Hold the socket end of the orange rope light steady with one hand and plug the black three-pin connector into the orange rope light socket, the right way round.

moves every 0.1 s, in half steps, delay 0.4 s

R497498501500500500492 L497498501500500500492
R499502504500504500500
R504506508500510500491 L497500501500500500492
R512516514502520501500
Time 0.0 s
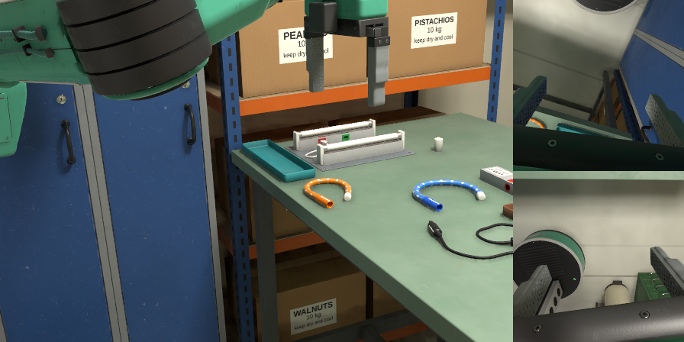C519 R527542446500600500554500416110e475509372 L429538539500600500447500585110e365421564

R520530523501532503492 L496498501500500500492
R529544533501544504500
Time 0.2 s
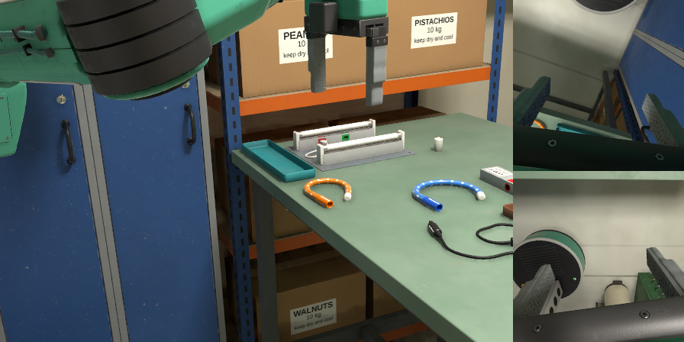C519 R527542447500600500554500416102e475509372 L429538539500600500447500585102e365421564

R536552539503556505491 L498498499500500500492
R541558543503562505500
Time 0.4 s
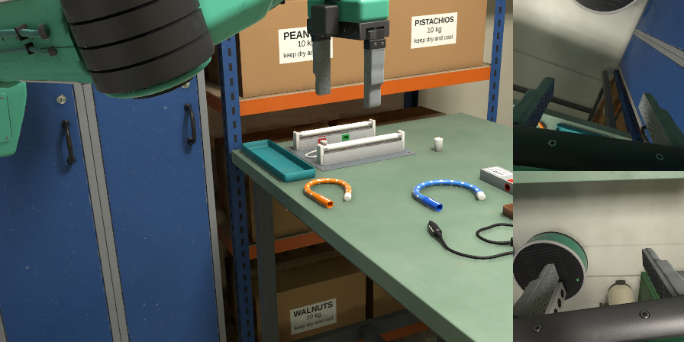C519 R528543448500600500549500413093e476509372 L429538539500600500447500585094e365421564

R542558545503562503492 L497500501500500500492
R542558545503564503500e536498545
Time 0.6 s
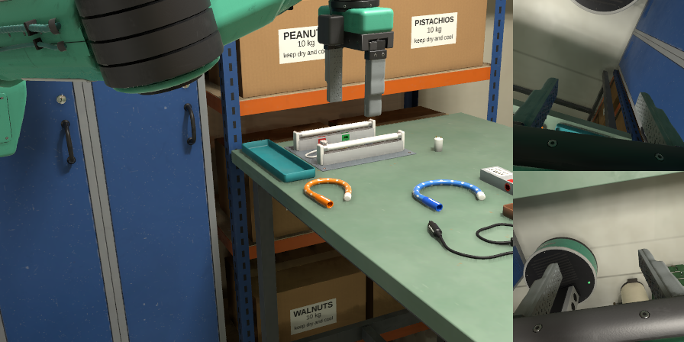C519 R531548450498600501537501407085e477509374 L429538539500600500447500585086e365421564

R542558545503564503491e535498547 L496498501499500497492
R542558545503562503500
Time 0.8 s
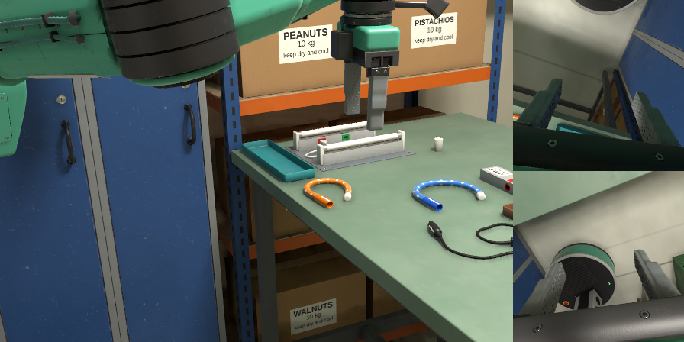C519 R535554455496600502515503401076e481508378 L429538539500600500447500585078e365421564

R542558545505562504492 L496498501500500500492
R544558546505564504500
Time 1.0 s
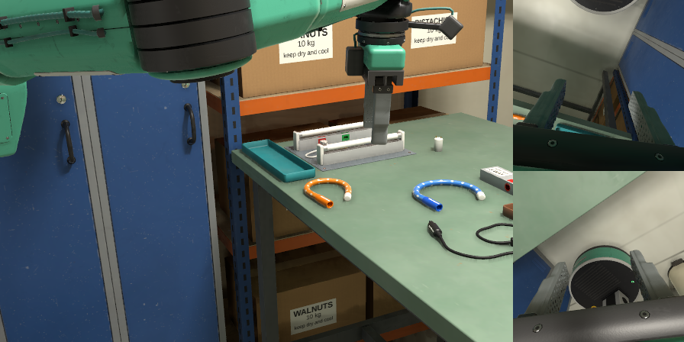C519 R540561460495600504492504400068e485509382 L429538539500600500447500585070e365421564

R545558544503564505491 L498500499500500500492
R544560546503564505500
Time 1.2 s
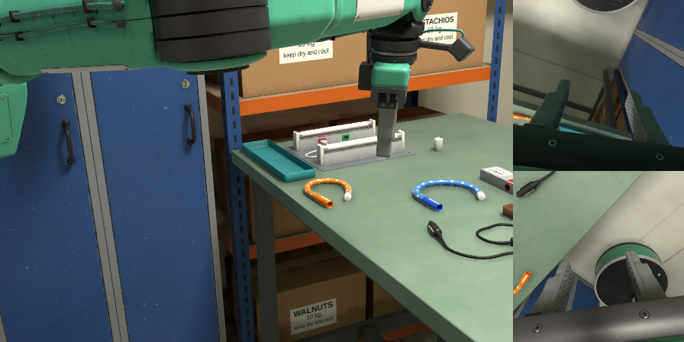C519 R545567465495600506468504405059e488508387 L429538539501600499447501585062e365421564

R544558546503562503494e529514560 L497498501500500500492
R544558546503562503500 L496498501
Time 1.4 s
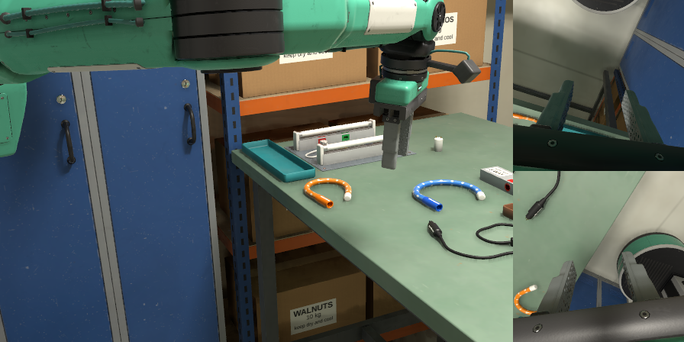C519 R550574470494599509447505416051e492510393 L429538539500600500447501585054e365421564

R544556546503564503500
R541552541503558503500
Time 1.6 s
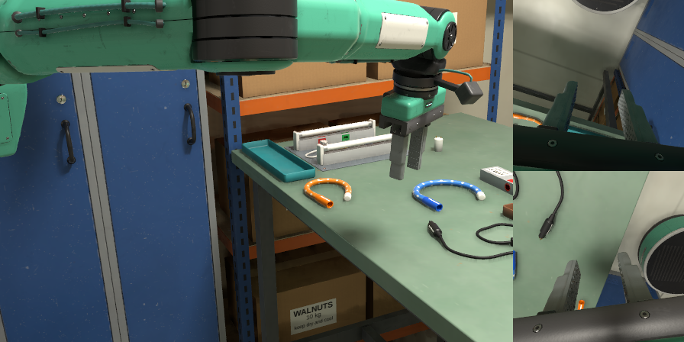C519 R555581475494599511428503431042e495511398 L429538539500600500447501585046e365421564

R535544535504548501500
R525532525502536501500
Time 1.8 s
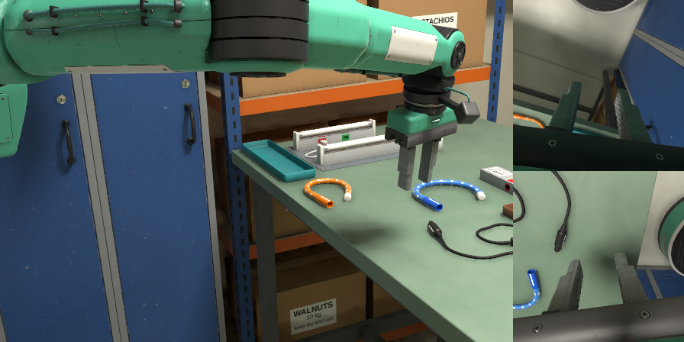C519 R560588480495599513414502449036e499513405 L429538539500600500447500585038e365421564

R514518515500524500500 L496498501500500500497
R506506508501512498500 L496498501500500500497
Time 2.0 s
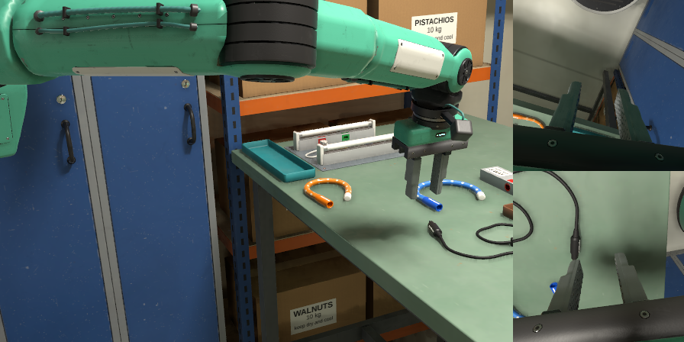C519 R565594485496599515404501471036e501516411 L429538539500600500447500585038e365421564

hold
hold
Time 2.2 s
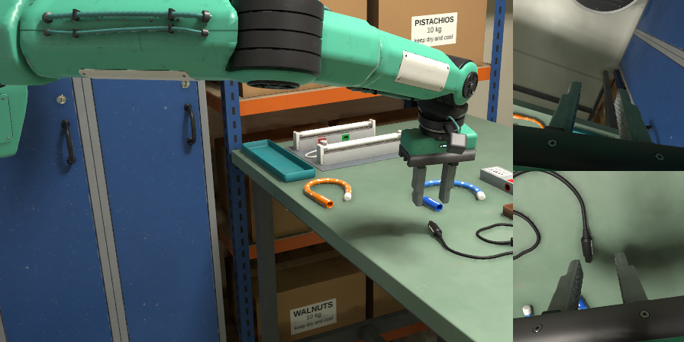C519 R569599488498599517401500487036e503518417 L429538539500600500447500585038e365421564

R497496501500500500500 L497500501
hold
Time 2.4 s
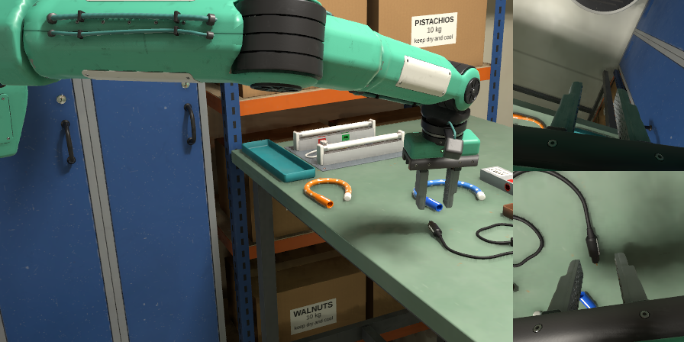C519 R570601490499599517400499495036e504520420 L429538539500600500447500585035e365421564

hold
hold
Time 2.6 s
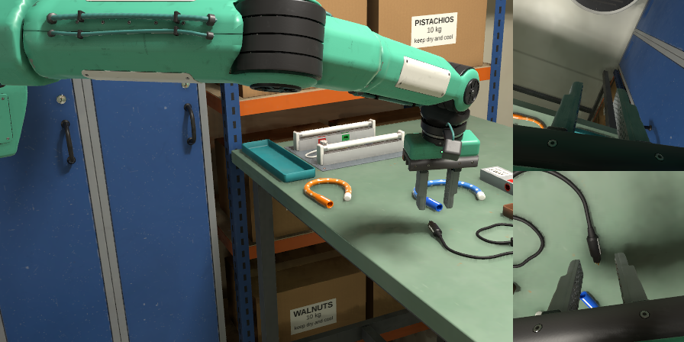C519 R571601490499598517400500495036e504520420 L429538539500600500447500585035e365421564

hold
hold
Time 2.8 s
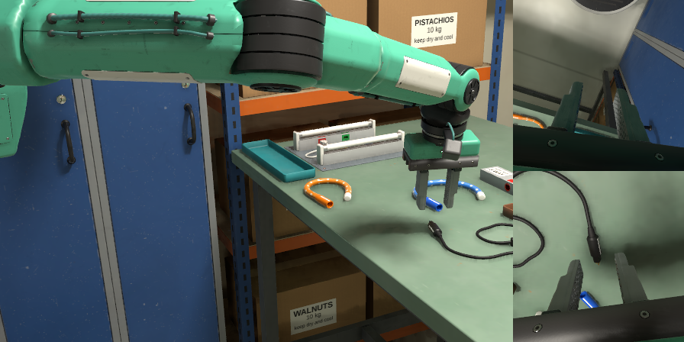C519 R571601490499598517400500495036e504520420 L429538539500600500447500585035e365421564

R496496499 L496498501
R494494500 L494496500
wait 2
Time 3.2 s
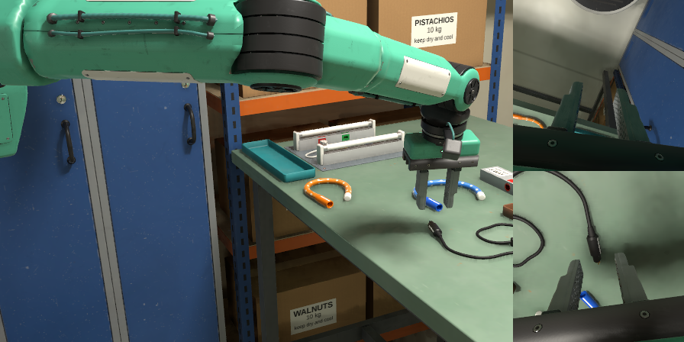C519 R571601490499598517400500495036e504520420 L429538539500600500447500585035e365421564

R498498499
L497500501
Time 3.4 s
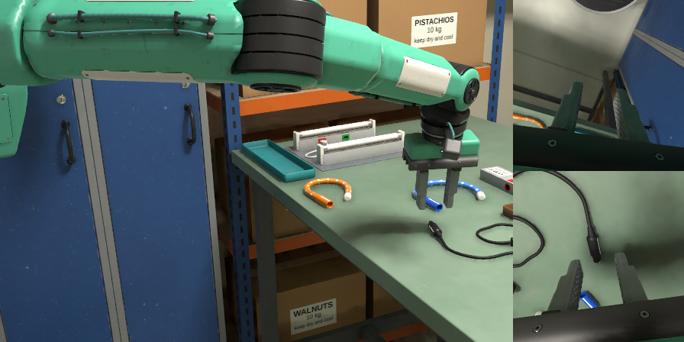C519 R571601490499598517400500495036e504520420 L429538539500600500447500585035e365421564

hold
L503500499
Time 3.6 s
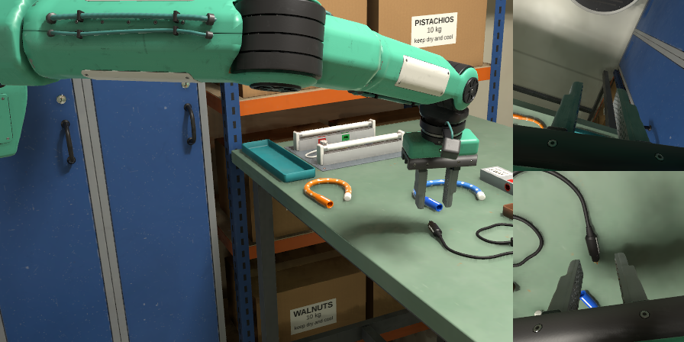C519 R570601490499598517400500495036e504520420 L429538539500600500447500585035e364421564

L511500497498498499500
L523500495498496499500e530508512
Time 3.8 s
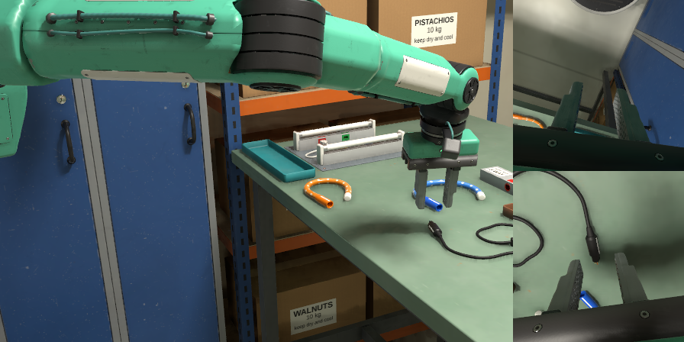C519 R570601490499598517400500495036e504520420 L429538539500600500447500585035e364421564

L534502492499494497500e541512517
L544504487497492497500e549518518
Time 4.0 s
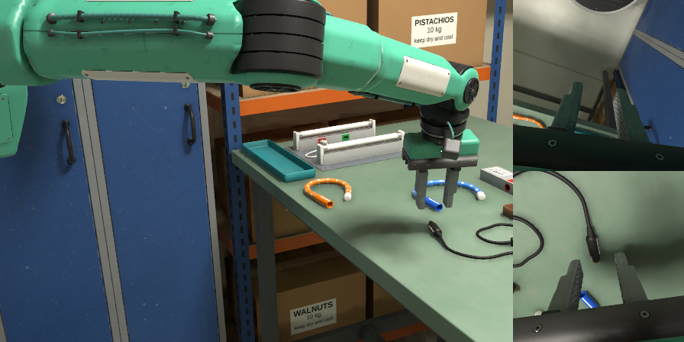C519 R570601490499598517400500495036e504520420 L429538539500600500447500585035e364421564

L554506484494490498500e556524521
L563508483494488498500e565530526
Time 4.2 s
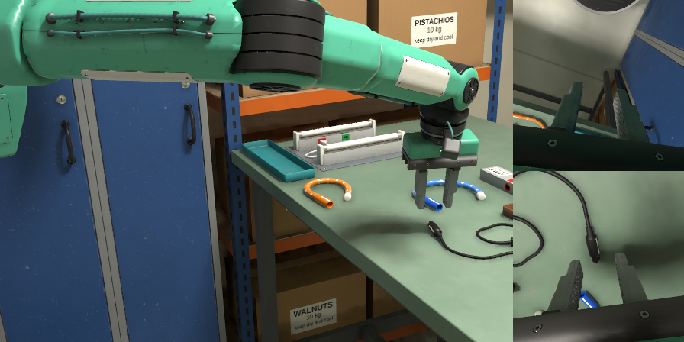C519 R570601490499598517400500495036e504520420 L431538539500600499446501584035e366421565

L572512479493486496500e573536528
L579514477493484496500e577544529
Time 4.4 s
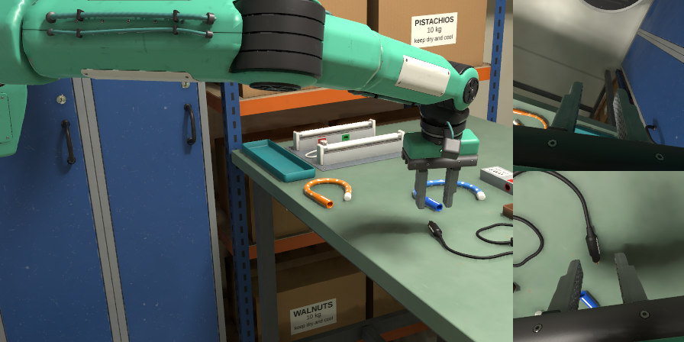C519 R570601490499598517400500495036e504520420 L435539538501600498444502583035e369422566

L586516475490482497500e581554531
L590522475489478496500e582562531
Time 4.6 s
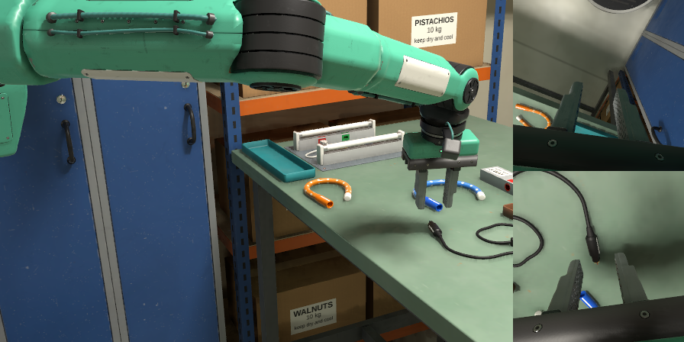C519 R570601490499598517400500495036e504520420 L442539536501600496440504580035e375424568

L593526474489476496500e584570532
L595528474489474496500e582576531
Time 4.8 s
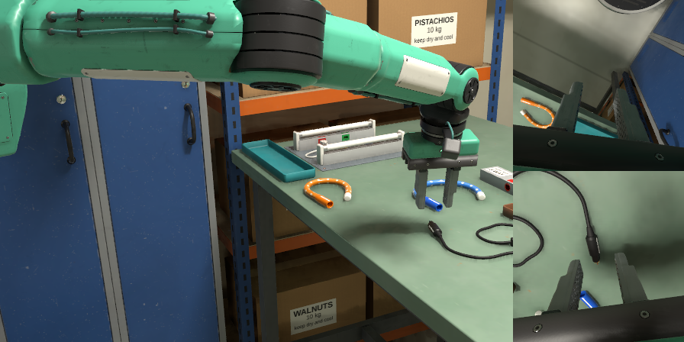C519 R570601490499598517400500495036e504520420 L450541534503600494436506577035e382428571

L596532477487470496500e581584529
L595538479486466498500e578592525
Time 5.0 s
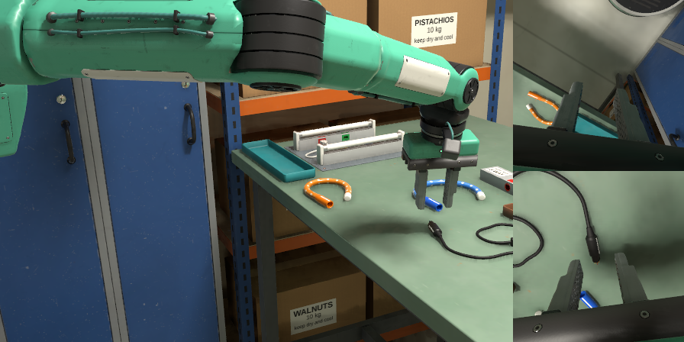C519 R570601490499598517400500495036e504520420 L461543531504599490430510571035e391433574

L594544482485464499500e575600522
L591548486485462499500e570604519
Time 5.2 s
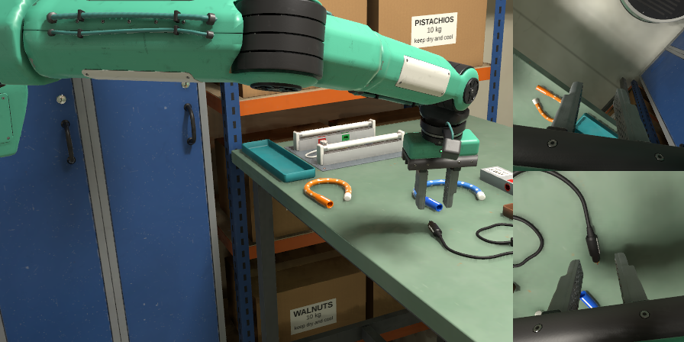C519 R570601490499598517400500495036e504520420 L471546528506599487424513564035e400441578

L587554491485460501500e562608516
L580558494485460501500e555610512
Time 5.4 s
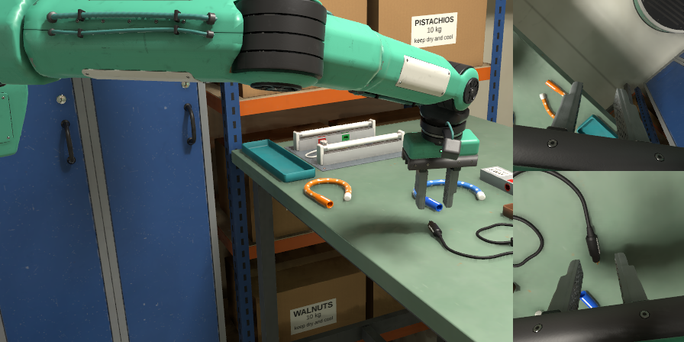C519 R570601490499598517400500495036e504520420 L482550526508598483417516553035e408449581

L573562501486460504500e546608507
L566566505486458504500e539606502
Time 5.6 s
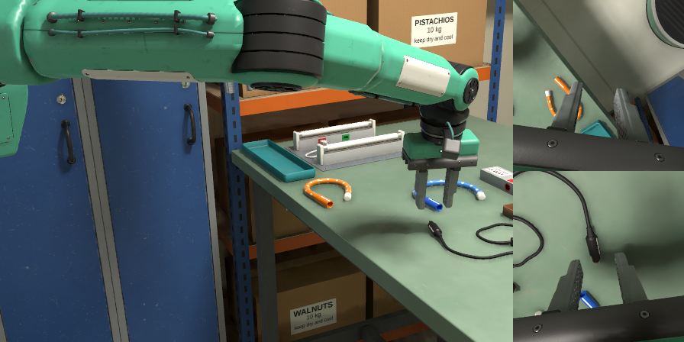C519 R570601490499598517400500495036e504520420 L493555524510597479410518540035e416459583

L556570508487458506500e534606499
L547570511489460507500e528604497
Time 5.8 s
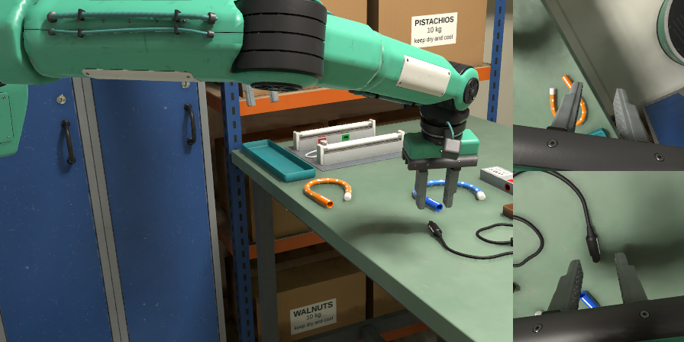C519 R570601490499598517400500495036e504519420 L503561523512596475405518525035e423471585

L539570515491462508500e521594492
L530568516491466508500e516584490
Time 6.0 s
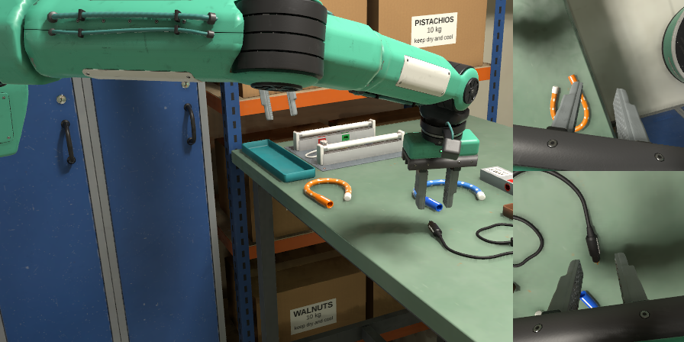C519 R570601490499598517400500495036e504519419 L511569524514595472402517509035e428482585

L523562514493468508500e510574489
L516558516496472507500e508570490
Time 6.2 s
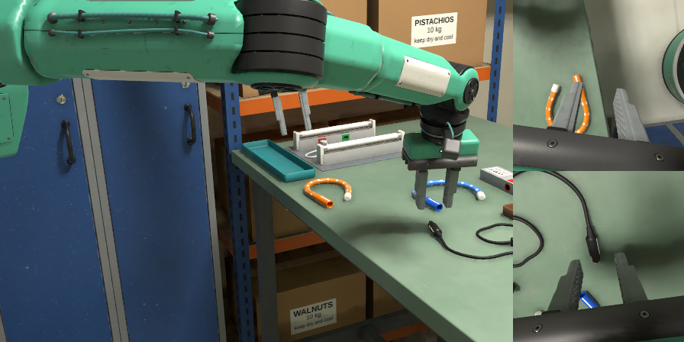C519 R570601490499598517400500495036e504520419 L515575525515594471401514497035e431493586

Re501504509 L510550514496476507500e506560489
L505542510496480505500e503552490
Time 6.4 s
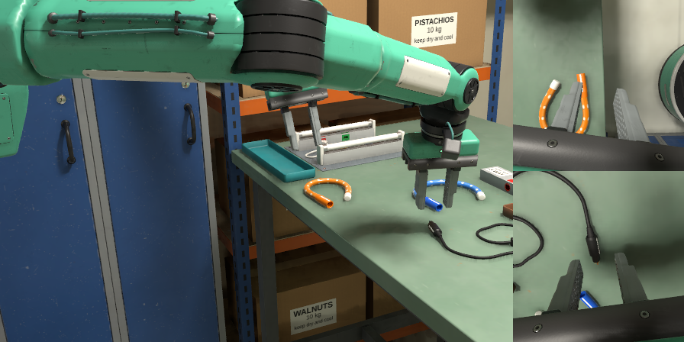C519 R570601490499598517400500495036e504520419 L521585527516594469403509479035e433503585

L502530507499486504500
L500520506499492504500
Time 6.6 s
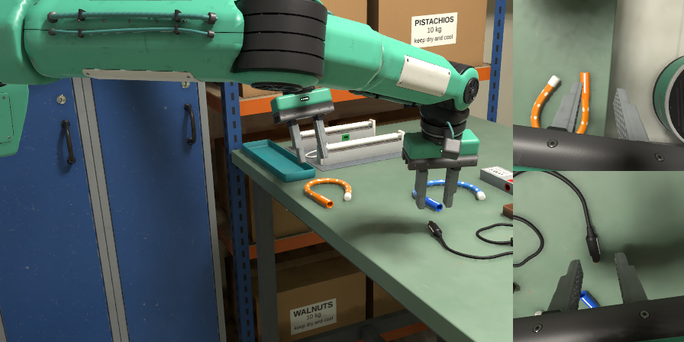C519 R570601490499598517400500495036e504519419 L524592528516594469406505468035e434510584

L499506504499496502500
hold
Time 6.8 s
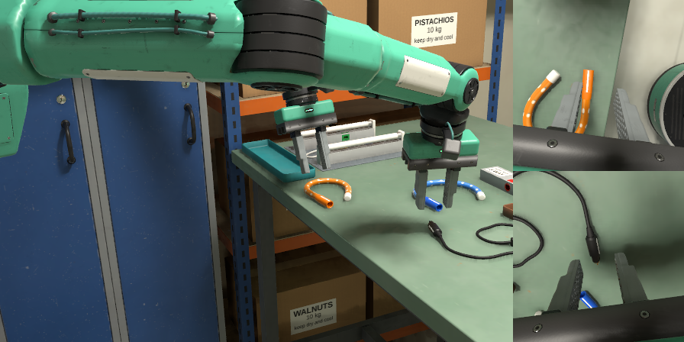C519 R570601490499598517400500495036e504519419 L525597530516594469409502460035e435517584

L496498501
hold
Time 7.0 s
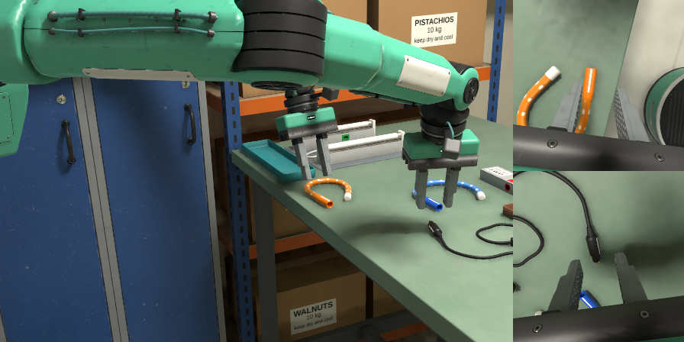C519 R570601490499598517400500495036e504519419 L525601531516594469410500455035e435520583

hold
R497502501500500500493 L497502501501500498493
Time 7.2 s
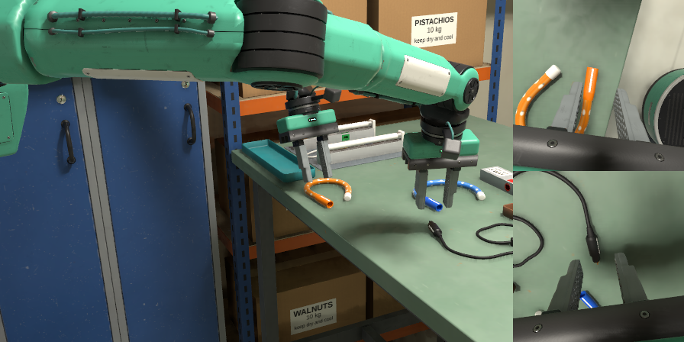C519 R570601490499598517400500495036e504519420 L526601531515594469411499454035e435521583

R499508502500500500488 L499508504501500498489
R501520504 L502518507
R502530507 L504526508
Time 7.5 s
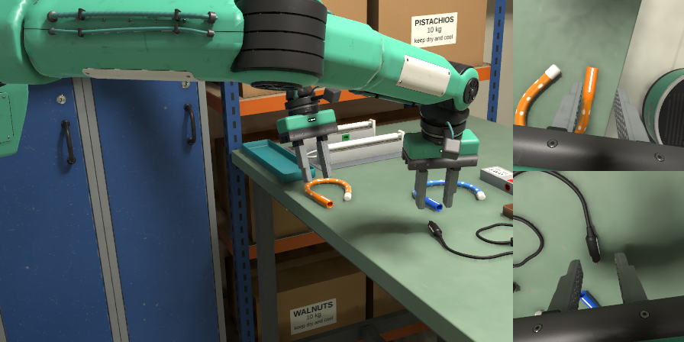C519 R570601490499598517400500495036e504519420 L525601531515594469411500454035e435521583

R504534508 L504530508
R503532505 L502530507500498500500
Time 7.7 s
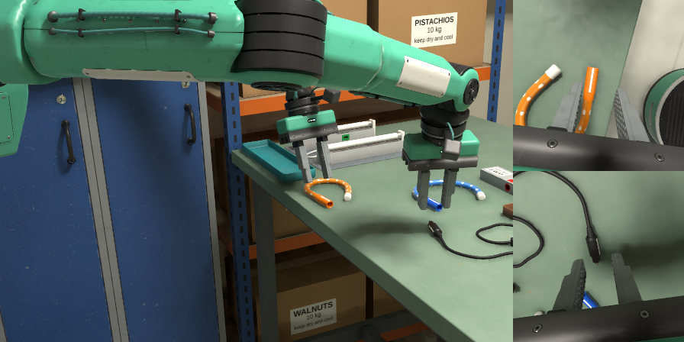C519 R570601490499598517400500495024e504519420 L526602531516594469411500454026e435521583

R499526502 L499524504
R497520501 L496520501
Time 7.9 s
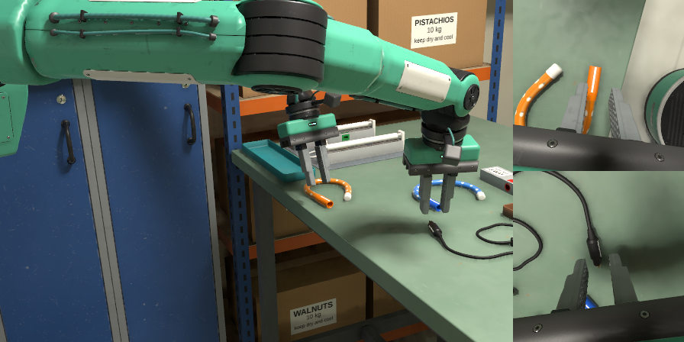C519 R571604490499598517400500495024e504521421 L526605532516594469411500454024e435523582

R496514501 L496512501
R496506501 L496506501
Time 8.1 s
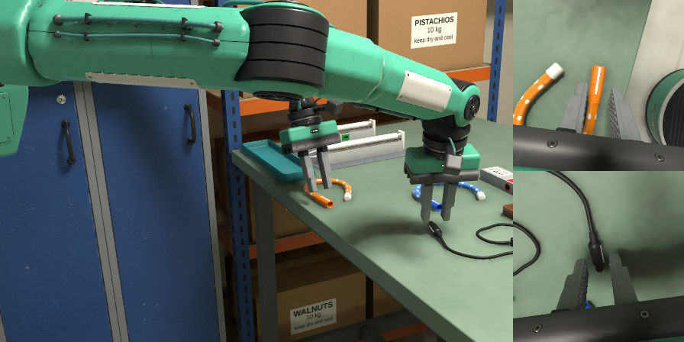C519 R572608491499598517400499495024e504523423 L527608533516594469411500454024e435526581

R497500501
hold
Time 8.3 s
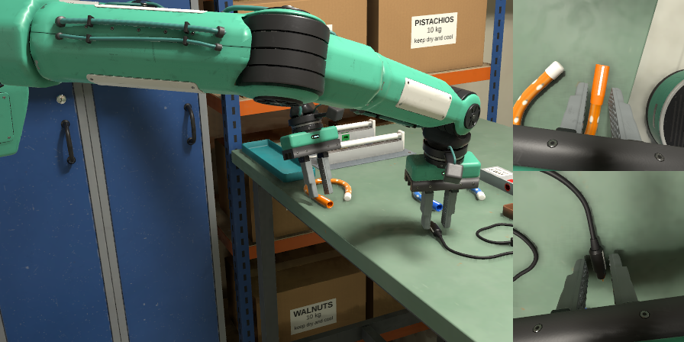C519 R572611491499598517400499495024e505525424 L527611533516594469411500454024e435528580

L497498501
R496498501500500500476 L497498501498500499476
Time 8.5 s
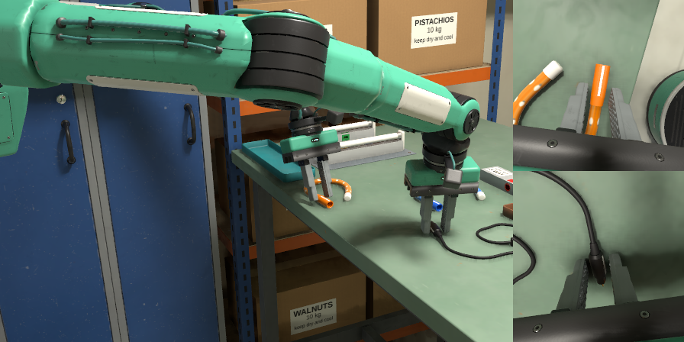C519 R572613491499598517400500495024e505526425 L527613533516594469411500454024e435529580

hold
hold
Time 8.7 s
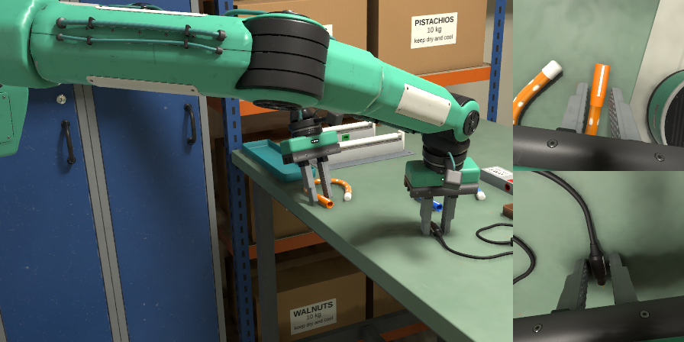C519 R572613491499598517400500495024e505526425 L527613533516594469411500454024e435530580

hold
hold
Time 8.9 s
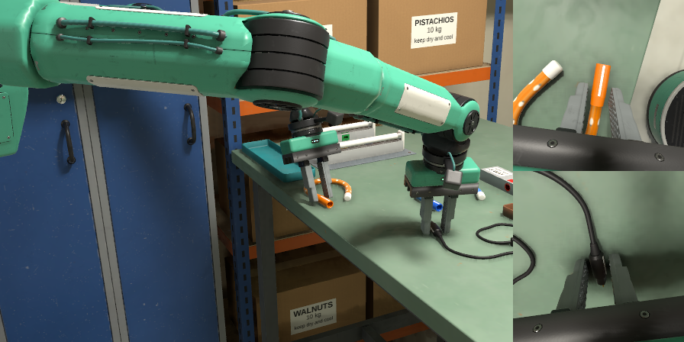C519 R572613491499598517400500495022e505526425 L527613533516594469411500454024e435530580

hold
R498486499 L496488499
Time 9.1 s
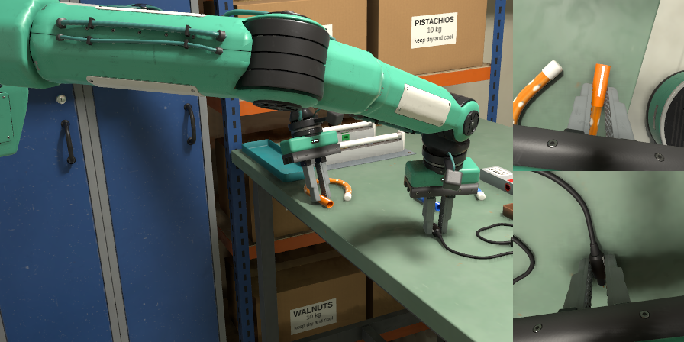C519 R572613491499598517400500495015e505526425 L527613533516594469411500454014e435530580

R498472499 L496476499
R496450501 L497460501503500497500
R495434503 L499448502504498493500
R492426504499498502500 L504450501507496485500
R487432508498494506500 L508462501512492477500
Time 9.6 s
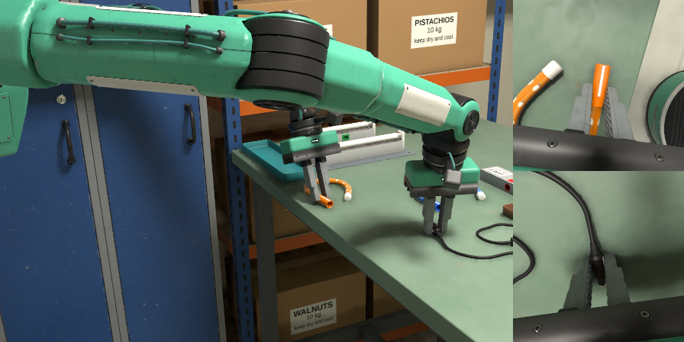C519 R572613491499598517400499495015e505526425 L527612533516594469411500454014e435530580

R476450522494484513500 L513474498517488468500
R467468531490476518500 L515482499519488462500e504444489
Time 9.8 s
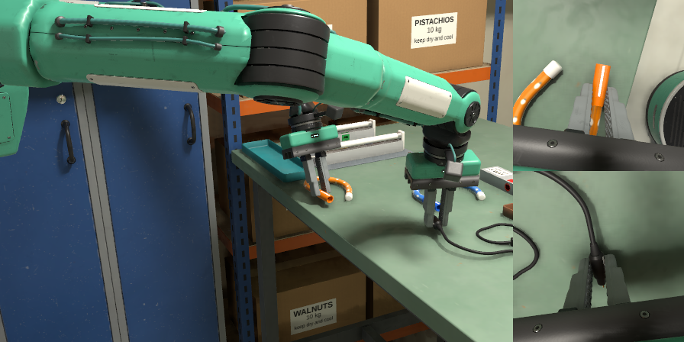C519 R572608491499598517400500495015e504524423 L527609533517594469411501454014e435527581

R460480539489470522500 L515484499520488458500e504452482
R455488540486468523500 L513484498520488458500e507472477
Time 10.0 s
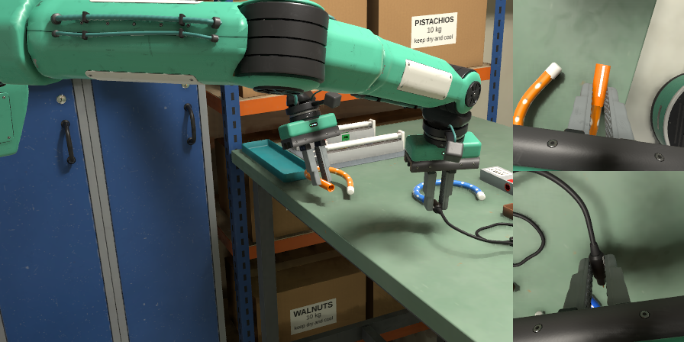C519 R571600491498598517400499495015e504520422 L528603533522593472412507452014e435521584

R453490541486468525500 L512484496519488462500e506494481
R453488539486468525500 L511486497518488466500e504522493
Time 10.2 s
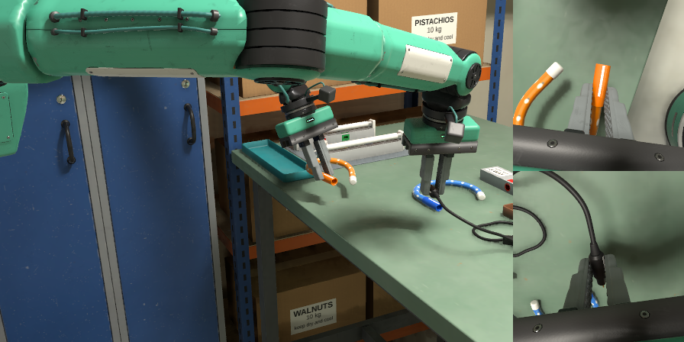C519 R569595493493599515401495490015e505518424 L530601533534592479416520449014e435515584

R455488542486466525500 L509488497513492475500e502530501
R455490540486468523500 L504490499507494484500e502526501
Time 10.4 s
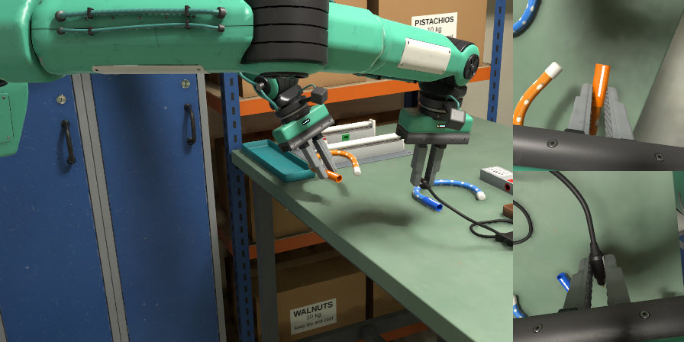C519 R565593497484598510403486479015e506518430 L532599533549587488423536448014e435508583

R458494539489472522500 L502492501503496490500e503520499
R462500534491478516500
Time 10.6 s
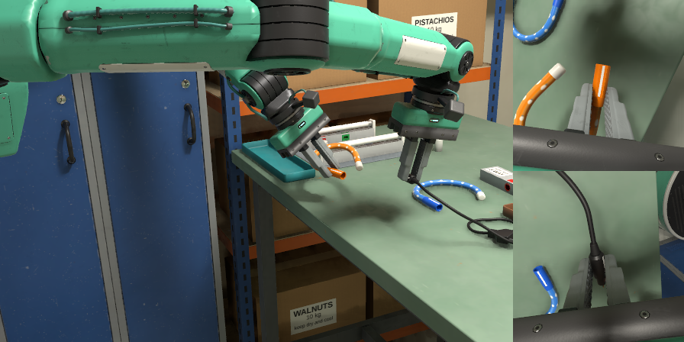C519 R561592502474597502408476468015e507518438 L534598532561579497431551448014e435506581

R467510529495488509500
R475516525497494503500
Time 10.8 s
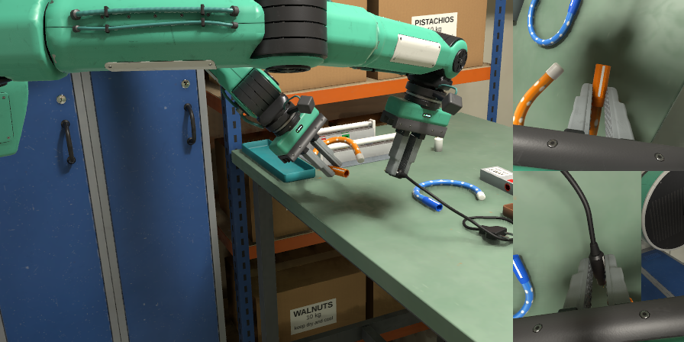C519 R556591506466594494416466459015e507519447 L535597532569573503439560449014e435509581

R482514517499498502500
R488508511
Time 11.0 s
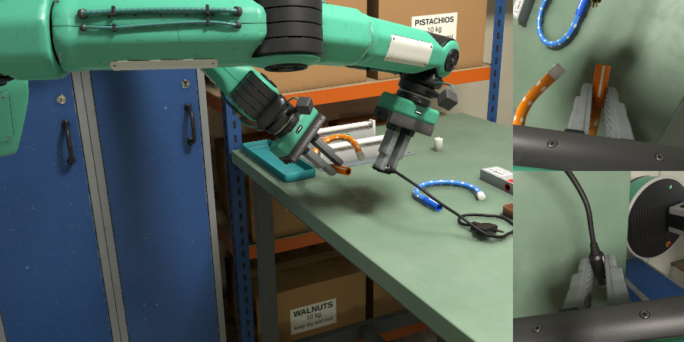C519 R552591511459590486424458451015e506520456 L536596532571570505442563448014e436511581

hold
R496500501
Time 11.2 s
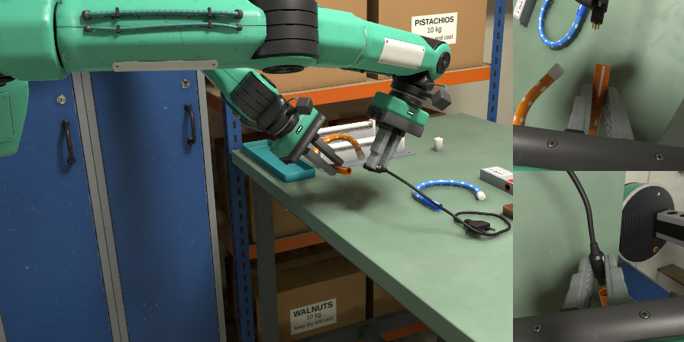C519 R548592514456588481428453448015e506522461 L536596532571570505442563448014e435511581

hold
hold
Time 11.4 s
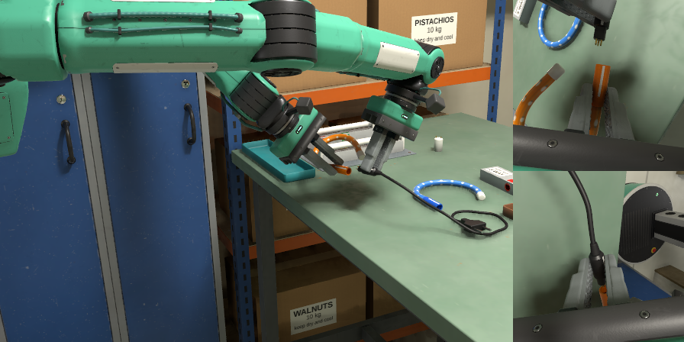C519 R547594516456588480429453448015e505523463 L536596532571570505442563448014e436511581

R496496501
R493498502
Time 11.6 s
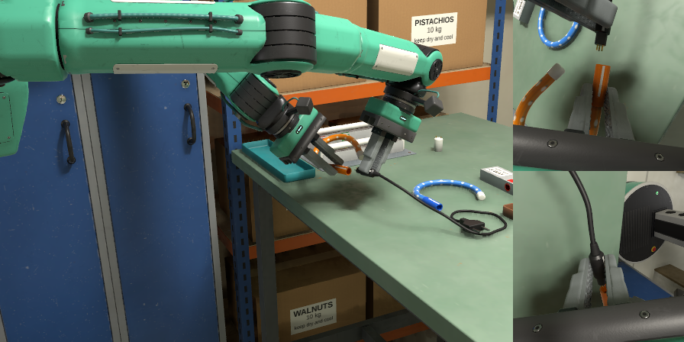C519 R546594517456588481429453448015e505524463 L536596532571570505442563448014e435511581

R491500503
R489500503498500499500 L496498501
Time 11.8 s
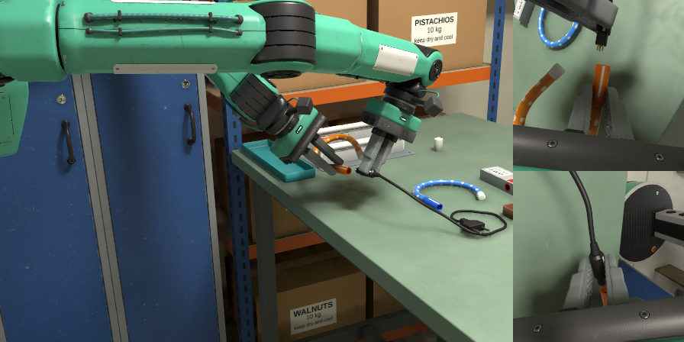C519 R546595517456588481429453448015e505524463 L536596532571570505442563448014e435511582

R486500504
R485500506
R487500506
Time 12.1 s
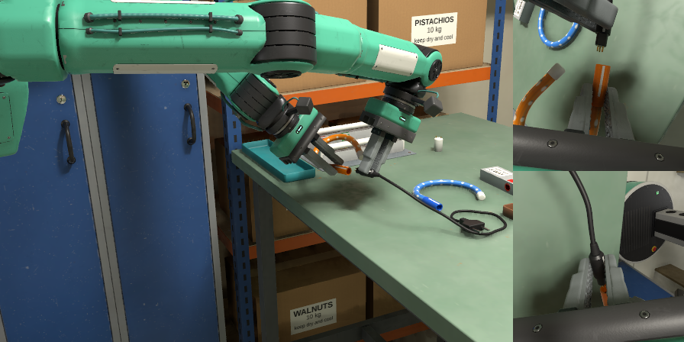C519 R546595517456588481429453448015e505524463 L536596532571570505442563448014e435511582

R489500507
R489500509
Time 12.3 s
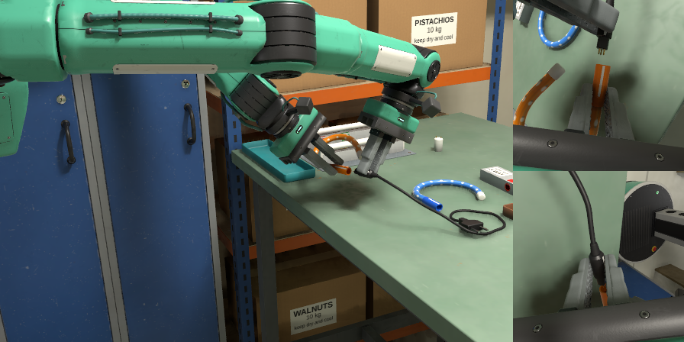C519 R545595517456588480429452448015e505524463 L536596532571570505442563448014e435511582

R489498509
R489496509
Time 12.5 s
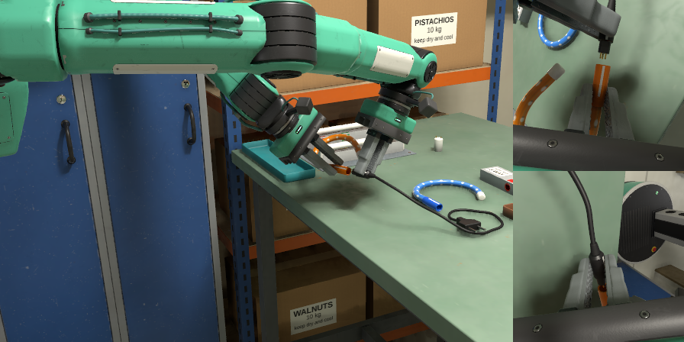C519 R544595518456588480429452448015e505524462 L536596532571570505442563448014e435511582

R488496511
R486498510499500502500
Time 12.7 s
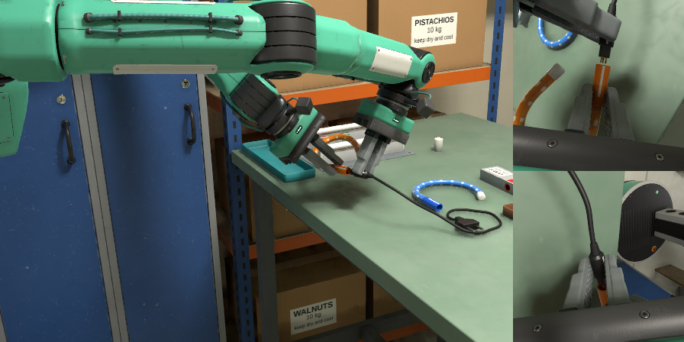C519 R543596518456588480429452448015e505524463 L536596532571570505442563448014e435511582

R486498510
R488498511
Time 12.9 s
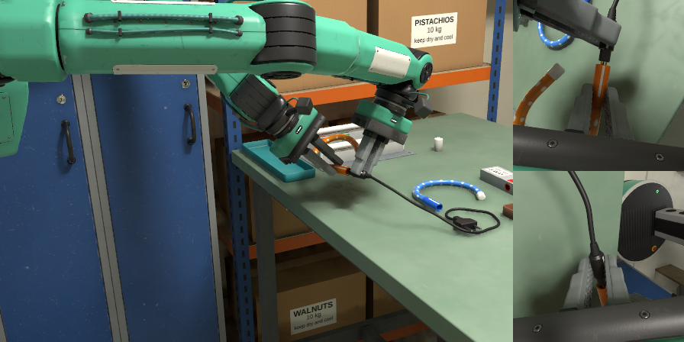C519 R543596519456588480429452449015e505524463 L535596532571570505442563448014e435511582

R486496512
R485496514
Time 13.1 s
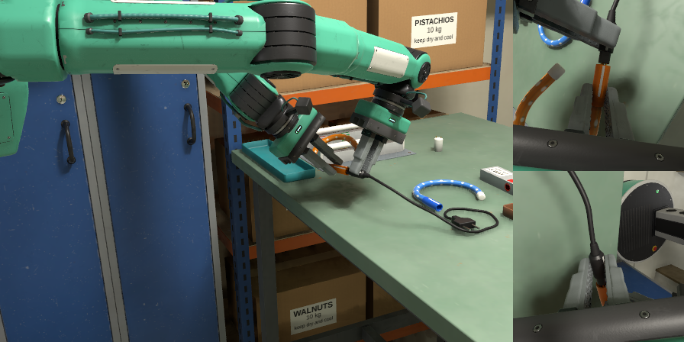C519 R542596520456588480429452449015e505524463 L535596532571570506442563448014e435511582

R484498516
R482498517
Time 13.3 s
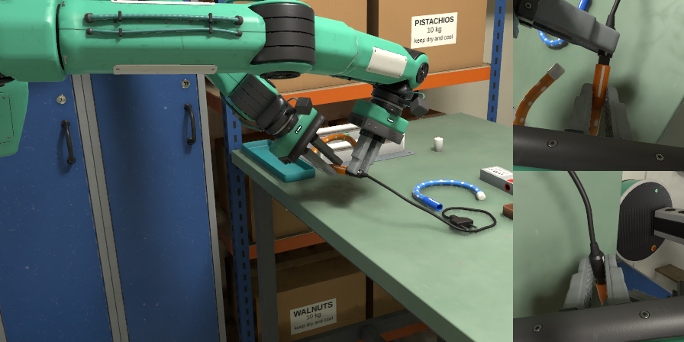C519 R541596521456587479429452449015e505524464 L535596532571570506442563448014e435511582

R479498518
R479498520
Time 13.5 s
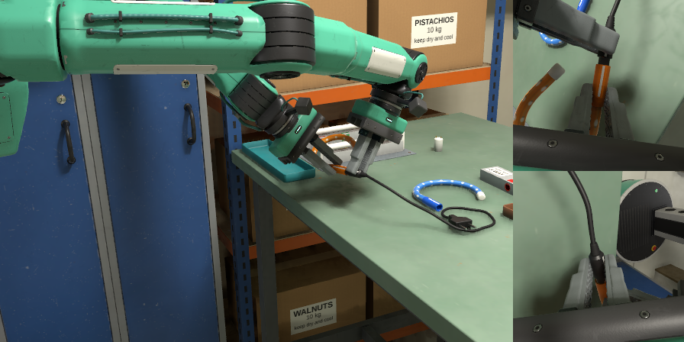C519 R541596521456587479429452449015e505524464 L535596533571570506442563448014e435511582

R481498519
R482498517
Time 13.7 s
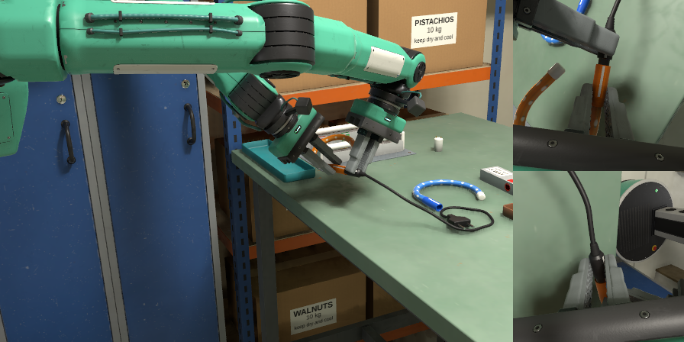C519 R541596522456587479428452449015e505524465 L535596533571570507442563448014e435511582

hold
hold
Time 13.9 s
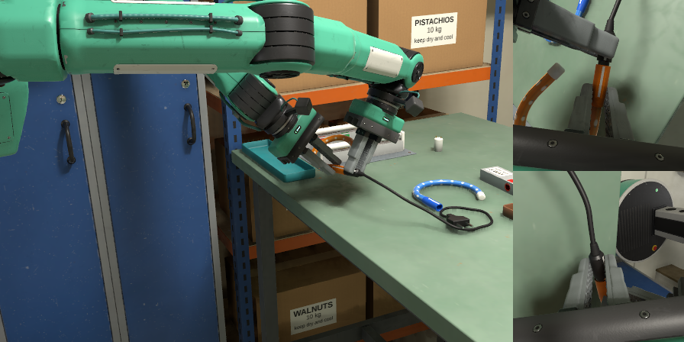C519 R540596523456587478428452450015e505524465 L535596533571571507442563448014e435511582

R496496499502500501500 L498498499500500500500
hold
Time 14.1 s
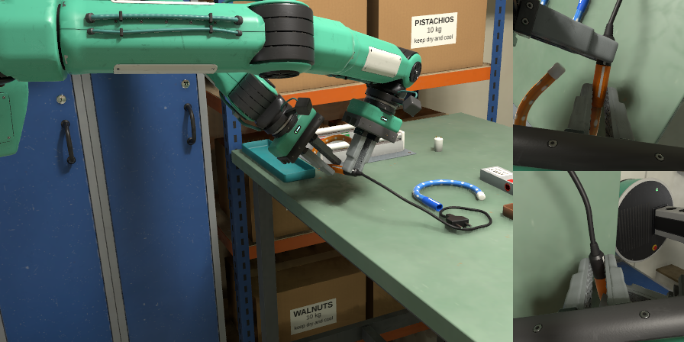C519 R539596524457587478428452450015e505524466 L535596533570571507442563448014e435511582

R496498499502500501500 L498498499
hold
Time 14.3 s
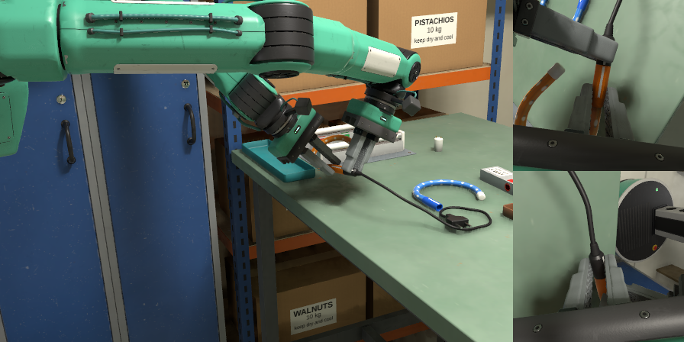C519 R539596524457587478428452450015e505524466 L534596534570571507442563448014e435510582

R496496501
hold
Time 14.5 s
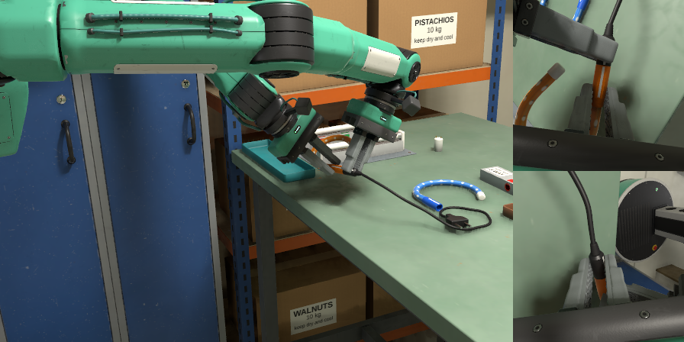C519 R539596524457587478428452449015e505524466 L534596534570571508442563448014e435510582

R496496499502498501500
R499496496 L497498501
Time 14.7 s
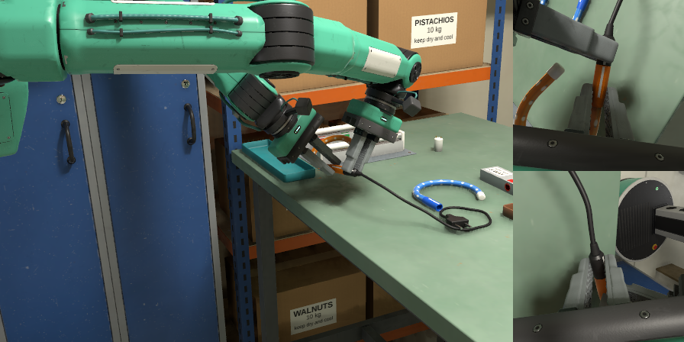C519 R539596524456587479428452449015e505524465 L534596533570571508442563448014e435511582

R500496494
R499496496500500500500
hold
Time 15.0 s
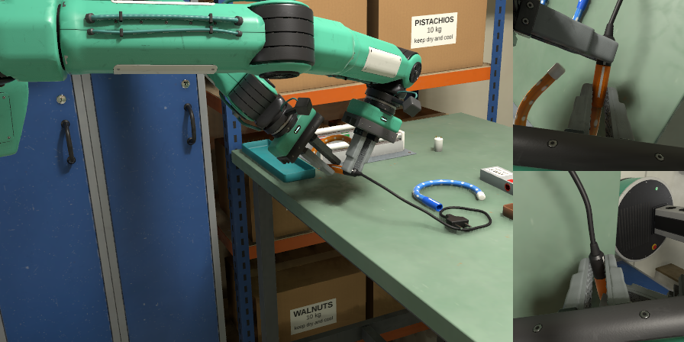C519 R539596524456587479429452449015e505524465 L534596534570571508442563448014e435510582

hold
R496496499
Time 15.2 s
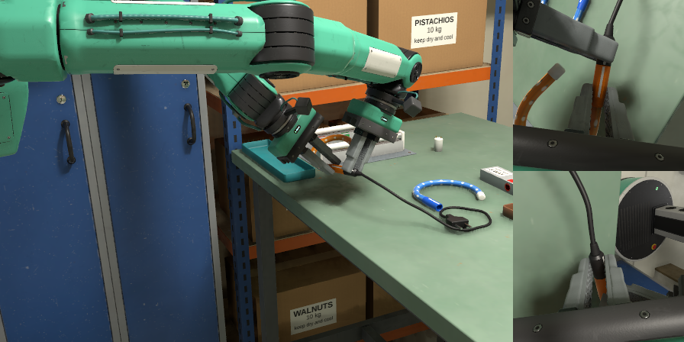C519 R539596524456587479429452449015e505524465 L534596533570571507442563448014e435510582

R496496501500500500515
hold
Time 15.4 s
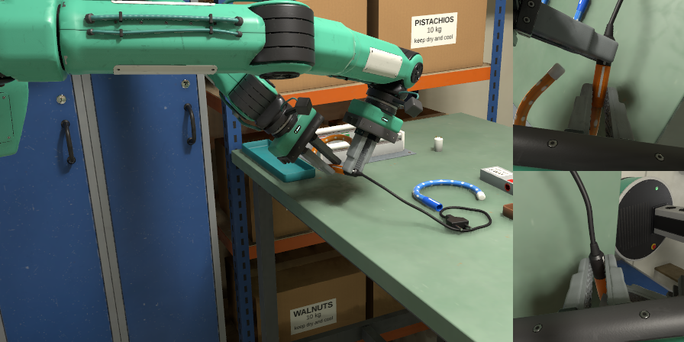C519 R539596523456587480429452449015e505524465 L535596533571571507442563448014e435511582

hold
hold
hold
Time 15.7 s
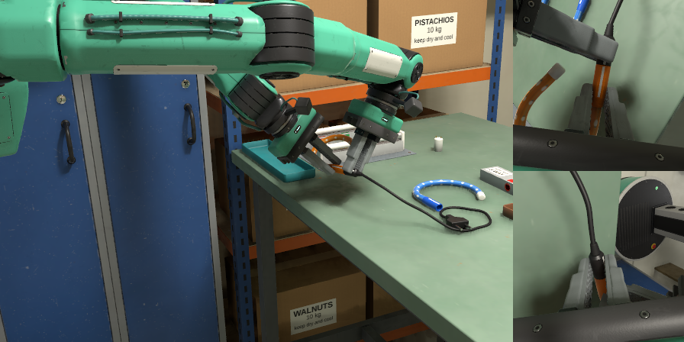C519 R539596523456587480429452449015e505525465 L535596533571571507442563448014e435511582

hold
hold
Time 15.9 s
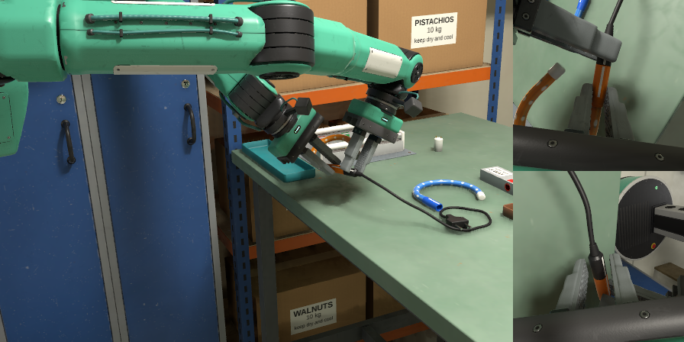C519 R539596523455587480429452449030e505525465 L535596534570571507442563448014e435511582

R499490502
R503480503500500500505
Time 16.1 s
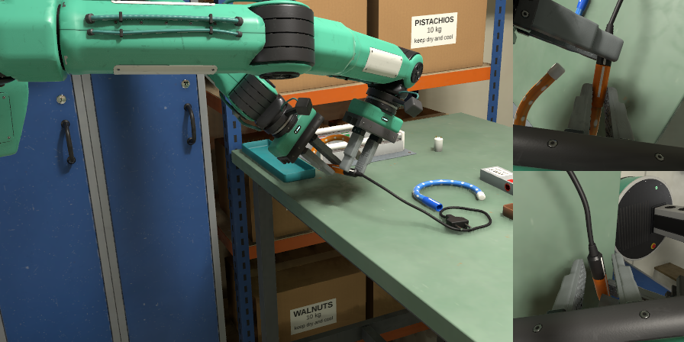C519 R539596523455587480429452449030e505525465 L535596534570571507442563448014e435511582

R513466506 L496498499497500501500
R522452505500500500509 L496500499494502506500e496518511
R527438494 L494502498491504516500e494528519
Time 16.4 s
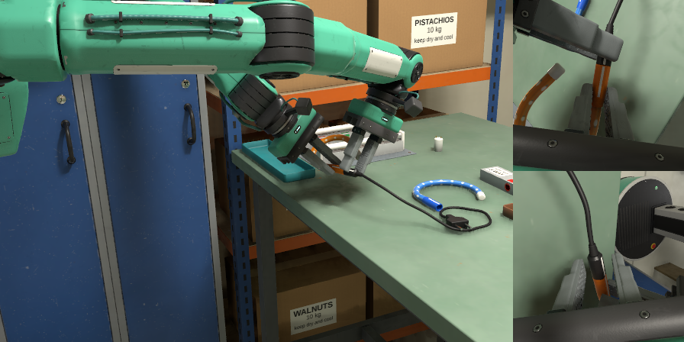C519 R539596523456587480429452449030e505524465 L535596534570571507442563448014e435511582

R533432483500500500507 L494506498486504523500e496538520
R538426473 L494506494482506528500
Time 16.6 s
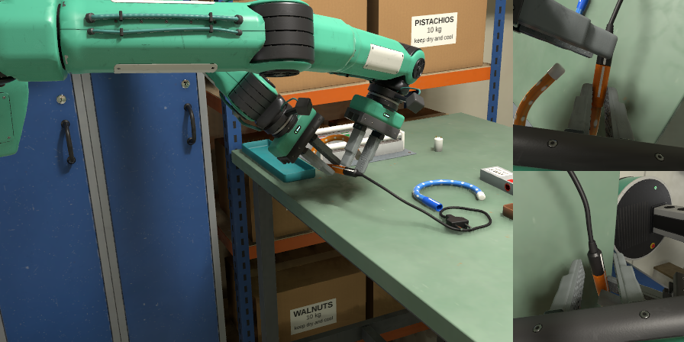C519 R541594524455587480429452448035e505524466 L535596534570571507442563448014e435511582

R539428464 L492510493480506529500
R537428464499500497500 L492504493480506529500
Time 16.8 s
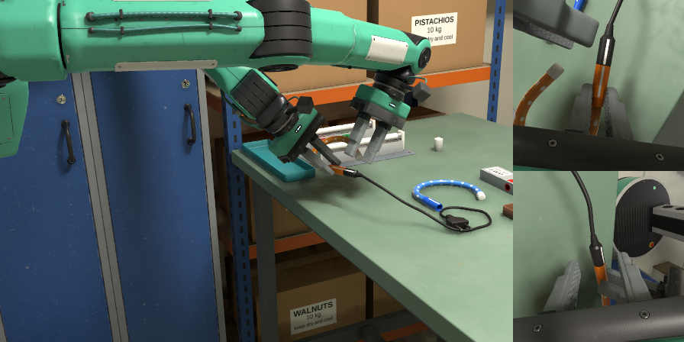C519 R544588524455587480429452448042e504522468 L534597533567574505439559447014e435512583

R530438466 L492506493479506531500
R519456475 L491506495481506532500
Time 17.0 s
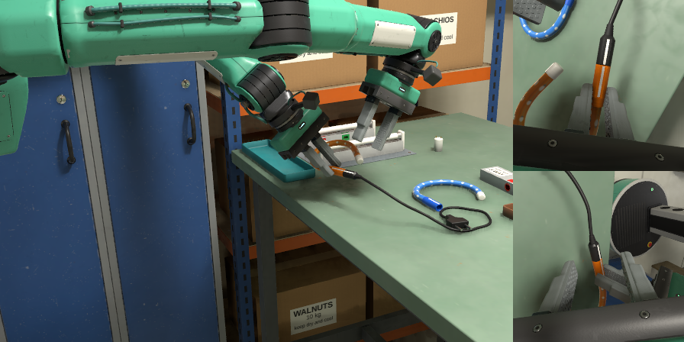C519 R548581522455587480429452448049e504519470 L534598533560580499433549445014e434515585

R509472484e484496548 L491508495482506530500
R502484492e484498541 L493512496484506524500
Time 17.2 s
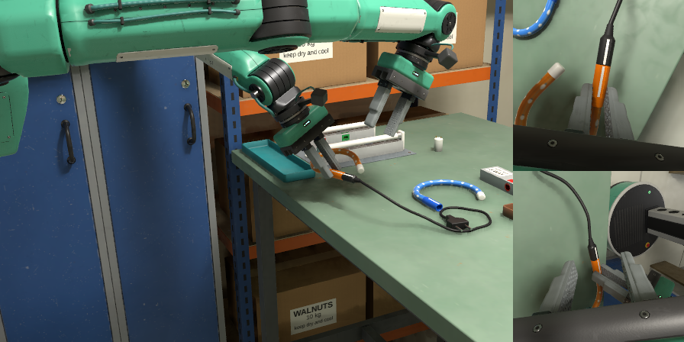C519 R553573518455587480429452448049e504516471 L533599532550586491426537443014e434518586

Re489502528 L493518496487504521500
L492528498491502514500
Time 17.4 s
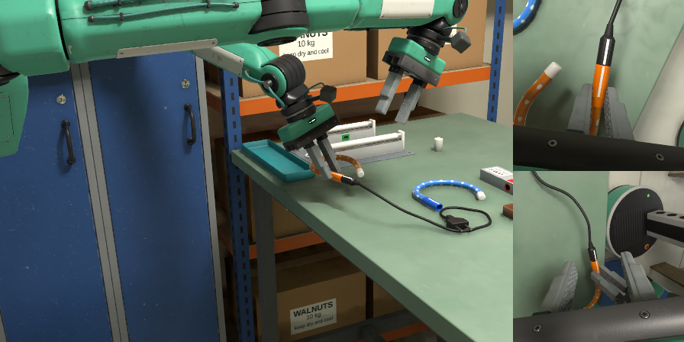C519 R556568515456587480429452449049e503514473 L533600532542590485422527443014e434522585

L494538498496502507500
L496536501
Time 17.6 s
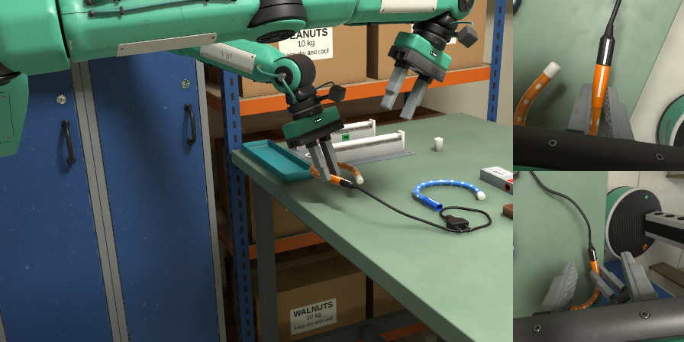C519 R559565514456587480429452449049e502512476 L532601531528593476418510443014e435526583

L496530501
L496518501
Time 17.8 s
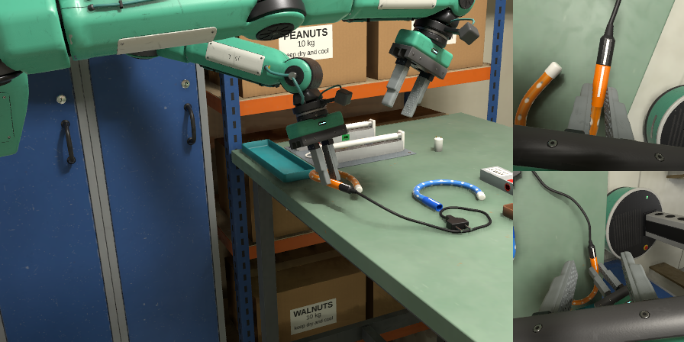C519 R559565514456587479429452449049e502511477 L532604531521593471417501444014e435530580

L496508501
L497500501500500500500
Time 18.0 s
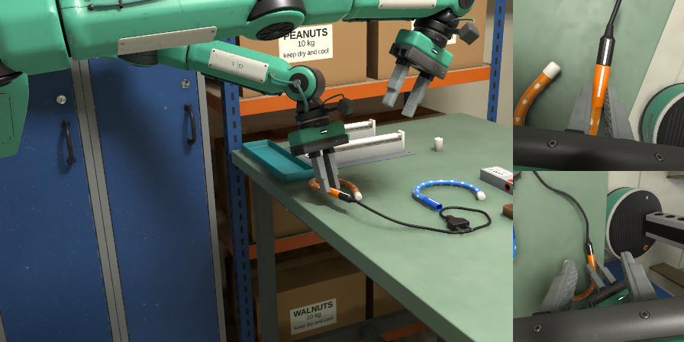C519 R559565514456587479429452449049e501511478 L532609530519593470416499445014e435534577

hold
hold
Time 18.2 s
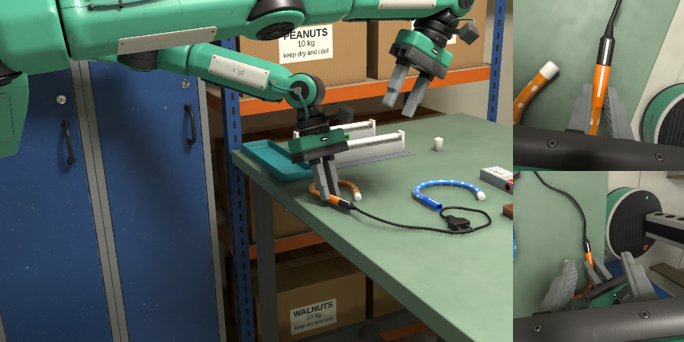C519 R559565514456587479429452449049e501511478 L531612530519594470417499445014e435536576

L496498501
hold
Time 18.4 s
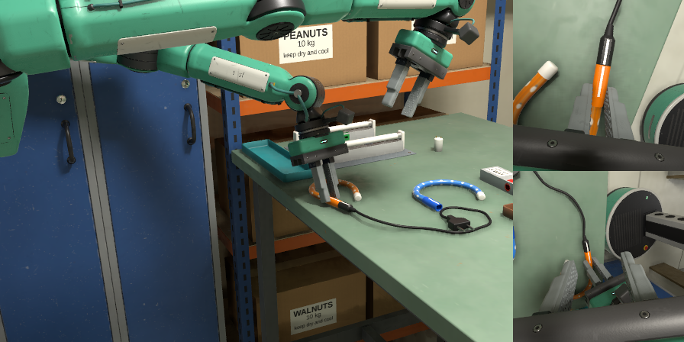C519 R559565514456587479429452449049e501511478 L531613531519594470416499445014e435537575

hold
L496498501500500500510
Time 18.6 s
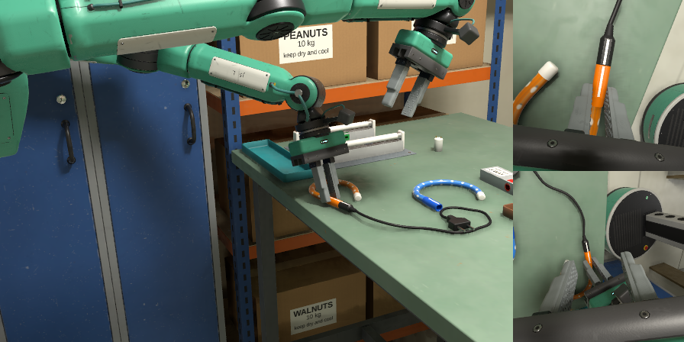C519 R559565514456587479429452449049e501511478 L531613530519594470416499445014e435537575

hold
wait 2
R490496497
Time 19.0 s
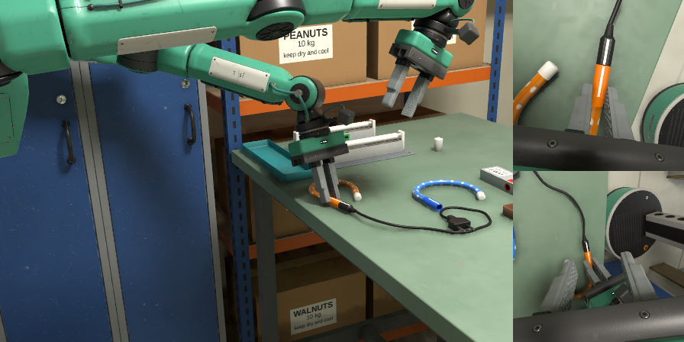C519 R559565514456587479429452449049e501511478 L531613530519594470416499445014e435537575

hold
L498494499
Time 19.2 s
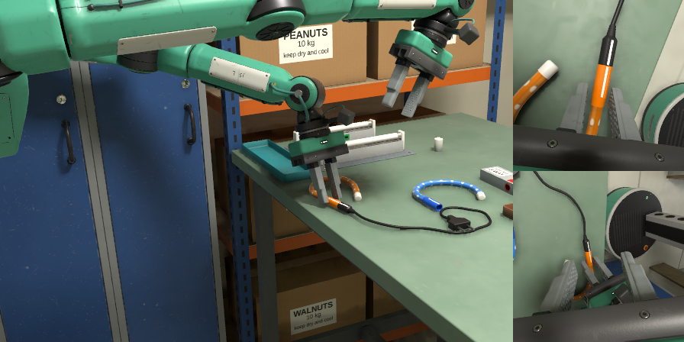C519 R559565514456587479429452449049e501511478 L531613530519594470416499445024e435537575

L497490501
L496480501500500500504
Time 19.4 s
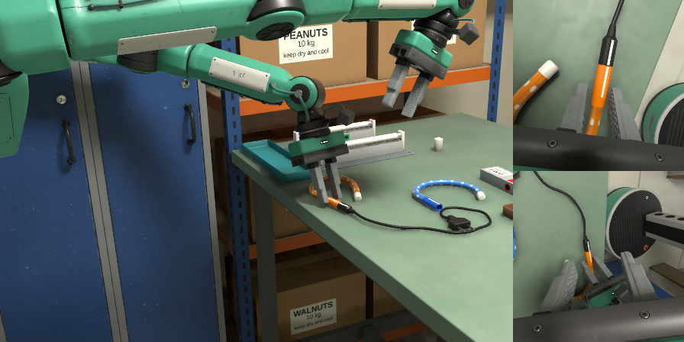C519 R559565514456587479429452449049e501511478 L531613530519594470416499445024e435537575

L496468501
L496454501500500500510
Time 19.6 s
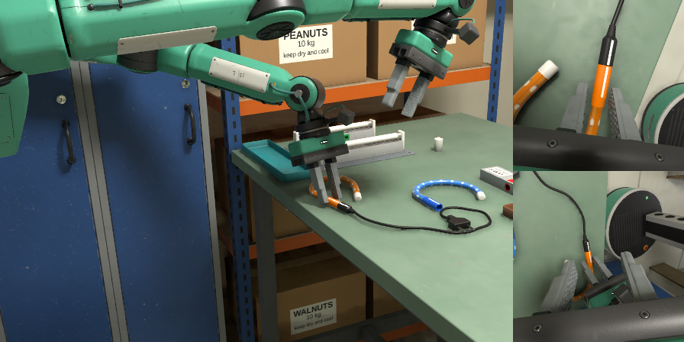C519 R559565514456587479429452449049e502511477 L531613530519594470416499445024e435537575

L493444502
L492432504500500500510
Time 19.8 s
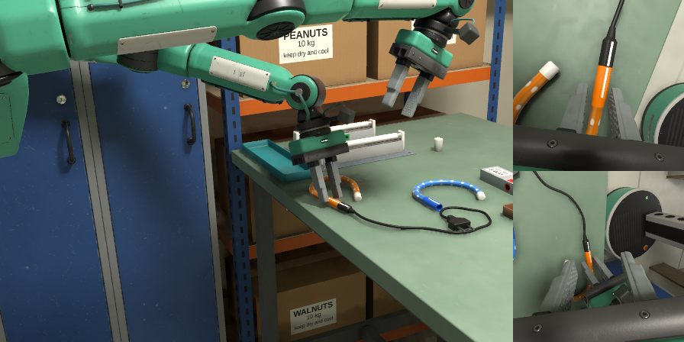C519 R559565514456587479429452449049e502511477 L532612530519594470416499445024e435537575

L494422506
L494416504
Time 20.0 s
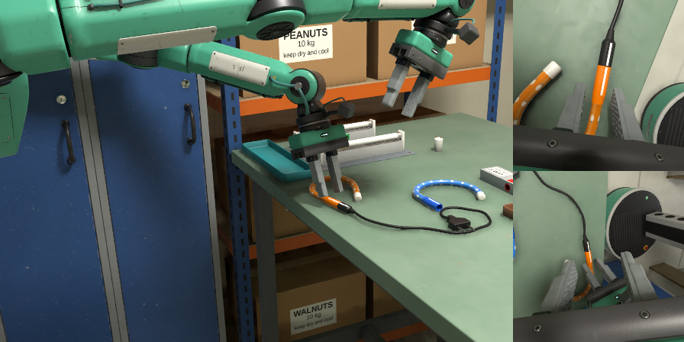C519 R559565514456587479429452449049e502511477 L532608530519594470417499445037e435535576

L494420504
L494436504
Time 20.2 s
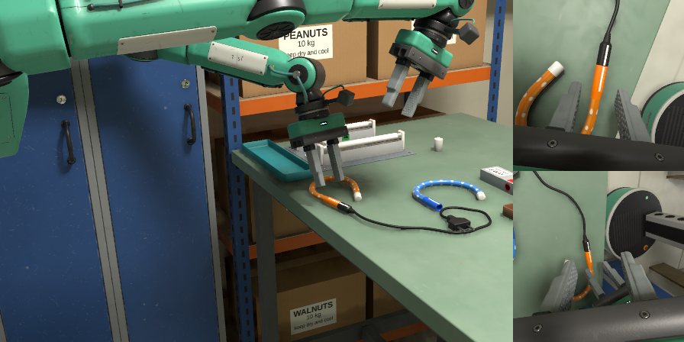C519 R559565514456587479429452449049e502511477 L531602531519594470417499445047e435532578

L495456503
L495476503500500500503
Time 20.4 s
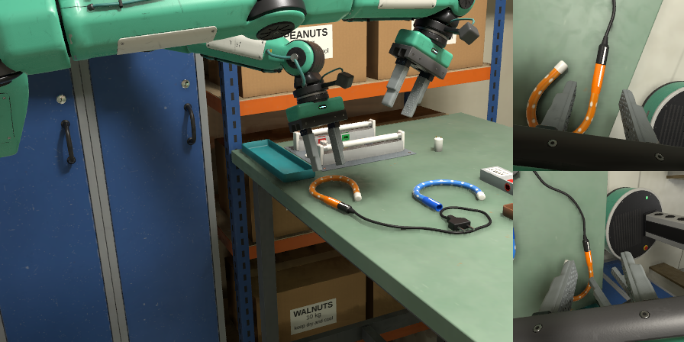C519 R559565514456587479429452449049e502511477 L531593531519594470417499445048e435527581

hold
hold
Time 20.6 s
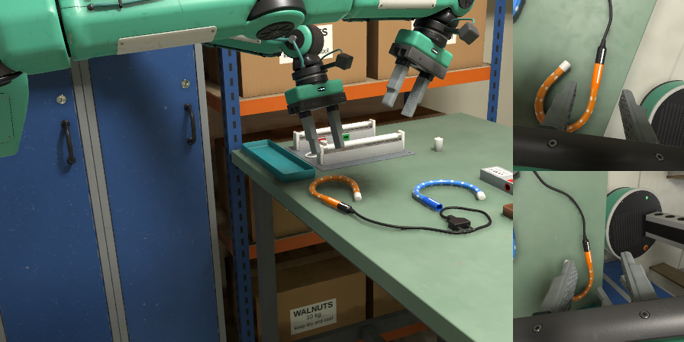C519 R559564514456587479429452449049e502511477 L531585532519594470417499445048e435522583

hold
hold
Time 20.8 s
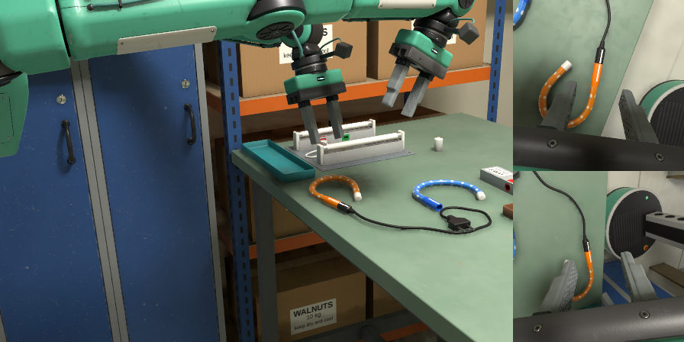C519 R559564514456587479429452449049e502511477 L531581532519594470416499445048e435519584

hold
hold
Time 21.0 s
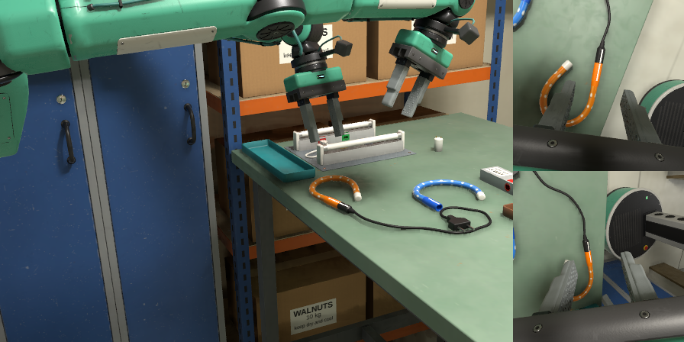C519 R559565514456587479429452449049e502511477 L531581532519594470417499445051e435518584

hold
hold
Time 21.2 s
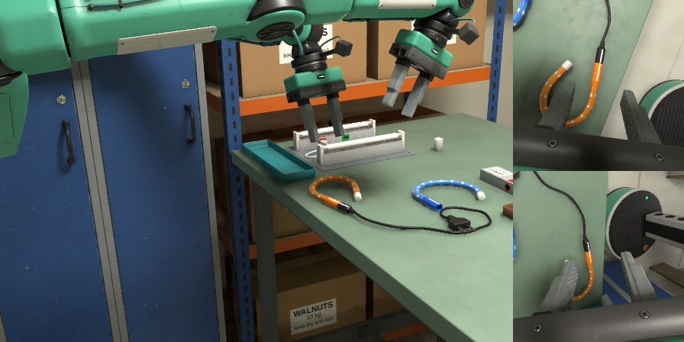C519 R559565514456587479429452449049e502511477 L531581532519594470417499445051e435519584

hold
hold
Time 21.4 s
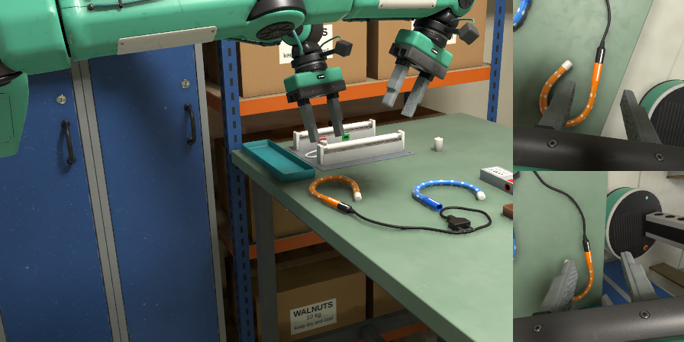C519 R559565514456587479429452449049e502511477 L531581532519594470417499445051e435519584

hold
hold
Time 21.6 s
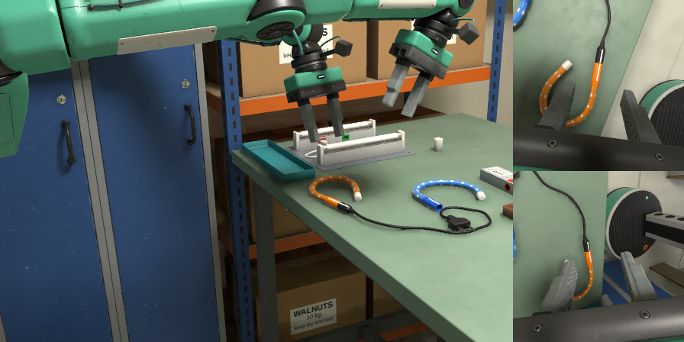C519 R559565514456587479429452449049e502511477 L531581532519594470417499445051e435519584

done
